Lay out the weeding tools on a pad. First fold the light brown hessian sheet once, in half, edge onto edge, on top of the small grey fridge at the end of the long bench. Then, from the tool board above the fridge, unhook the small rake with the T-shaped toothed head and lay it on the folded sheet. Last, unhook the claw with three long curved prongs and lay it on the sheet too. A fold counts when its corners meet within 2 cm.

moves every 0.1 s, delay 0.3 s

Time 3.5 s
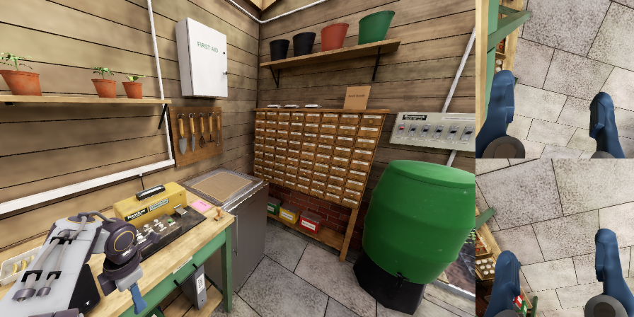C518 R525627267500600500580500439072e535555208 L433613313500600500579500439072e456547258 E537518

hold
E494498
E478492
E454482
E426472
E399461
E374452
E353444
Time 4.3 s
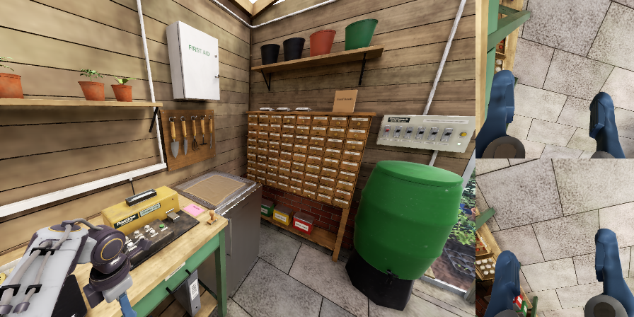C517 R522628269500600500584500445072e536556210 L426613308500600500583500445072e453548255 E533517

E337438
E326434
E320432
E321432
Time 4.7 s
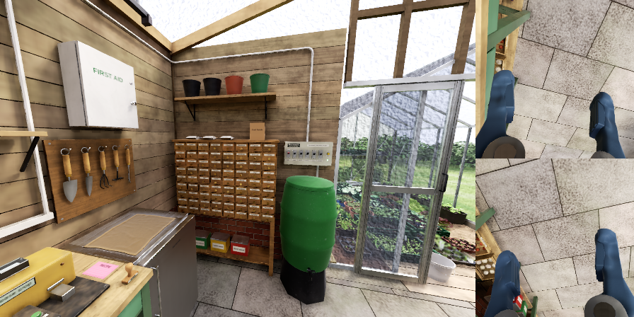C506 R498632275500600500599500489072e538561230 L395618267500600500599500489072e444553232 E506506

E328434
E340439
E357445
E379454
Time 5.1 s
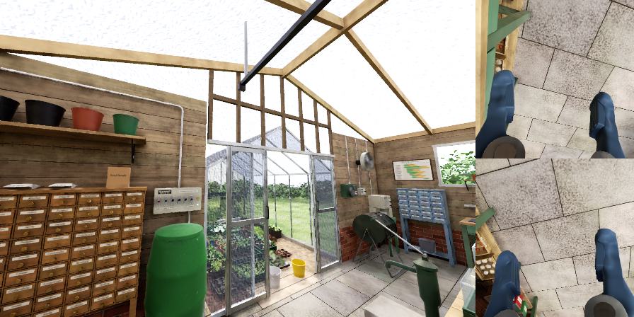C490 R463640265500600500581500559072e523568258 L393625189500600500581500559072e452560196 E464490

E405464
E434475
hold
hold
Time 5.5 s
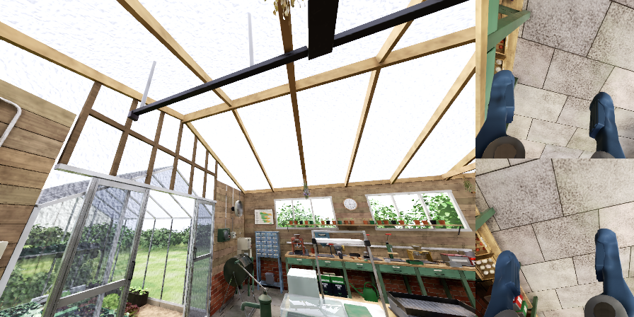C476 R446645240500600500530500595072e499574270 L435631138500600500530500595072e479565178 E427476

hold
hold
hold
hold
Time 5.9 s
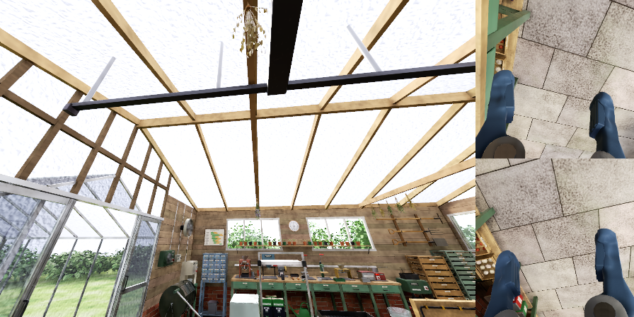C471 R445647230500600500508500600072e490575271 L457632128500600500508500600072e491567177 E415472

hold
E502503
E516517
E541542
E572574
E602606
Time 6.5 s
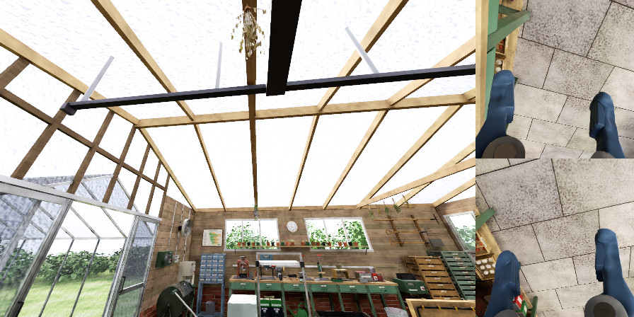C471 R445647230500600500507500600072e490575271 L457632128500600500508500600072e491567177 E414472

E627633
E646653
E657664
E660667
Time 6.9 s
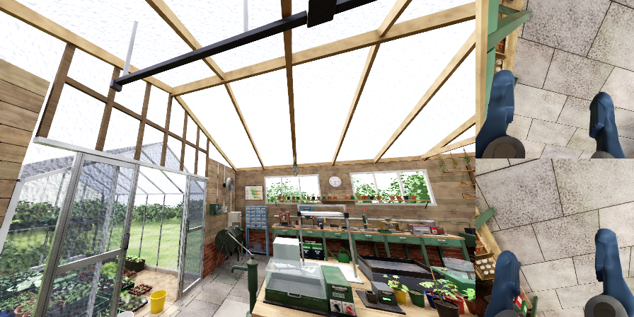C485 R447642238500600500531500595072e499570268 L434627136500600500531500595072e478562176 E428486

E653660
E639645
E617621
E588592
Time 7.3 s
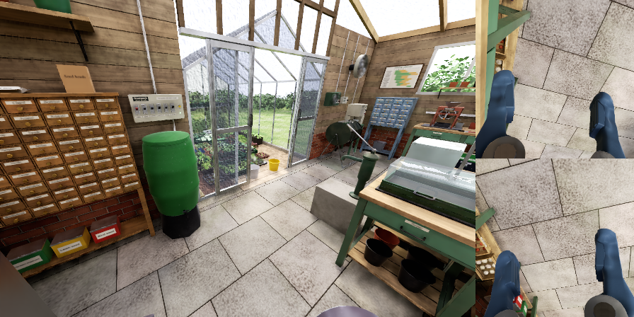C528 R466622266500600500585500552072e526551253 L390608196500600500586500552072e450542197 E469528

E555557
hold
hold
hold
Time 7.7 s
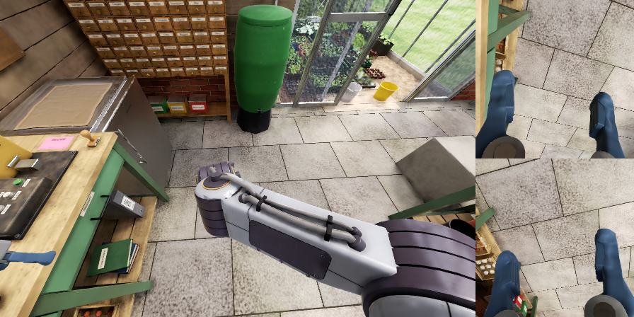C555 R488611280500600500600500510072e536539244 L389597250500600500600500510072e443531226 E494555

hold
hold
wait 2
R500498500 L500498500
R500493500e500493500 L500493500e500493500
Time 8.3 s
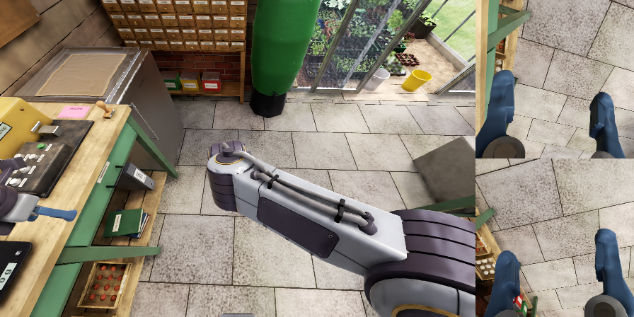C561 R493609283500600500600500500072e537537242 L391595263500600500600500500072e443529233 E500561

R500487500e500487500 L500487500e500487500
R500480500e500479500 L500480500e500479501
R500474500e500475500 L500474500e500475500
R500468500e500471498 L500468500e499471497
R500467500e500471498 L500467500e499470497
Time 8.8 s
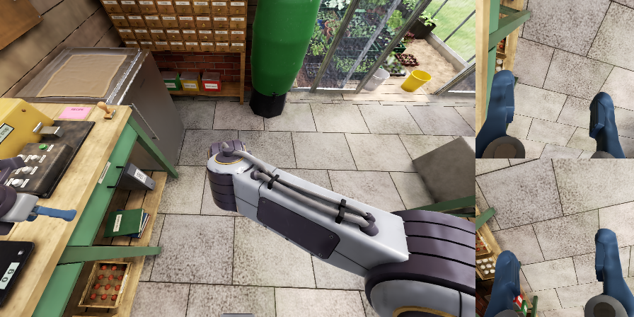C561 R493608283500600500600500500072e537537241 L391594263500600500600500500072e443529233 E500561

R500469500e500471499 L500469500e499471498
R500471500e500472500 L500471500e500472500
R500472500e500472500 L500472500e500472500
R500472500e500472500 L500472500e500472500
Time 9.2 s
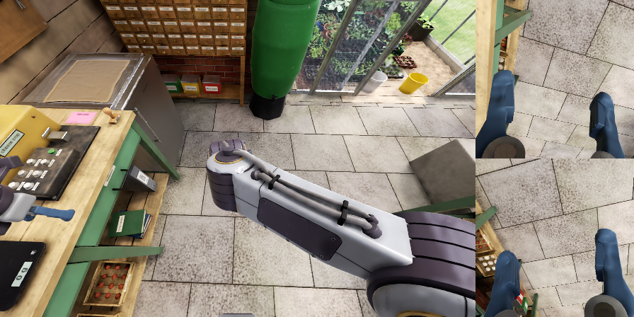C561 R493607283500600500600500500072e537538241 L391593263500600500600500500072e443530232 E500561

R500473500e500472500 L500473500e500472500
R500473500e500472500 L500473500e500472500
R500472500e500472500 L500472500e500472500
R500471500e500472500 L500471500e500472500
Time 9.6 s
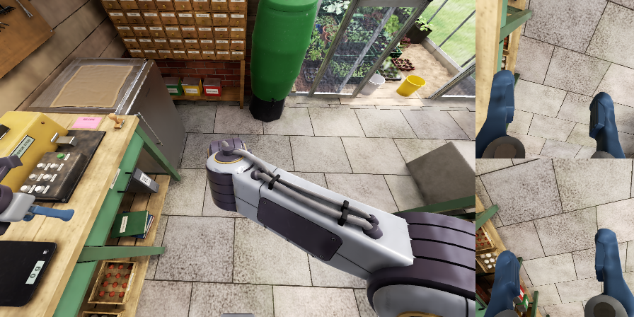C561 R493607283500600500600500500072e537538241 L391593263500600500600500500072e443530232 E500561

R500473500e500472500 L500473500e500472501
R500472500e500472500 L500472500e500472500
R500473500e500472500 L500473500e500472501
R500472500e500472500 L500472500e500472500
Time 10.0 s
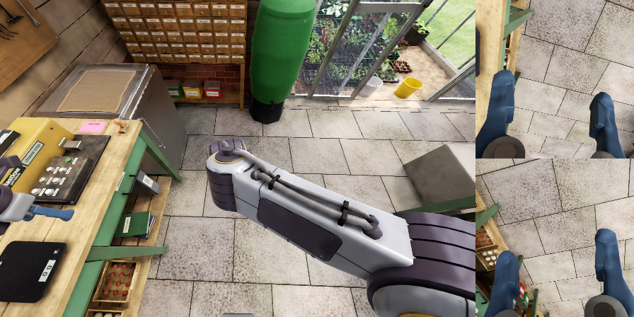C561 R493607283500600500600500500072e537538241 L391593263500600500600500500072e443530232 E500561

R500472500e500472500 L500472500e500472500
R500473500e500472500 L500473500e500472500
R500473500e500472501 L500473500e500472501
R500476500e500473502 L500476500e501473503
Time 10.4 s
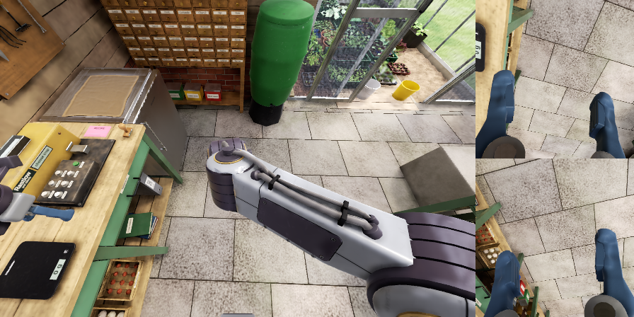C561 R493607283500600500600500500072e537538241 L391593263500600500600500500072e443530232 E500561

R500480500e500476503 L500480500e501476504
R500487500e500484502 L500487500e501484503
hold
hold
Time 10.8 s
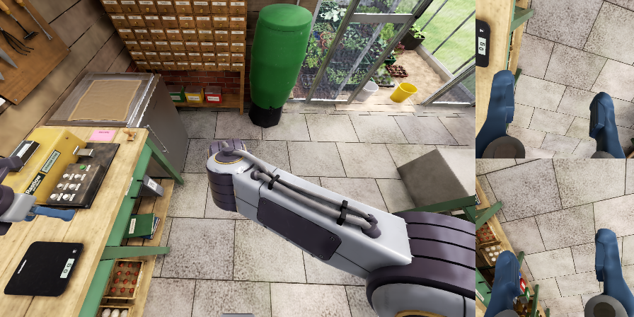C561 R493608283500600500600500500072e537538241 L391594262500600500600500500072e443530232 E500561

L500499500
hold
hold
B497500500
B488500500
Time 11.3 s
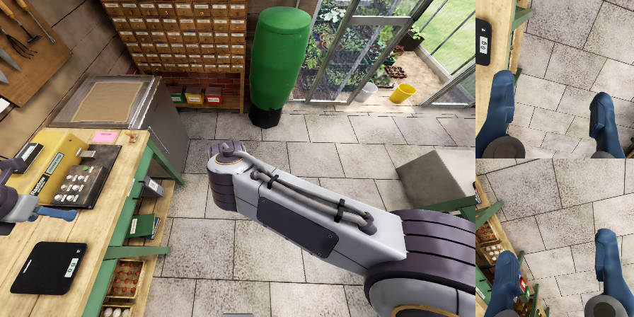C561 R493609283500600500600500500072e537537242 L391595263500600500600500500072e443529233 E500561

B478501500
L500500498 B476501500
B485500500
B496497500
B501490499
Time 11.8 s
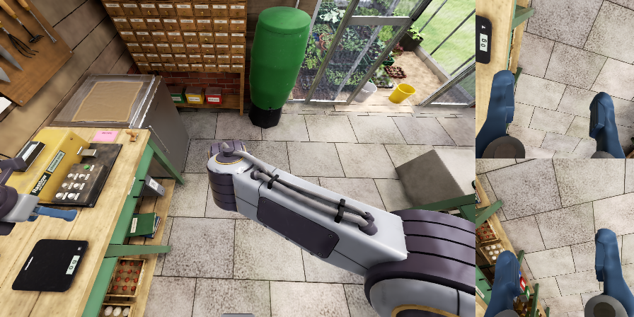C561 R493609283500600500600500500072e537537241 L391595263500600500600500500072e443529233 E500561

B501481499
B500472499
B499464499
B499457499
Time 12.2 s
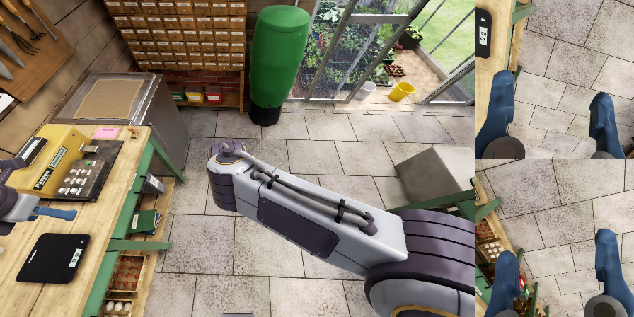C561 R493609283500600500600500500072e537537241 L391594263500600500600500500072e443529233 E500561

B499450499
B499444498
B499439498
B499435498
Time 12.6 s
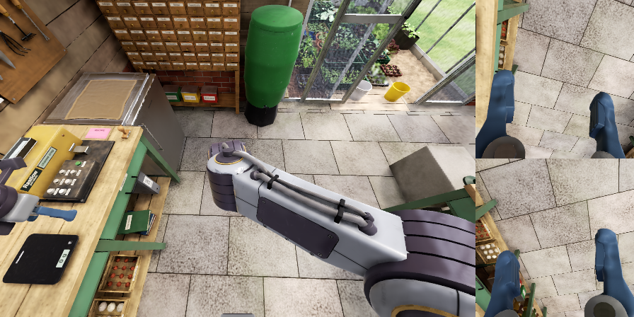C561 R493609283500600500600500500072e537537242 L391594263500600500600500500072e443529233 E500561

B499431498
B498428497
B498427497
B499426498
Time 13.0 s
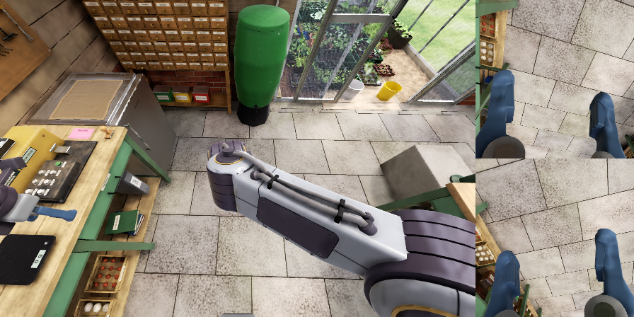C561 R493609283500600500600500500072e537537242 L391594263500600500600500500072e443529233 E500561

B499426498
B499427498
B498430497
B499433498
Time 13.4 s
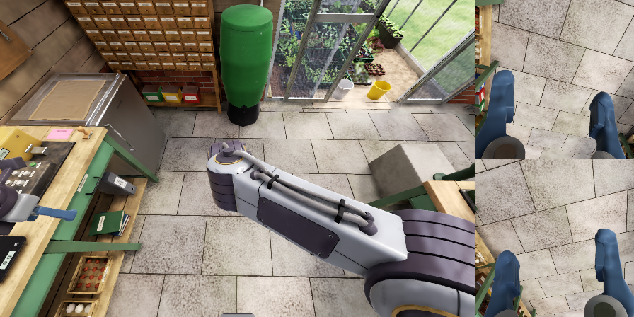C561 R493609283500600500600500500072e537537242 L391594263500600500600500500072e443529233 E500561

B499437498
B499442498
B499447498
B499454499
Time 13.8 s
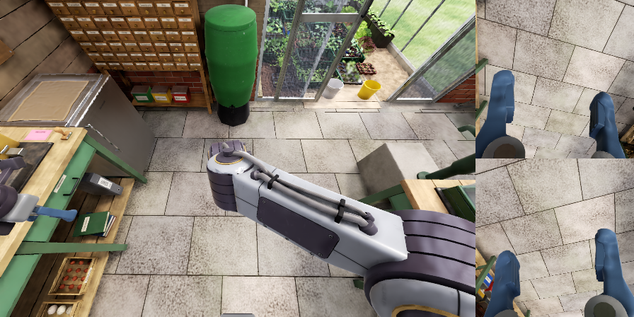C561 R493609283500600500600500500072e537537242 L391594263500600500600500500072e443529233 E500561

B499475499
hold
hold
B500502499
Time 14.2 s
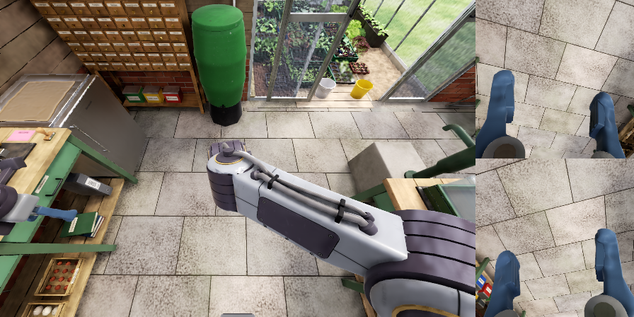C561 R493609283500600500600500500072e537537242 L392595263500600500600500500072e443529233 E500561

hold
B504500500
B513499500
B524499500
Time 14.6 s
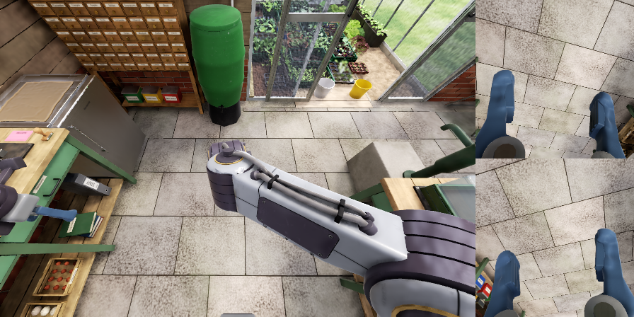C561 R493609283500600500600500500072e537537241 L391594263500600500600500500072e443529233 E500561

B535500500
B544500500
B552500500
B558500500
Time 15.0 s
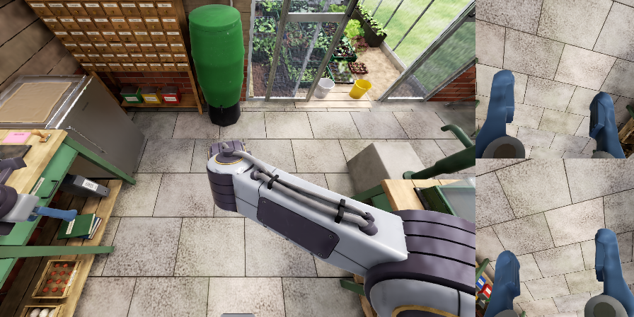C561 R493609282500600500600500500072e537537242 L391594262500600500600500500072e443529233 E500561

B564500500
B568500500
B570499500
B571500500
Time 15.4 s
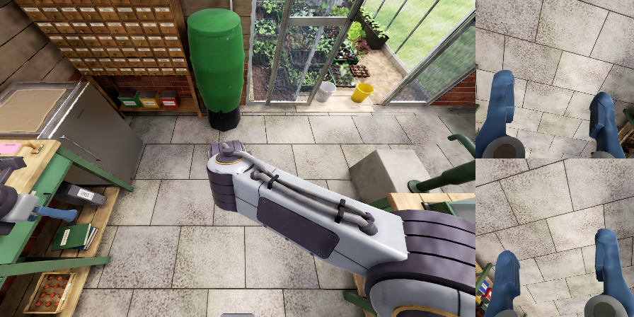C561 R493609283500600500600500500072e537537242 L391594263500600500600500500072e443529233 E500561

B570500500
B568500500
B564500501
B558500501
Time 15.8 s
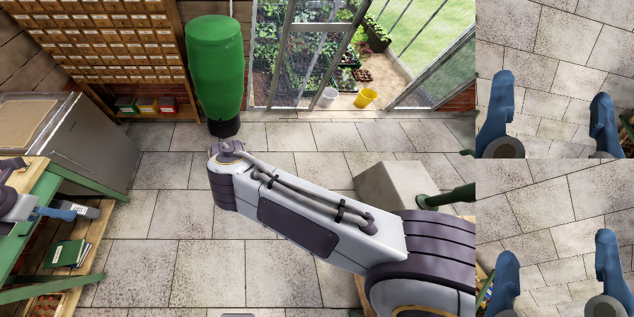C561 R493609283500600500600500500072e537537242 L391594263500600500600500500072e443529233 E500561

B551500500
B543499500
B534500500
B523500500
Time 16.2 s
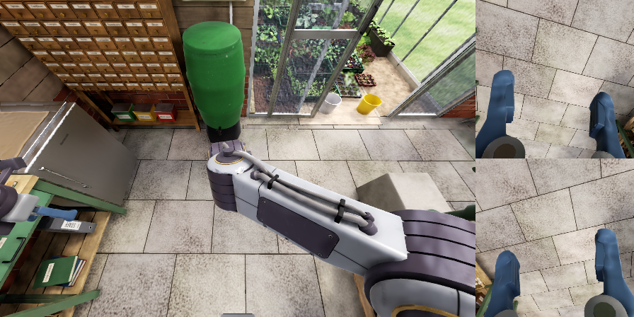C561 R493609283500600500600500500072e537537241 L391594263500600500600500500072e443529233 E500561

B513500500
hold
B503500501
B505501504
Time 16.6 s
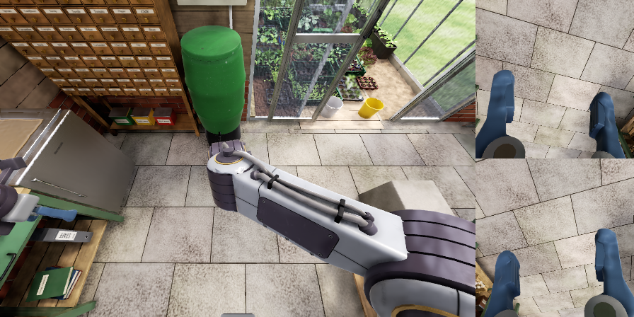C561 R493609283500600500600500500072e537537242 L391594263500600500600500500072e443529234 E500561

B510502506
B514502508
B518502511
B521503513
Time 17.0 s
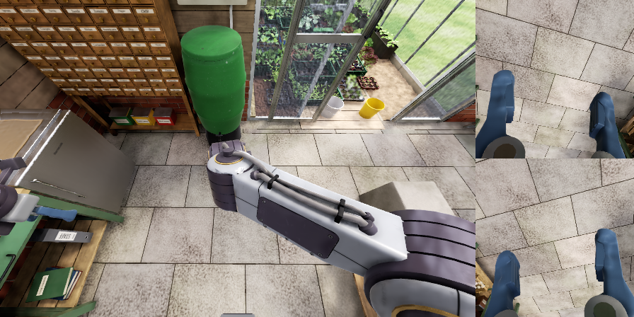C561 R493609282500600500600500500072e537537242 L391594262500600500600500500072e443529234 E500561

B524504515
B527505517
B530505519
B534505521
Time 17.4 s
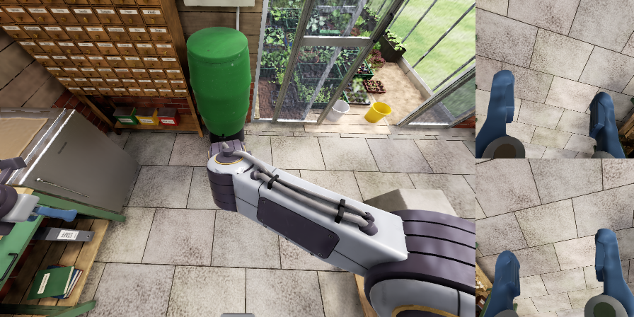C561 R493609283500600500600500500072e537537242 L391594263500600500600500500072e443529233 E500561

B537506523
B540507525
B543507527
B546507529
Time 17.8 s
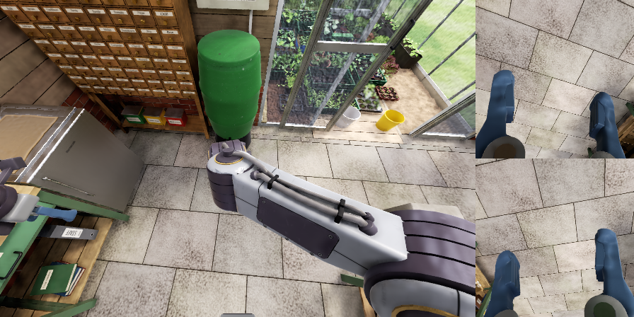C561 R493609283500600500600500500072e537537242 L391594263500600500600500500072e443529233 E500561

B548508531
B551509532
B554510534
B557510536
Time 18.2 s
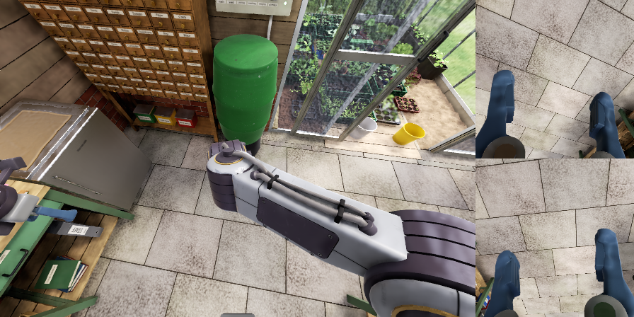C561 R493609283500600500600500500072e537537242 L391594263500600500600500500072e443529233 E500561

B559510537
B561511539
B563511540
B565512541
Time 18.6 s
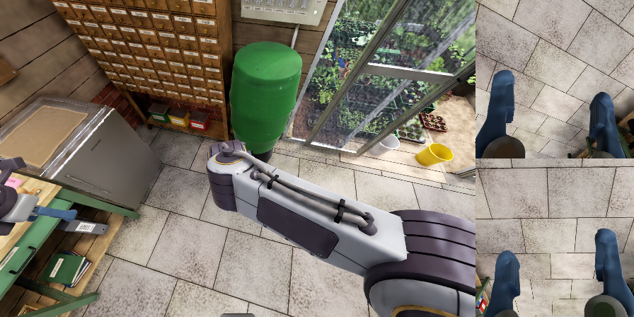C561 R493609283500600500600500500072e537537242 L391594263500600500600500500072e443529233 E500561

B568512542
B570513544
B571513545
B572513546
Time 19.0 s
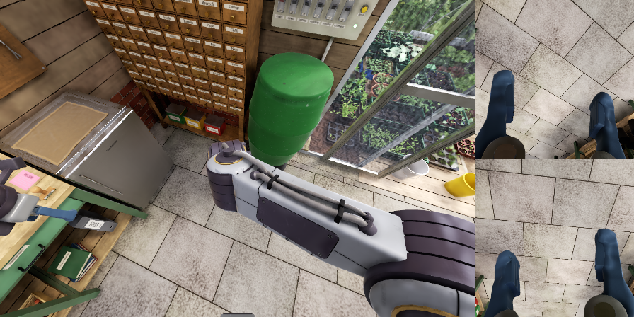C561 R493609283500600500600500500072e537537242 L391594263500600500600500500072e443529233 E500561

B573513546
B575514547
B576515548
B577515549
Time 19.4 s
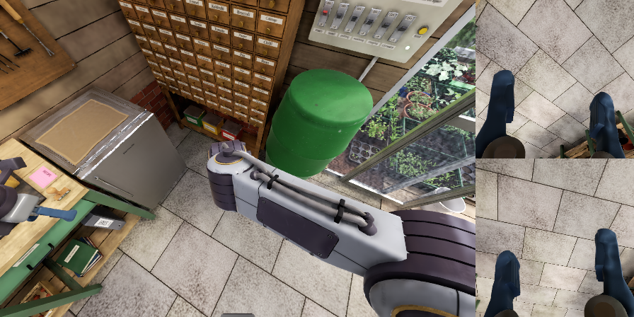C561 R493609283500600500600500500072e537537242 L391594263500600500600500500072e443529233 E500561

B577514549
B578514549
B578515549
B579515550
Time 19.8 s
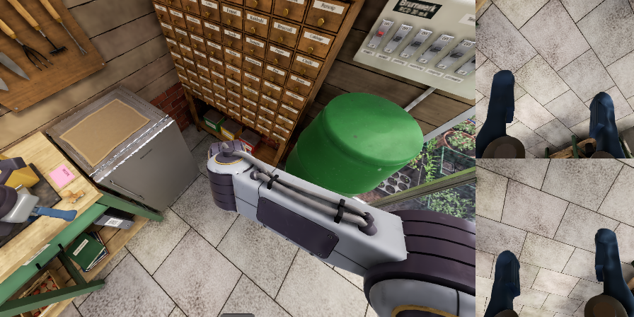C561 R493609283500600500600500500072e537537241 L391594263500600500600500500072e443529233 E500561

B579515550
B579515550
B579515550
B578515550
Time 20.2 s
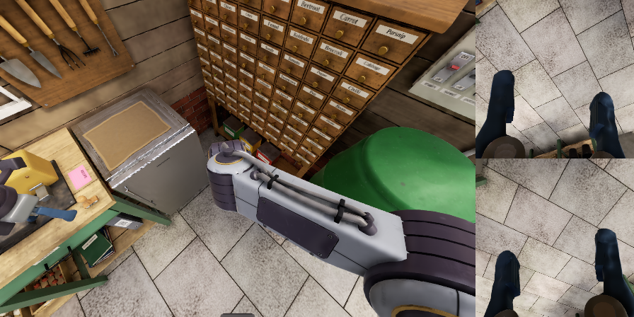C561 R493609283500600500600500500072e537537241 L391594263500600500600500500072e443529233 E500561

B578514549
B577514548
B576514548
B575514548
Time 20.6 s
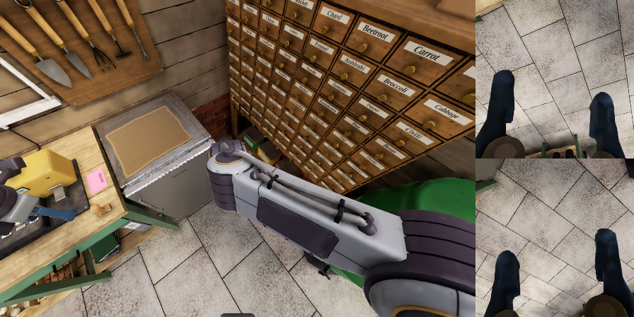C561 R493609283500600500600500500072e537537241 L391594263500600500600500500072e443529233 E500561

B574514547
B573514546
B572513545
B570513544
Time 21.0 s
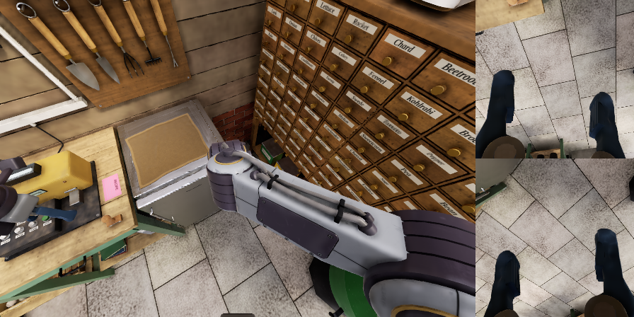C561 R493609283500600500600500500072e537537242 L391594263500600500600500500072e443529233 E500561

B568512543
B566512542
B565511541
B563511539
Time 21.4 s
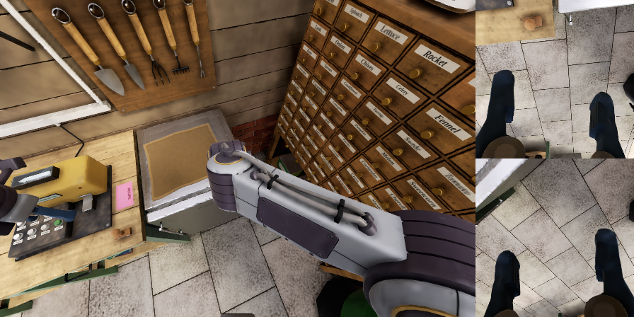C561 R493609283500600500600500500072e537537241 L391595263500600500600500500072e443529233 E500561

B560511538
B557510537
B555510535
B553509533
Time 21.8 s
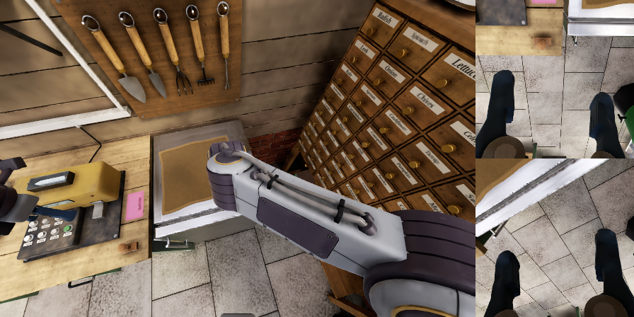C561 R493609283500600500600500500072e537537241 L391594263500600500600500500072e443529233 E500561

B550509531
B547508530
B544507528
B542506526
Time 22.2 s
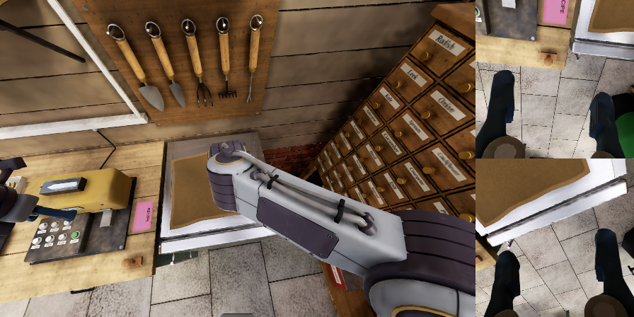C561 R493609283500600500600500500072e537537241 L391594263500600500600500500072e443529233 E500561

B539506524
B535506522
B532506520
B529505518
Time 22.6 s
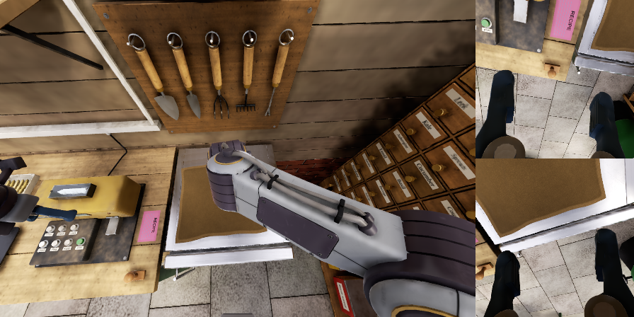C561 R493609283500600500600500500072e537537241 L391594263500600500600500500072e443529233 E500561

B525504516
B522503514
B518502512
B515502510
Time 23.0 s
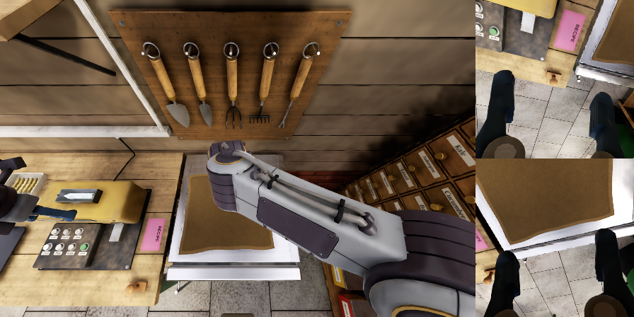C561 R493609283500600500600500500072e537537241 L391594263500600500600500500072e443529233 E500561

B511502507
B508501505
B505501503
hold
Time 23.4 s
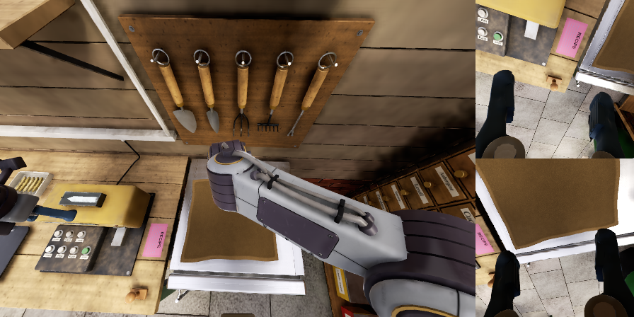C561 R493609283500600500600500500072e537537241 L391594263500600500600500500072e443529233 E500561

hold
hold
hold
hold
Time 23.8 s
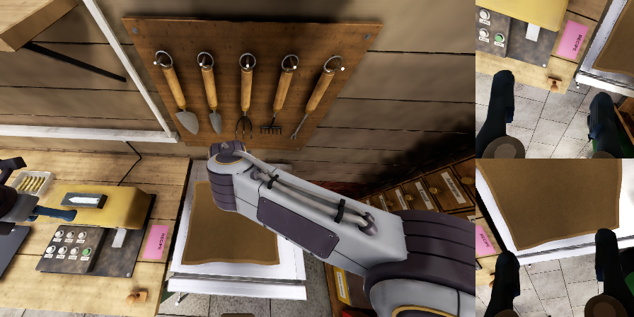C561 R493609283500600500600500500072e537537241 L391594263500600500600500500072e443529233 E500561

R505508497500495500460 L505509499500505500460
R511516494500490500500 L511519498500510500500
R517525490499483501500 L518531497499516499500
R521531487499479501500 L522538496499520499500
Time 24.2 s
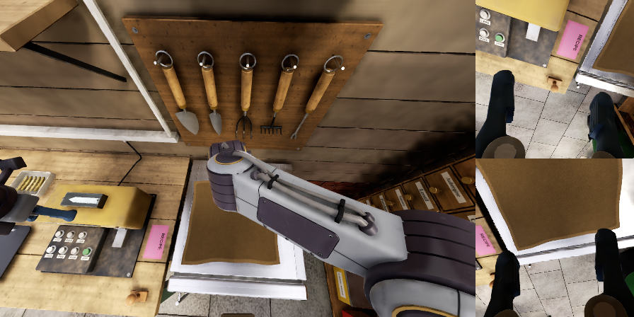C561 R493609283500600500600500500072e537537242 L391594263500600500600500500072e443529233 E500561

R523535486499476501500 L524542495499523499500
R525537485499476501500 L525544495499524499500
R526537485499475501500 L526544494499525499500
R525537485498475501500 L526544495499525499500
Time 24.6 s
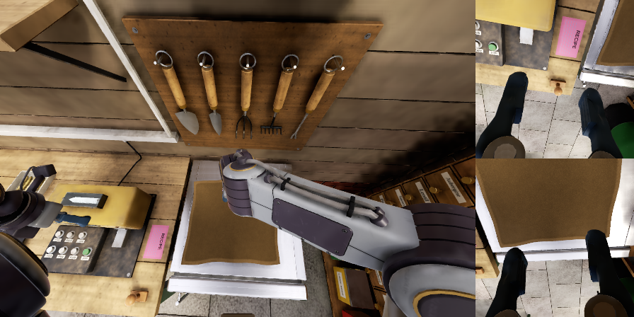C561 R497615280499600500599501515057e541537243 L396602262501600499599499486050e448532237 E500561

R525537485498475501500 L526544495499525499500e515517514
R525537485498475501500 L526545495499524499500e510512509
R525537484499475501500 L526545494499524499500e505507505
R526536484499475501500 L526545494499524499500e501505504
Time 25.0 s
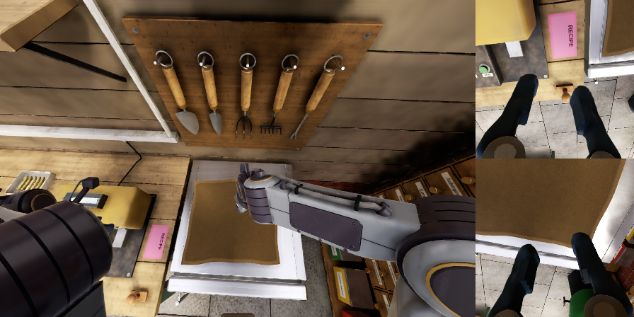C561 R506629275499600498589502545032e547538245 L405619260501600498590498456032e454538244 E500561

R526537484499476501500 L525544493499525499500e498505505
R526537483499476501500 L526544492499525499500e495506507
R526538478499476501500 L526545488499525499500e491506508
R526538472499475501500 L527546483499525499500e486506509
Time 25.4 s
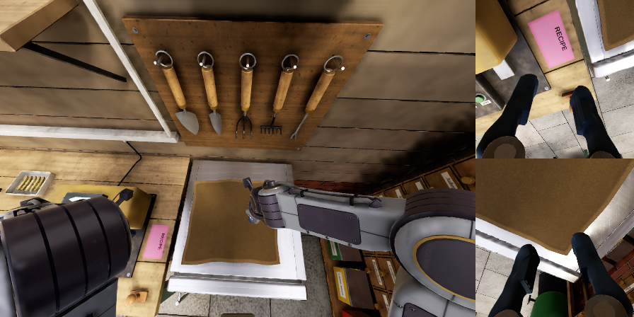C561 R514641270499600496573504568032e550541249 L413634258502600496574496433032e457542246 E500561

R527539464499475501500 L527546475499524499500e481508512
R528539459499475501500 L528546470499524499500e484516516
R528540455499475501500 L528547466499525499500e491527522
R528540454499475501500 L528548465499525499500e494536525
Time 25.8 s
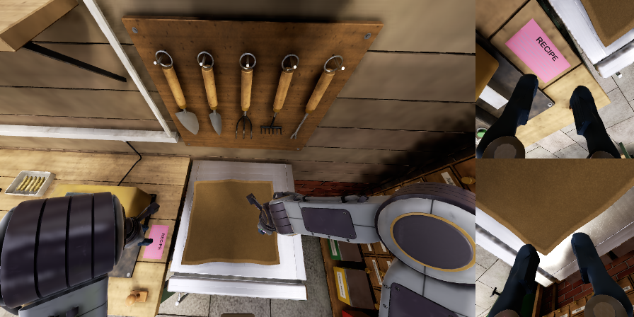C561 R523654263499600494552506585032e552546252 L422649254502600494553494415032e454544249 E500561

R528540454499475501500 L528548465499525499500e501545526
R527538455499476501500 L528546465499524499500e502549524
R525534459499478501500 L525541469499521499500e503547520
R521529466499482500500 L521535474500518499500e506542515
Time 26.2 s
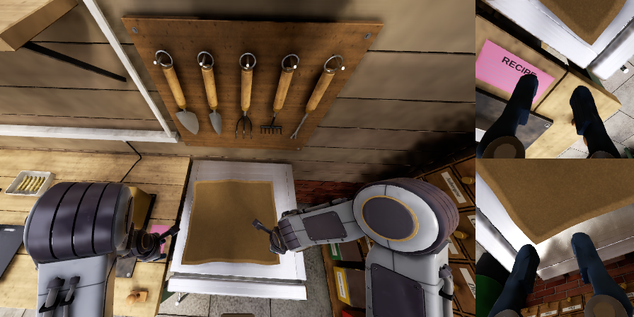C561 R532667249499600493526507596032e552553258 L431664244501600492527492404032e450551255 E500561

R514519477499488500500 L514523483e506529509
L507512491500506500500
hold
hold
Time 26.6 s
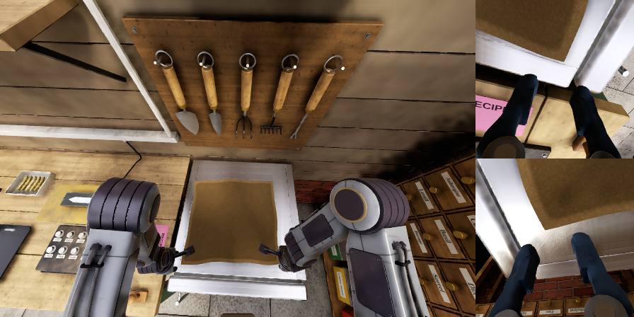C561 R540678236500600492502508600032e552567263 L439678234500600491504491400032e451566263 E500561

L500500500
hold
R498503500501500500500 L502502500501500500500e498501501
R494508500503500500500 L506507500502500500500e495507502
R490514499505500500500 L509514500504500500500e498514504
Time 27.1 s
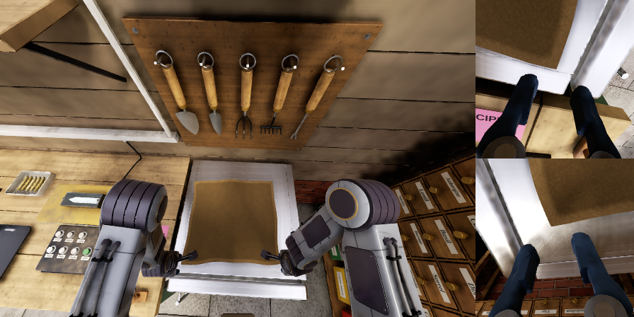C561 R541679234500600491499509600032e552571265 L440680233500600491501491400032e452571263 E500561

R487518499506500500500 L512519500506500500500e501522504
R487520498506500500500 L512520500506500500500e501524504
R489519498505500500500 L511519500505500500500e499523503
R492516499 L507516500504500500500e496519503
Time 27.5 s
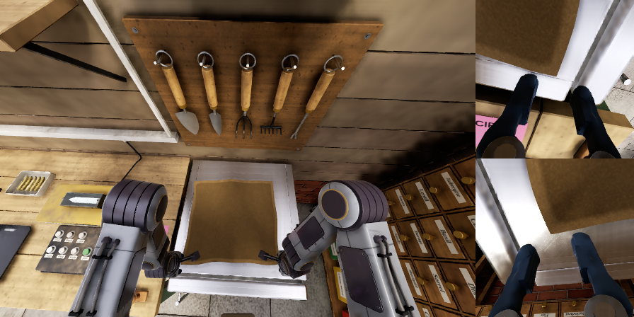C561 R539682234500600495499505600032e550573265 L442682233500600494501494400032e451572264 E500561

R496513500 L504513500e497515502
R499510500 L502510500e500511501
R500508500 L501507500
R500505500 L500505500
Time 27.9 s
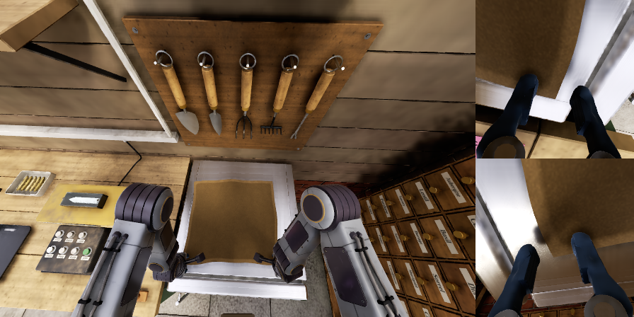C561 R535688233500600499499501600032e544581266 L445688233500600499501499400032e451580265 E500561

hold
hold
hold
hold
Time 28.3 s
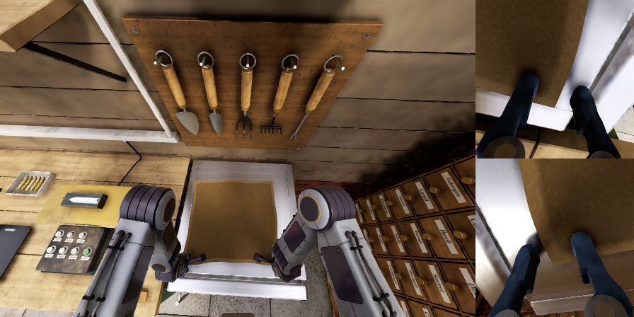C561 R535691233500600500499500600032e543584266 L445691233500600500501500400032e451583265 E500561

R500502500
hold
hold
R500501500 L500502500
hold
hold
R500502500
hold
hold
R500502500500500500468 L500501500499500500468
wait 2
R500501499
hold
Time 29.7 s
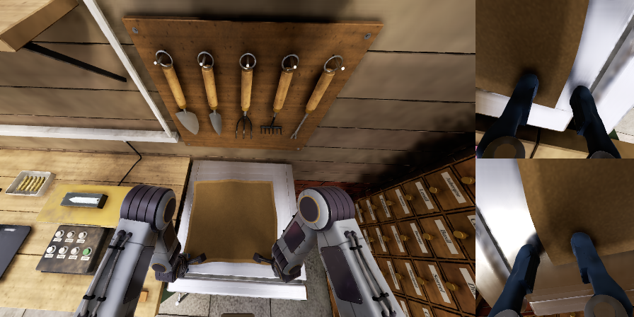C561 R535691233500600500499500600032e543584266 L445691233500600501501501400032e451583265 E500561

hold
R501502499 L500502499
hold
R500502499
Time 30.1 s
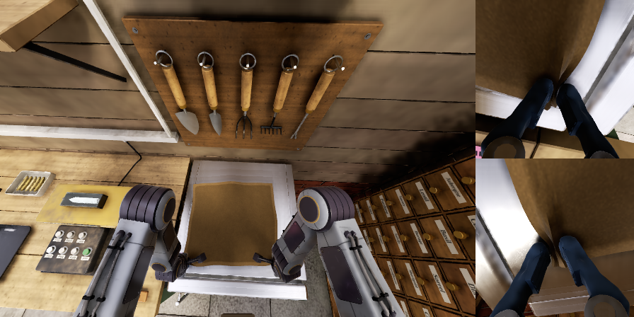C561 R535691234500600501499499600006e543584266 L445691233500600500501500400003e451583265 E500561

R500502499
hold
hold
hold
hold
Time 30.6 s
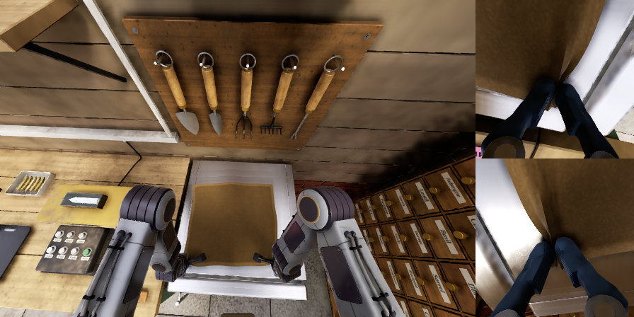C561 R535691234500600500499500600003e543584266 L445691233500600500501500400003e451583265 E500561

R501494505 L500494505
R501486511 L500485511
R501477520 L500476520
R501470527500501500500 L500469527
R500467532 L500467531
R500466535 L500467534
R500468537 L500469537
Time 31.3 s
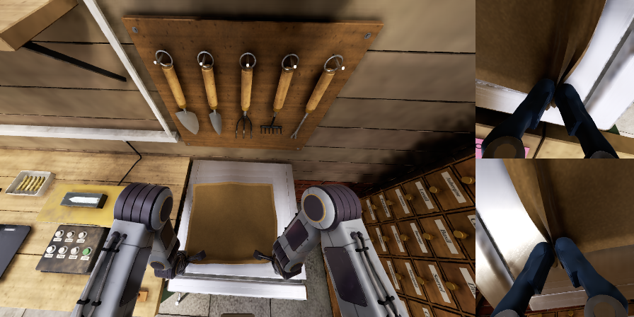C561 R535687236500600500499500600003e544579265 L445687236500600500501500400002e451578265 E500561

R501471539 L501471539501500500500
R501475541 L501474541
R501478543501500500500 L501477542502500500500
R501482545503500500500 L500482544503500500500
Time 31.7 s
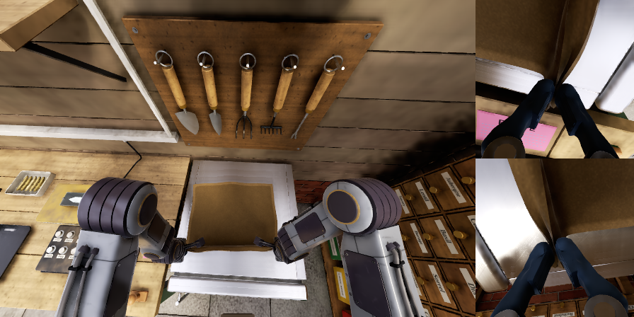C561 R535678246500600500500500600003e549564263 L445678244500600500501500400002e450562261 E500561

R501486546 L500486545503500500500
R501491546504500500500 L500490545504500500500
R501495546504500500500 L501494546504500500500
R501500546505500500500 L501500546505500500500
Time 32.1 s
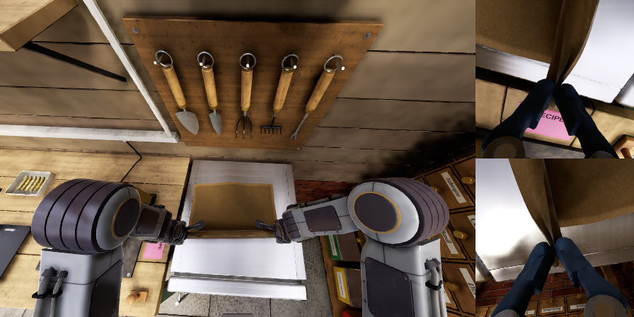C561 R536669261500600501500499600003e553556259 L445669260500600501501501400002e450553256 E500561

R500504546505500500500 L501505546505500500500
R500509546505500500500 L500509545505500500500
R501513545505500500500 L500513544504500500500
R501518543504500500500 L500517543504500500500
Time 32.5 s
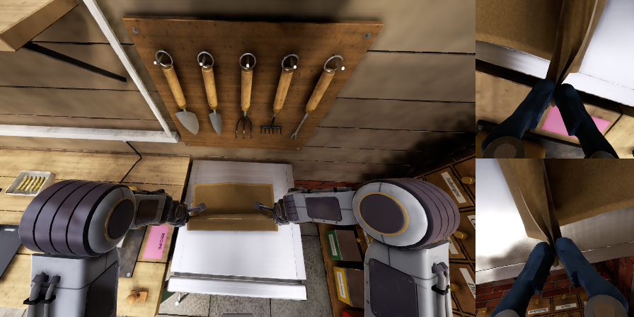C561 R536667276500600505499495600003e554555259 L446666274500600505501505400002e449552256 E500561

R501521542504500500500 L501521541504500500500
R501525540504500500500 L500525539504500500500
R501528538 L500528537504500500500
R500531535503500500500 L500531535
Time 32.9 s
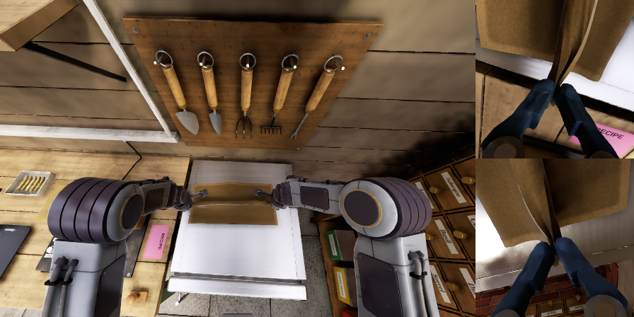C561 R536670290500600509500491600003e552561262 L446670289500600509501509400002e448559260 E500561

R500532532 L501532532
R500530527 L501530527
R500526522 L501526521
R500517514 L500517514
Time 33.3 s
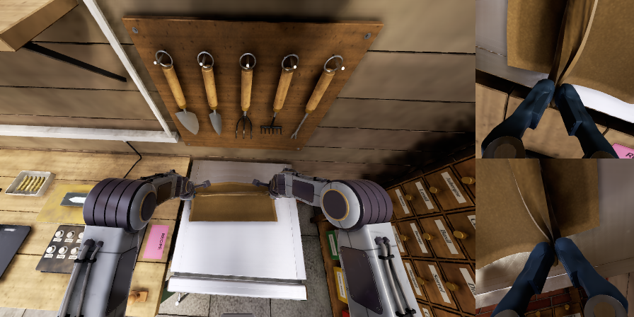C561 R536679303500599512499488599003e550573265 L446678301500599512501512401002e447570264 E500561

R500510507
R500504502501500500500 L500504503501500500500
L500502500
hold
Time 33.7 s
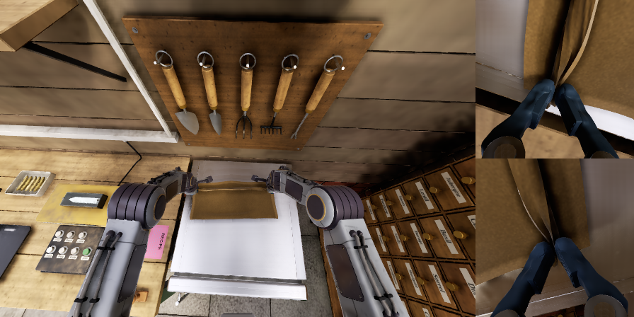C561 R536687311500599513499487599003e548585266 L446687309500599513501513401002e447582266 E500561

hold
R500500500500500500540 L500499500500500500540
R500499500500500500540 L500499500500500500540
R500498500500500500540 L500498500500500500540
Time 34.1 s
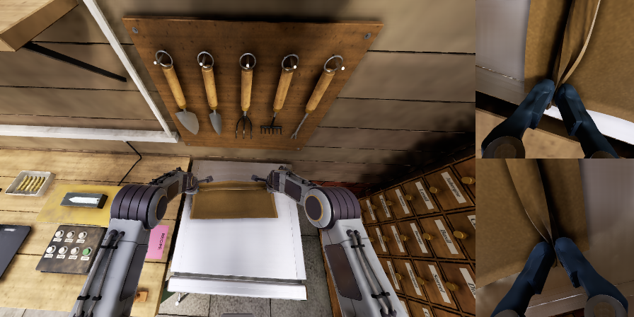C561 R536688311500599513499487599003e547586266 L446688310500599514501514401002e447583266 E500561

R500496500500500500540 L500496500500500500540
R500489498500500500540 L500489497500500500540
R500481495500500500538e508479499 L499481494500500500540
R500471492502501502500e512468498 L497471490500500500536
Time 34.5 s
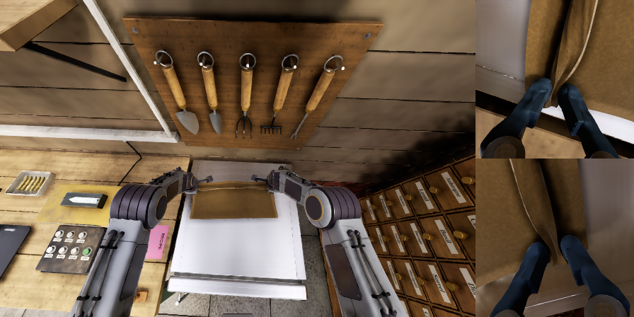C561 R536688311500599513499487599018e547586266 L446687310500599514501514401012e447583266 E500561

R499464491503503503500 L493464485
R498460491506506507500 L486460479
R497458492508508510500 L478458474
R495457492511510513500 L473459471
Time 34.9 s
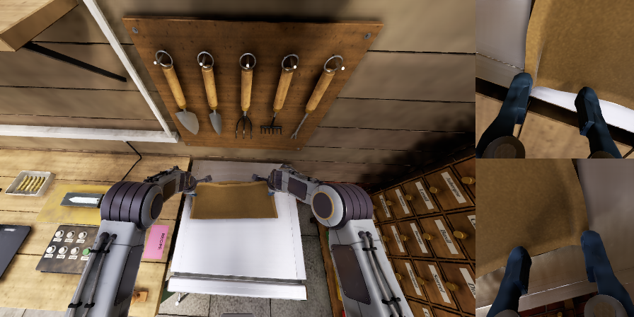C561 R536683310500599514500486599049e549580266 L446682308500599514501514401042e447577265 E500561

R495456493512512515500 L471460469
R494455493513513516500 L472464471
R495455494513513516500 L476470475
R495456494514513516500 L484480484
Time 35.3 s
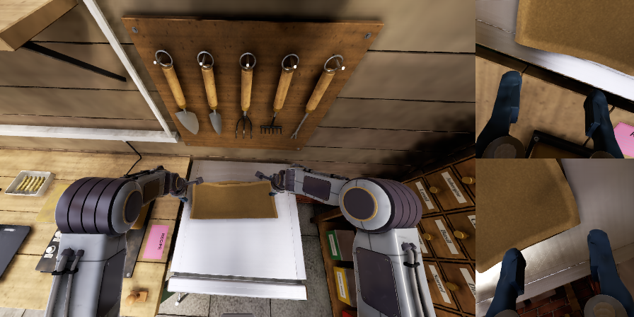C561 R535668307490596525511476597060e556566263 L439667300500599514501514401060e445562261 E500561

R495456494514513516500e533476478
R495456494514513516500
R496455494513513516500
R496455494513513516500
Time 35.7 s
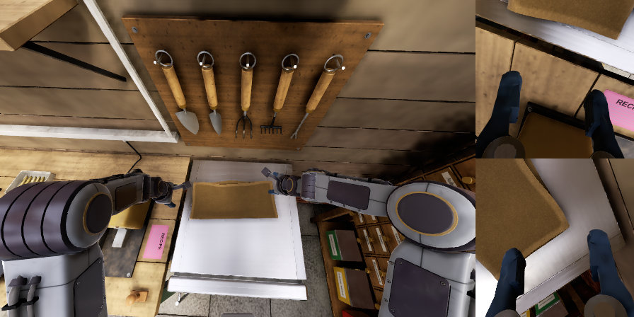C561 R534653305479589541530466589060e566555257 L432658292500599514501514401060e441551256 E500561

R496455495514513517500
R496455497514513517500
R496455499514513516500
R496455504514514516500
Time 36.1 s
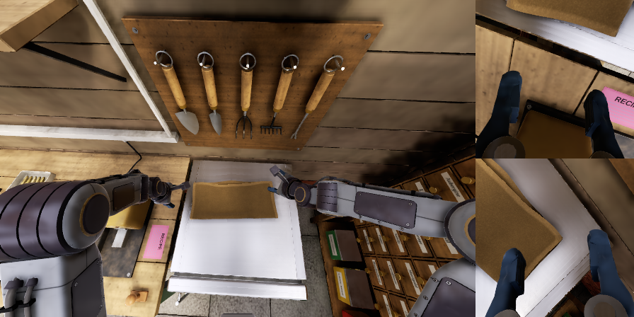C561 R532641303472579555546461579060e576548249 L431658292500599514501514401060e441550255 E500561

R496455508513514516500
R496456512513514516500
R496455514513514516500e502493490
R496455514514514516500
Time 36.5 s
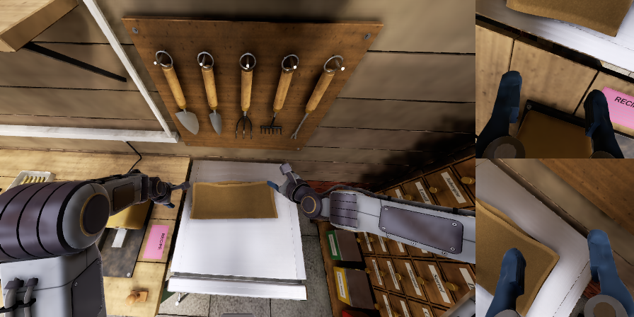C561 R531624303469561573567460563060e582544242 L431658292500599514501514401060e441550255 E500561

R496455514514514516500
R496455514514514516500
R496455514514514516500
R496455514514514516500
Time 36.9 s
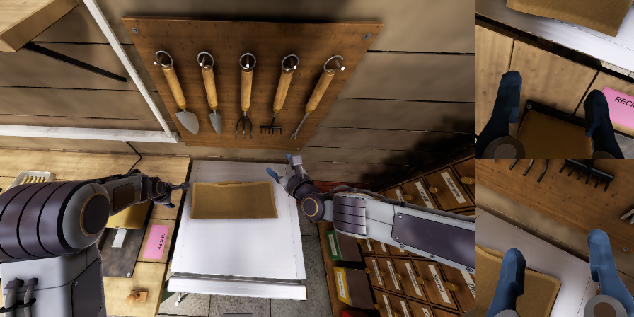C561 R530610307472544585582465546060e583541238 L431658292500599514501514401060e441550255 E500561

R496455514514514516500
R496457516513514515500
R496459519513514515500
R497463525513515515500
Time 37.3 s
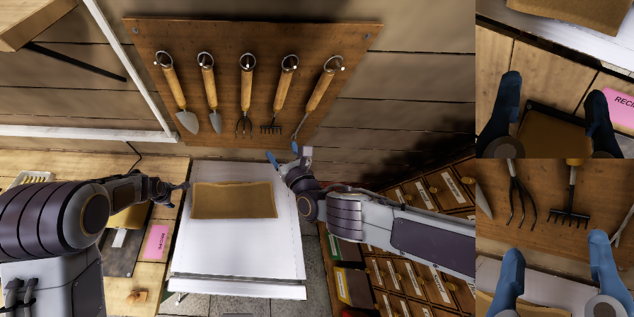C561 R528595311479526594593475527060e578537236 L431658292500599514501514401060e441550255 E500561

R497469529513515514500
R497475530511515513500
R497481527509513510500
R498489519506509507500 L500500499
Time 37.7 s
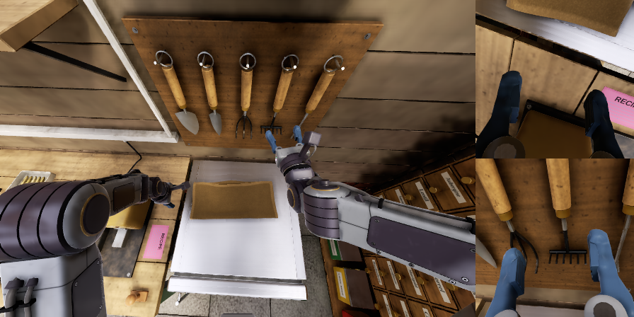C561 R527582318491510599599489510060e568534238 L432658292500599514501514401060e441550255 E500561

hold
hold
hold
hold
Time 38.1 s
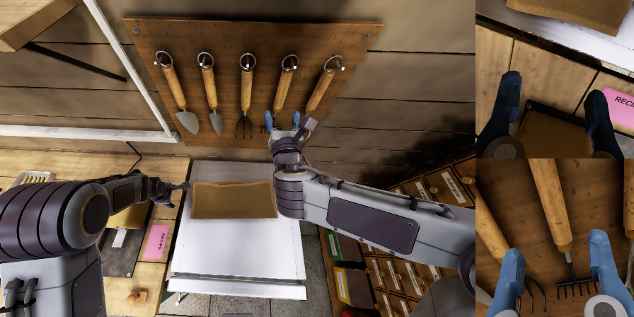C561 R526576326504500600600500496060e559536243 L431658292500599514501514401060e441550255 E500561

R501501511
R502501521
R503502532499500499500
R503502535
R502501533
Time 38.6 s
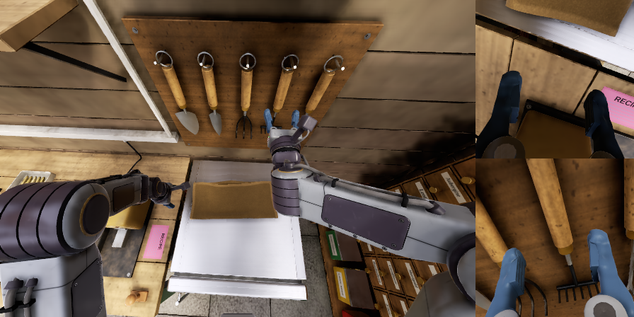C561 R526576327505499600600500495060e557537244 L431658292500599514501514401060e441550255 E500561

R502501528
R501500522500500500500
R501500516
hold
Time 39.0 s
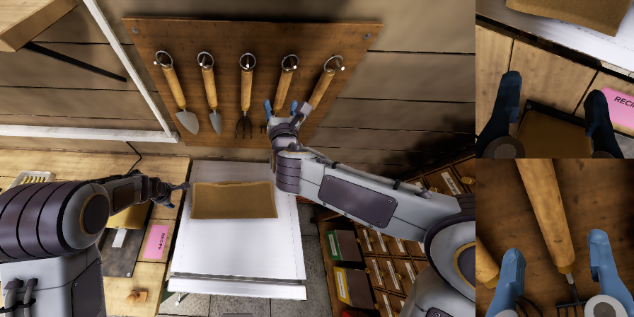C561 R527577338505500600600500495060e557540247 L431658292500599514501514401060e441550255 E500561

R500500504
hold
hold
R500500501500500500460
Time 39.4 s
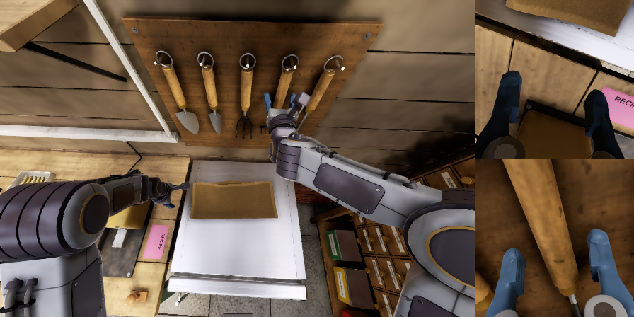C561 R527577344505500600600500495060e555542249 L431658292500599514501514401060e441550255 E500561

R500500500500500500460
R500500500500500500460
R500500500500500500460
R500500500500500500461
hold
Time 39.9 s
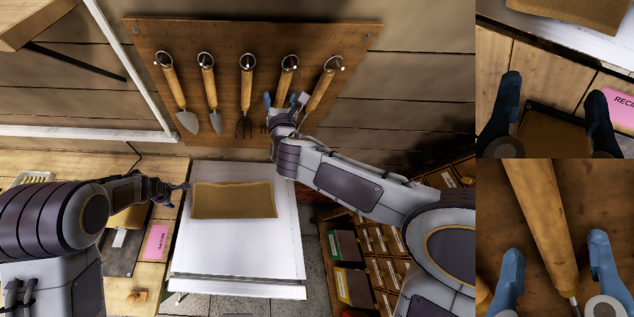C561 R527577344505500600600500495058e555542249 L431658292500599514501514401060e441550255 E500561

hold
hold
hold
hold
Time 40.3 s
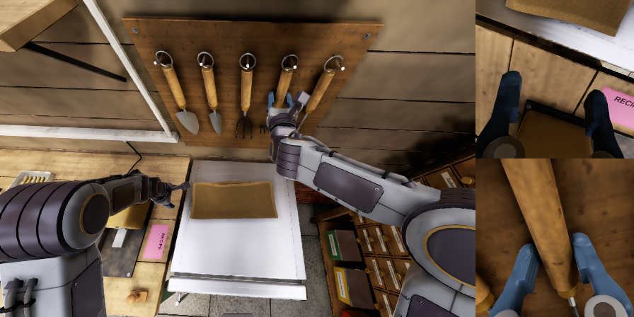C561 R527577344505500600600500495026e555542249 L431658292500599514501514401060e441550255 E500561

hold
R500497498
R500493495
R500489489
R500487484
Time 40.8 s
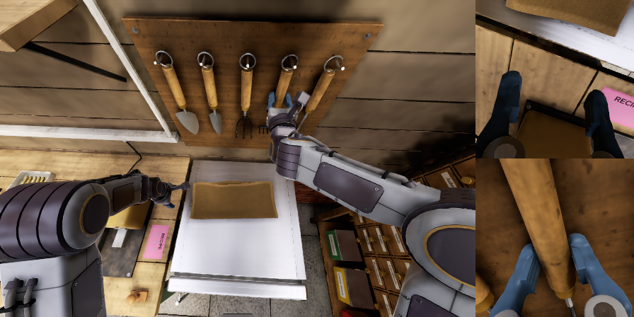C561 R527577344505500600600500495025e555542249 L431658292500599514501514401060e441550255 E500561

R499488477
R498491470
R497494462499499499500e510487485
R496498456498497498500
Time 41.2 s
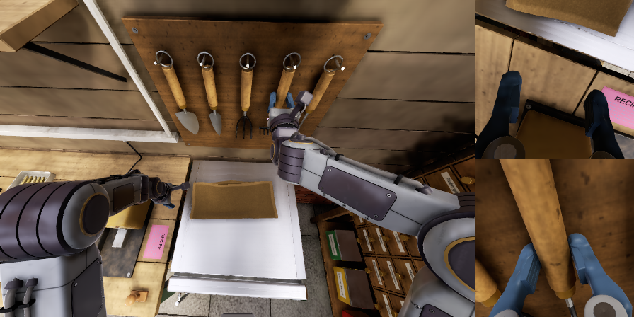C561 R527574340505500600600500495025e556540247 L431658292500599514501514401060e441550255 E500561

R494505450496493495500
R491512445494490493500
R488522442492488491500
R485529442490487490500
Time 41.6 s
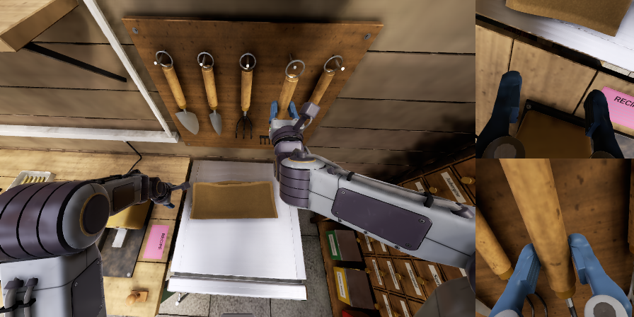C561 R526572328503502600600498497025e559536242 L431658292500599514501514401060e441550255 E500561

R484535446489486489500
R483538452489485488500
R483541463488485487500
R483541474487485486500 L501499501501500499500
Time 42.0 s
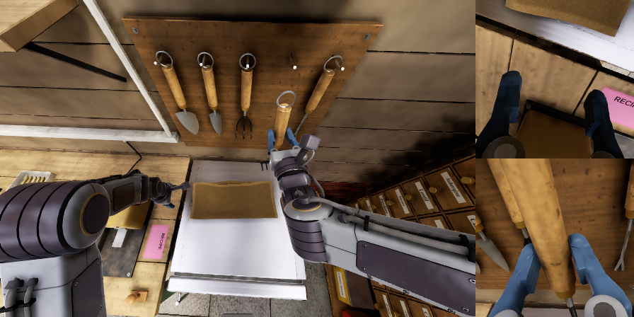C561 R522579309491511599599489511025e562531235 L431658292500599514501514401060e441550255 E500561

R483542484486485485500 L504493503503497497500
R484542490486485485500e525519519 L509485505506495493500
R484541493486484486500e524522520 L514476508509491490500
R484541494486484486500e520521520 L518471509511489487500
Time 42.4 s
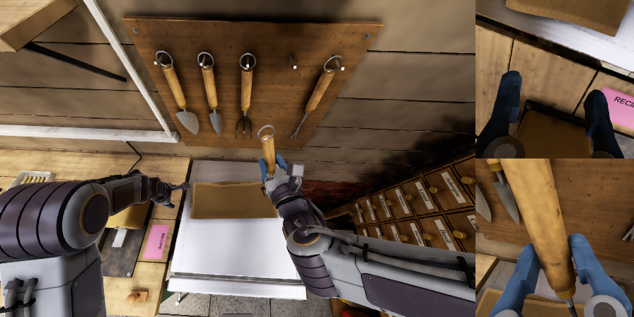C561 R517592298478526594593478528025e562530234 L432658292500599514501514401060e441550255 E500561

R484541495486485486500e511519519 L520467511512488485500e479478479
R485542495486485485500 L520465511513487484500e478479478
R485543495485485485500 L520464511513487483500e479481478
R486543494485485485500 L521464511514487483500
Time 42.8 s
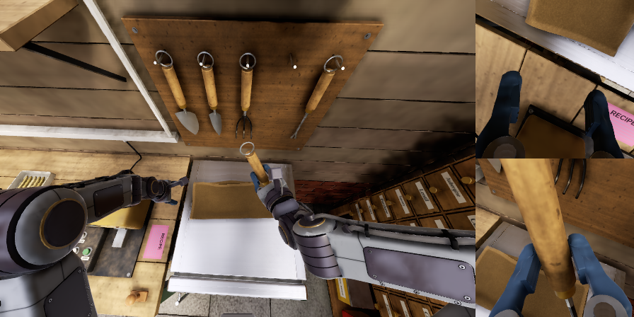C561 R512605296469544584583469547025e568536240 L436650294509597524513523404060e438545252 E500561

R486542494485485485500 L521464511514487483500
R486542494486486485500 L521464511514487483500
R486542494486486485500 L520463511513487483500
R486542494486486485500 L520463511513487483500
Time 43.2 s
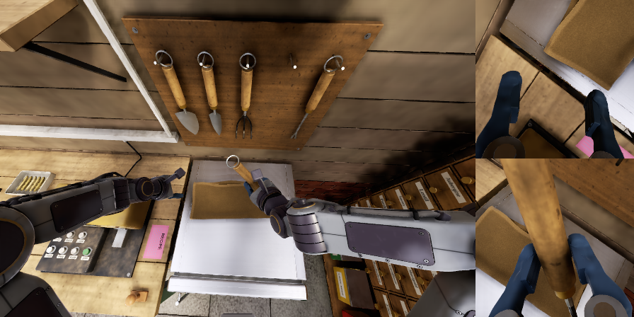C561 R507619294465562570568465565025e569541246 L443639298522589541532533411060e432538245 E500561

R486542493486486485500 L521463512513487484500
R485543493486486485500 L522463512514487484500
R485545493486486486500 L525463513514487483500
R484547493485486486500 L529462513514488483500
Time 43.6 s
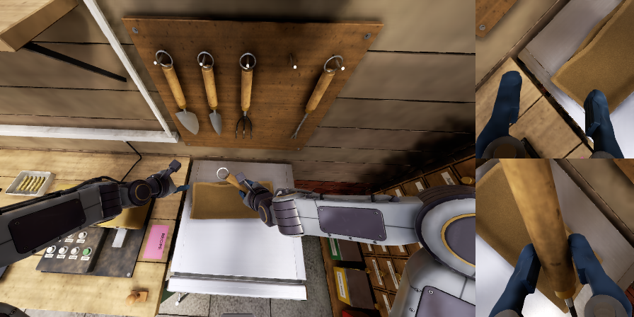C561 R503633292467578553550466580025e562546252 L449627301530577557551538423060e428534238 E500561

R484549493485486486500 L534461514514488482500
R483550493485487485500 L537461515514489482500
R483551493486487485500 L538461515514489482500
R484551493486487485500 L538460515514489482500
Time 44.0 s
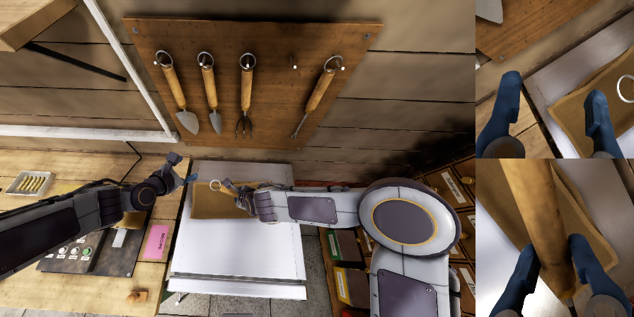C561 R498648290474590535532474591025e552553258 L457615305533561572568538437060e428531234 E500561

R485550493486487486500 L538461515513488482500
R486549494487488487500e462551500 L538460515513488482500
R489547495489489489500e471554499 L538460515514489482500
R492544496491491491500e478556497 L538460515514489483500
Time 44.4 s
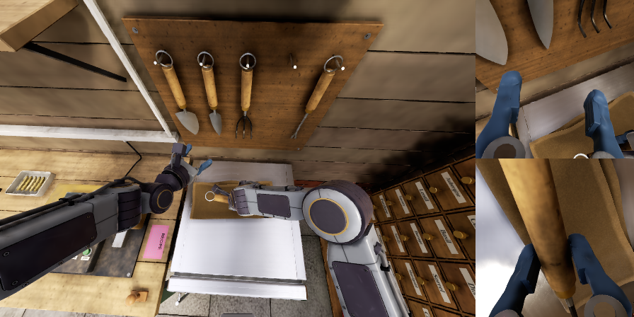C561 R492665288486598516514486598025e538565261 L470602310533542584582531452060e434529232 E500561

R496539497494494494500e483546495 L539463517514488483500e537506504
R499532498496496496500 L540466519513487483500e531513515
R501524500 L542471523513486484500e526522528
R501516501 L542475527512484485500e527530535
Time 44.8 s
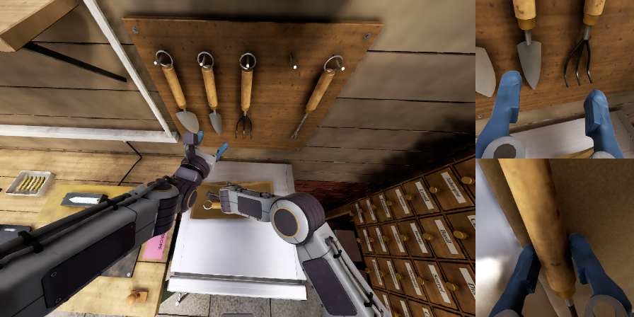C561 R489679287496600503502497600025e527582261 L480591315529525592591521466060e447528230 E500561

R501509501 L538481527510485487500e526535537
L531486523508486489500e523535533
L519493515505490493500e515526523
L509498508
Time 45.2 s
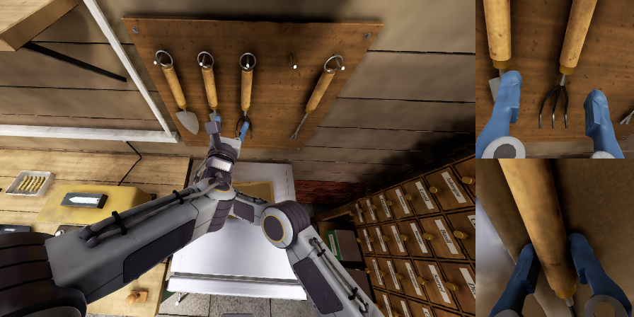C561 R489689286500600500498500600025e523592259 L495580323516506599598507484060e456533236 E500561

hold
hold
L500500501
hold
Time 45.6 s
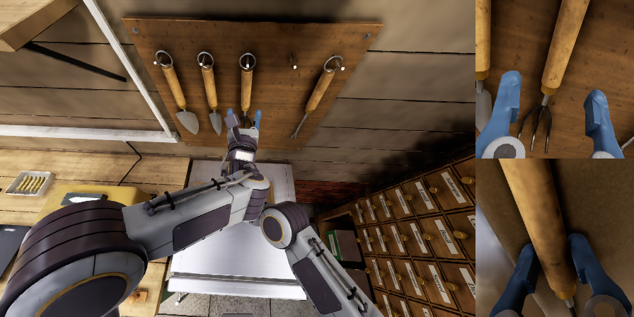C561 R489689286500600500498500600025e523593259 L502577328505500600600500495060e462542245 E500561

hold
R500500500500500500519
hold
R500499500
R500498500
R500496500
R500493500
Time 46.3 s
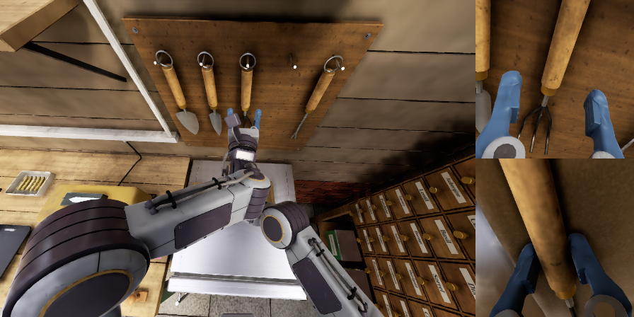C561 R489689286500600500498500600026e523593259 L502577328505499600600500495060e462543245 E500561

R500486500
R501479500
R505470499
R512466497e519468508
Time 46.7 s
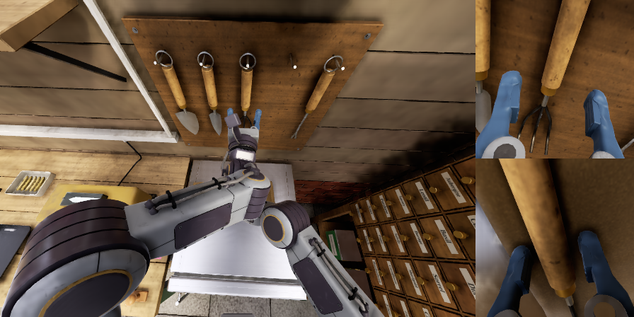C561 R489688286500600500498500600044e523592259 L502577328505499600600500495060e462543245 E500561

R526465494e530465510
R539467491e543464511 L501500501
R553471488e551464509 L502500510
R561473486 L504499520499500501500e498509509
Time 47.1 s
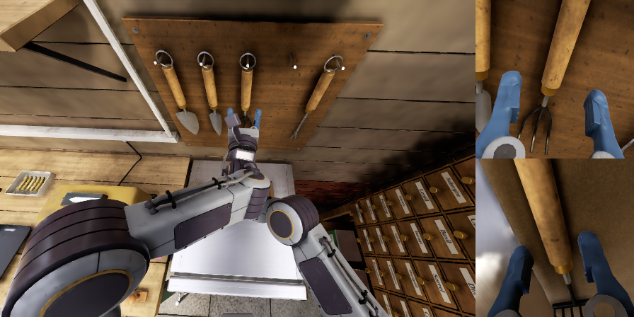C561 R490680286500600500498500600044e526584261 L502577328505499600600500495060e462543245 E500561

R565474484 L504499530e496514514
R567475484 L504499535e498517515
R567476483 L503499533e501517513
R565476484 L502500528e500516512
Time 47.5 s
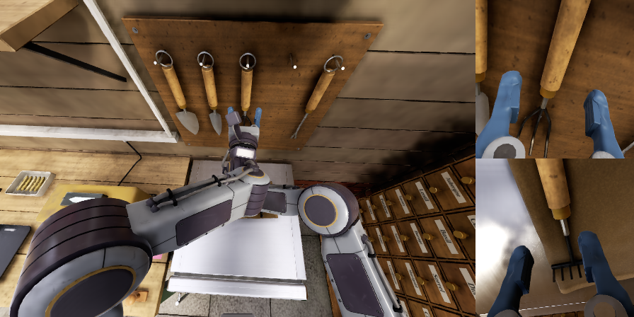C561 R504670283500600501498499600044e541572264 L502577331505500600600500495060e462544246 E500561

R559479485 L502500521e499513510
R550482487 L501500515e497511509
R533489491 L500500509
hold
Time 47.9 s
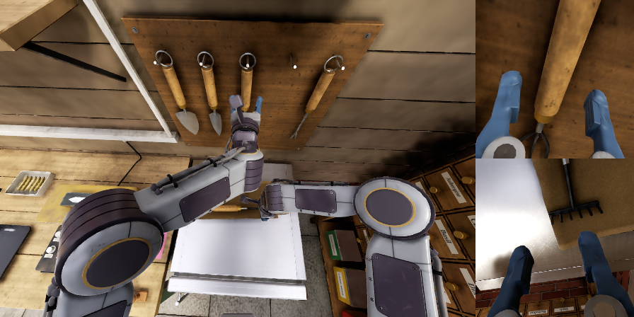C561 R526661278500600501498499600044e561561261 L503577341505500600600501495060e462549251 E500561

hold
hold
R501500500
hold
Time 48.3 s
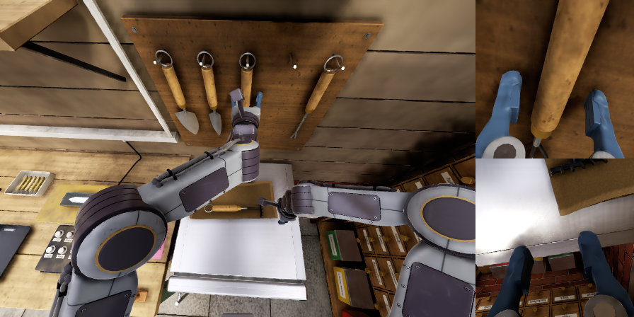C561 R538657275500600500498500600044e572556256 L504577345505500600600501495060e461551253 E500561

hold
L500500500500500500460
L500500500500500500460
L500500500500500500460
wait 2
L500500500500500500460
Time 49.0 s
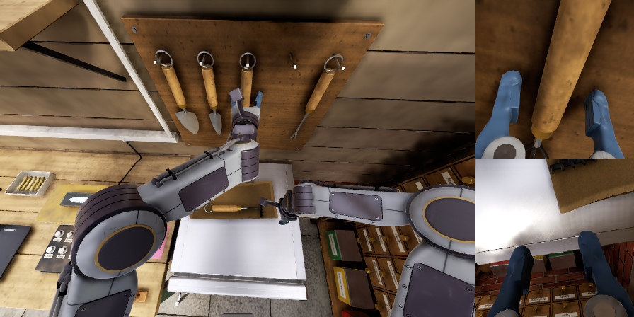C561 R539657274500600500498500600044e572556256 L504577345505500600600501495060e461552253 E500561

L500500500500500500466
hold
hold
hold
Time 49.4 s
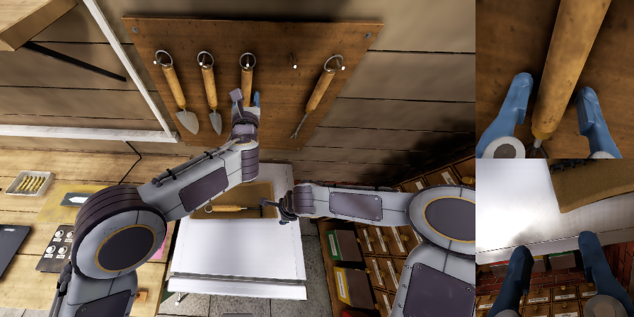C561 R539657274500600500498500600044e572556256 L504577345505500600600501495037e461552253 E500561

L500499500
L500496498
L500493495
L499489489
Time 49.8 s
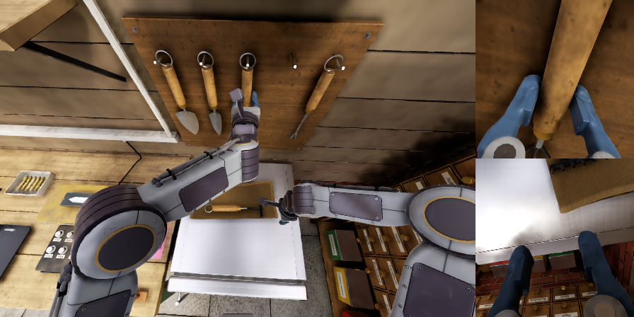C561 R539657274500600500498500600044e572556256 L504577345505500600600501495025e461552253 E500561

L499488484
L499489476
L499491469
L498495461499503501500
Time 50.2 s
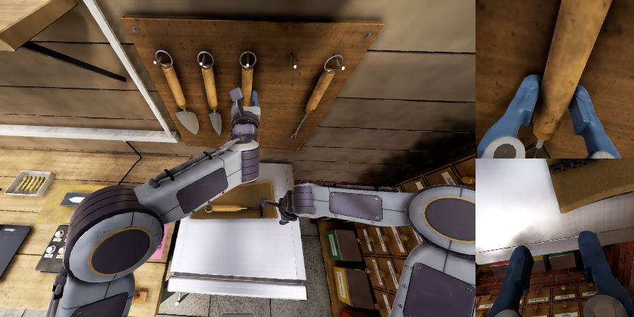C561 R539657274500600500498500600044e572556256 L504575344505501600600501495025e461550252 E500561

L499498455498506503500
L499506454497512506500
L499513456495516508500
L499523461494519510500
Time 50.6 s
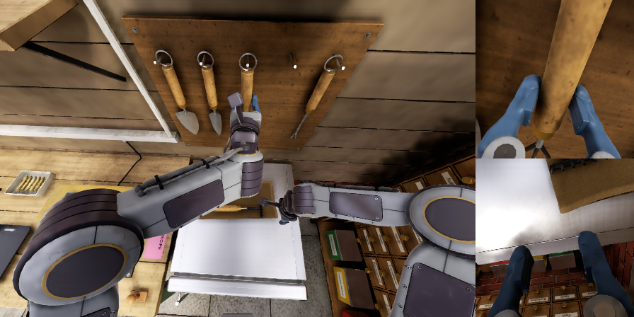C561 R539657274500600500498500600044e572556256 L503572335506501600600501494025e458544249 E500561

L498530466493520512500
L498536471492520513500
L498539476491519514500e469498499
L498542482491518516500
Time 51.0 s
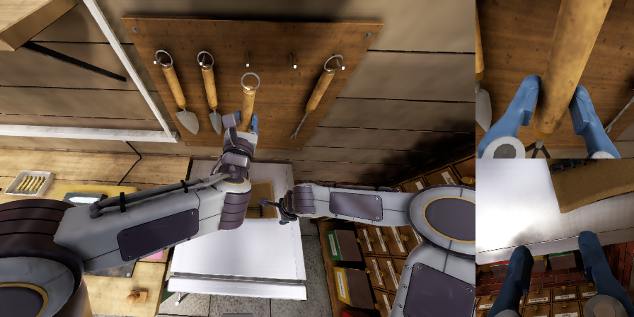C561 R539657274500600500498500600044e572556256 L503575320521506598597508479025e449537244 E500561

L497544487491516518500
L497546492491515519500
L496546495490514519500
L496547496490514519500
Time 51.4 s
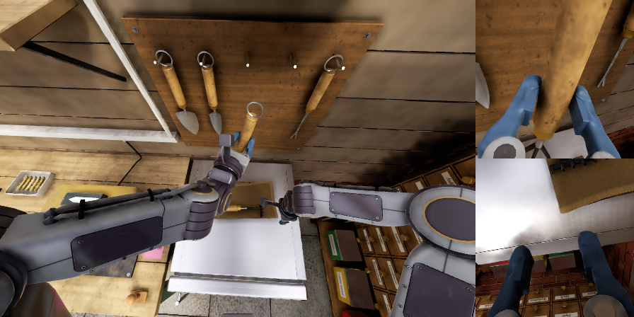C561 R539657274500600500498500600044e572556256 L502587312538519590589519458025e440536242 E500561

L496547496489513520500
L496547496489512520500
L496548496489511521500
L495549496489511521500
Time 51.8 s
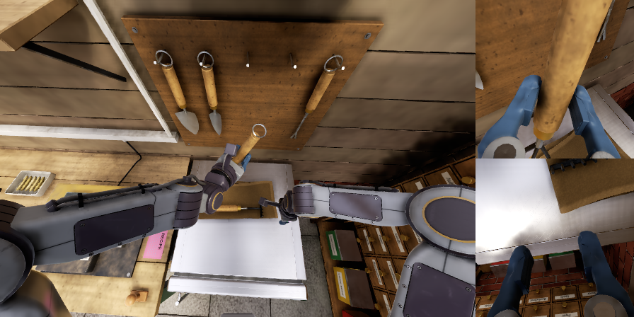C561 R539657274500600500498500600044e572556256 L501602310546537581575532442025e437538245 E500561

L494549496489510521500
L494549496489510520500
L494549496489510520500
L494551496489510520500
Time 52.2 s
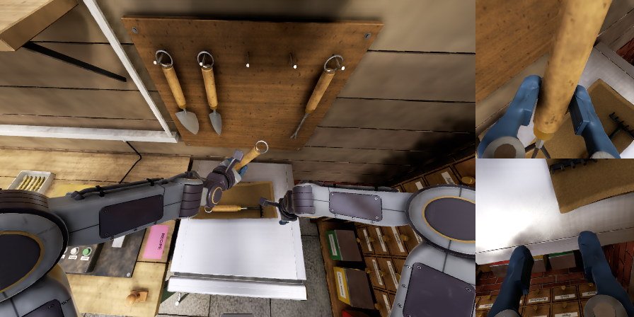C561 R539657274500600500498500600044e572556256 L500618309545557569558539429025e440541249 E500561

L493552496489509521500
L493555496488509521500e525528515
L493558496487508520500
L493560496487508520500
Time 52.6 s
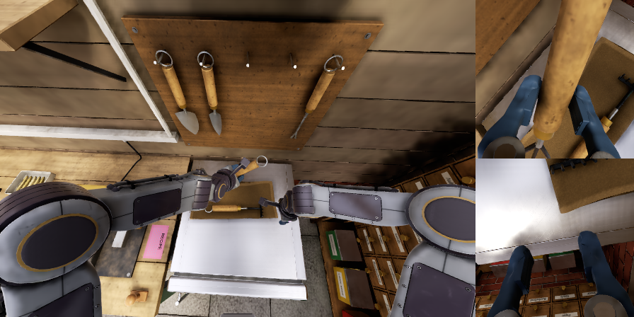C561 R539657274500600500498500600044e572556256 L498634308537574556540541418025e447547253 E500561

L493561496487508520500e526545514
L493560496487508519500e523550513
L493559496488507518500e517556512
L494555497490506515500e514557509
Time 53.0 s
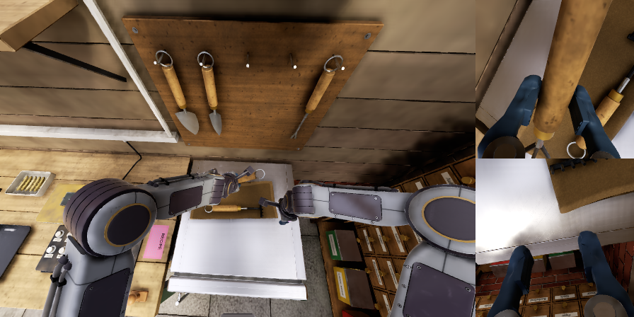C561 R539657274500600500498500600044e572556256 L496653307523588541523536410025e455557258 E500561

L496551497492505513500e511556505
L497543498494504509500e508550502
L498536498496503506500
L499526499
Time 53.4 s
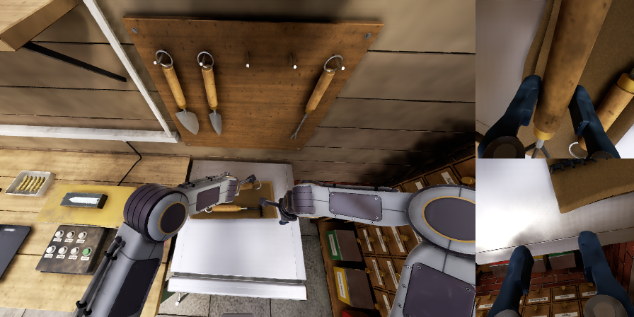C561 R539657274500600500498500600044e572556256 L494673306507596527508526404025e462574262 E500561

L499517500
L500509501
hold
hold
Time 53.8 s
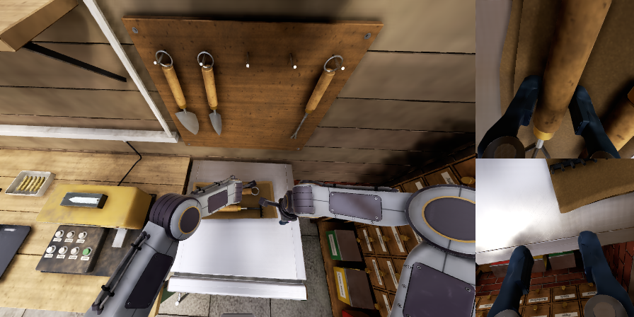C561 R539657274500600500498500600044e572556256 L493686305500598521502521402025e465589262 E500561

hold
hold
L500500500500500500519
L500499500
L500498500
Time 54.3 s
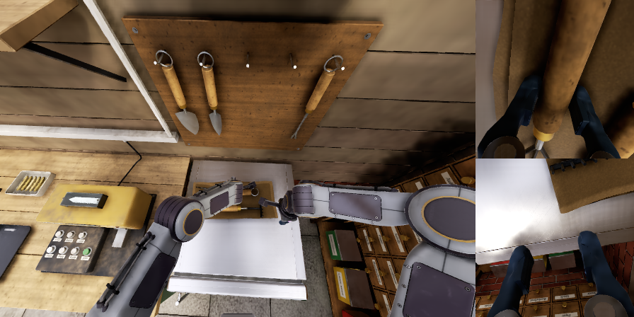C561 R539657274500600500498500600044e572556256 L493688305499598521502521402025e465591262 E500561

L500497500
L500496500
L500493500
L500486500
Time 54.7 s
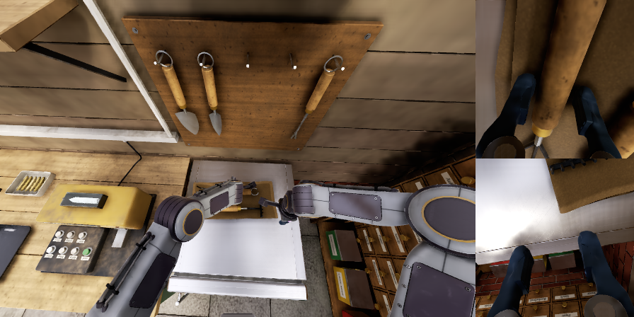C561 R539657274500600500498500600044e572556256 L493688305499598521502521402041e465591262 E500561

L499479499
L495471498
L488466496
L474465493
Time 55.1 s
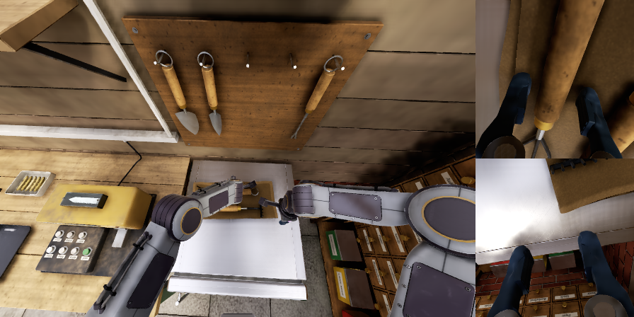C561 R539657274500600500498500600044e572556256 L493686305500598521502521402044e465589262 E500561

L461467489
L448471486
L440474483
L435475482e445464494
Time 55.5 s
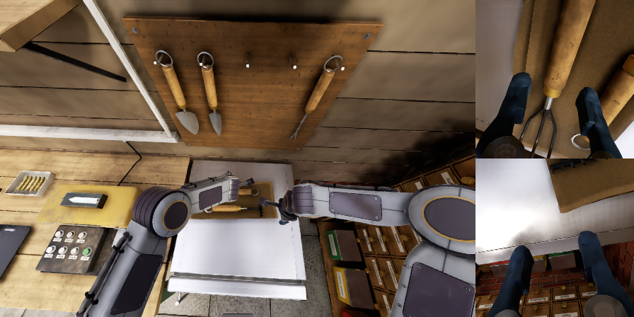C561 R539657274500600500498500600044e572556256 L488674304499598521502521402044e461578263 E500561

L434476481
L433476481
L435477482
L442479483
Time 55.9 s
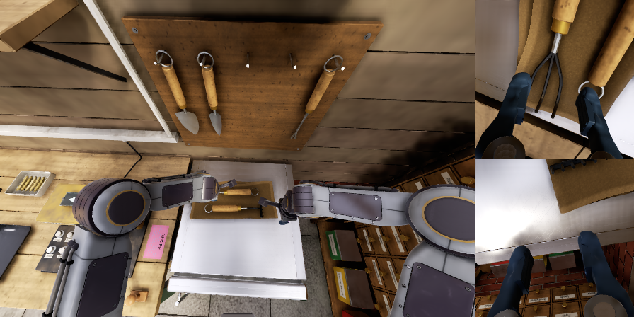C561 R539657274500600500498500600044e572556256 L470666299500598521502521402044e446565263 E500561

L451483485
L467489490
hold
hold
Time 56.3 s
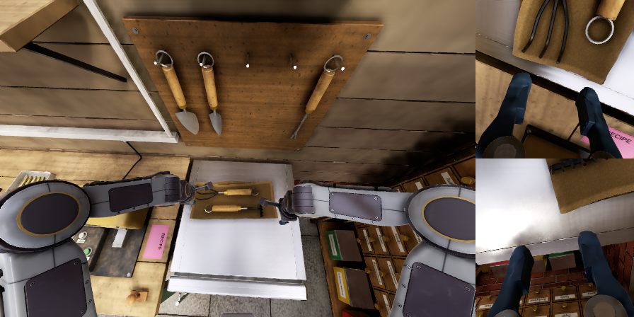C561 R539657274500600500498500600044e572556256 L449658293500598521502521402044e429555257 E500561

hold
hold
hold
hold
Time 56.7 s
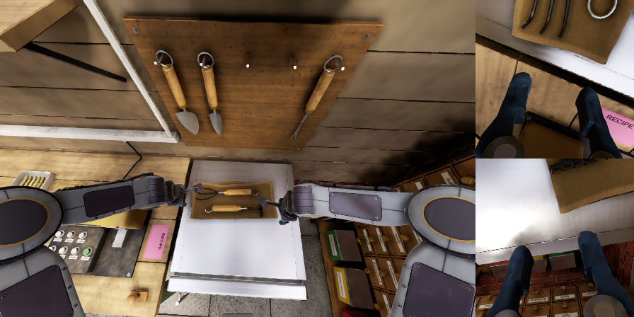C561 R539657274500600500498500600044e572556256 L443656291500598521502521402044e423552253 E500561

hold
hold
hold
hold
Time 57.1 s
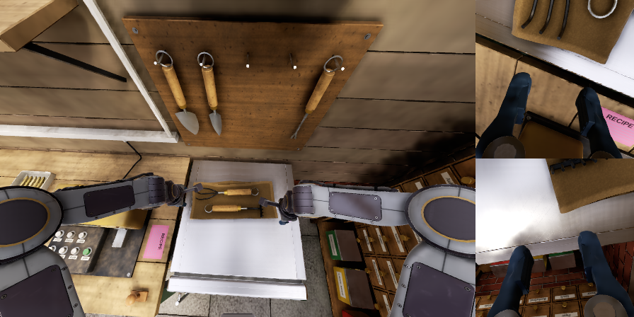C561 R539657274500600500498500600044e572556256 L443656291499598521502521402044e423552253 E500561

hold
hold
hold
hold
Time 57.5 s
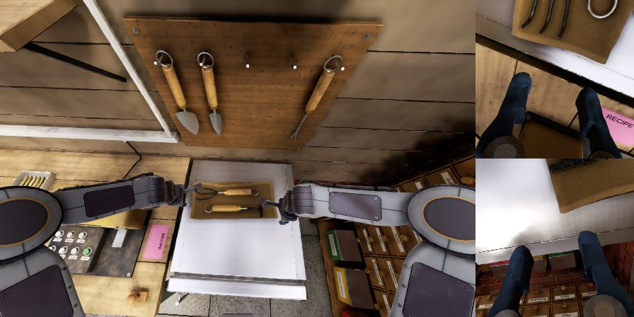C561 R539657274500600500498500600044e572556256 L443656291499598521502521402044e423552253 E500561

done
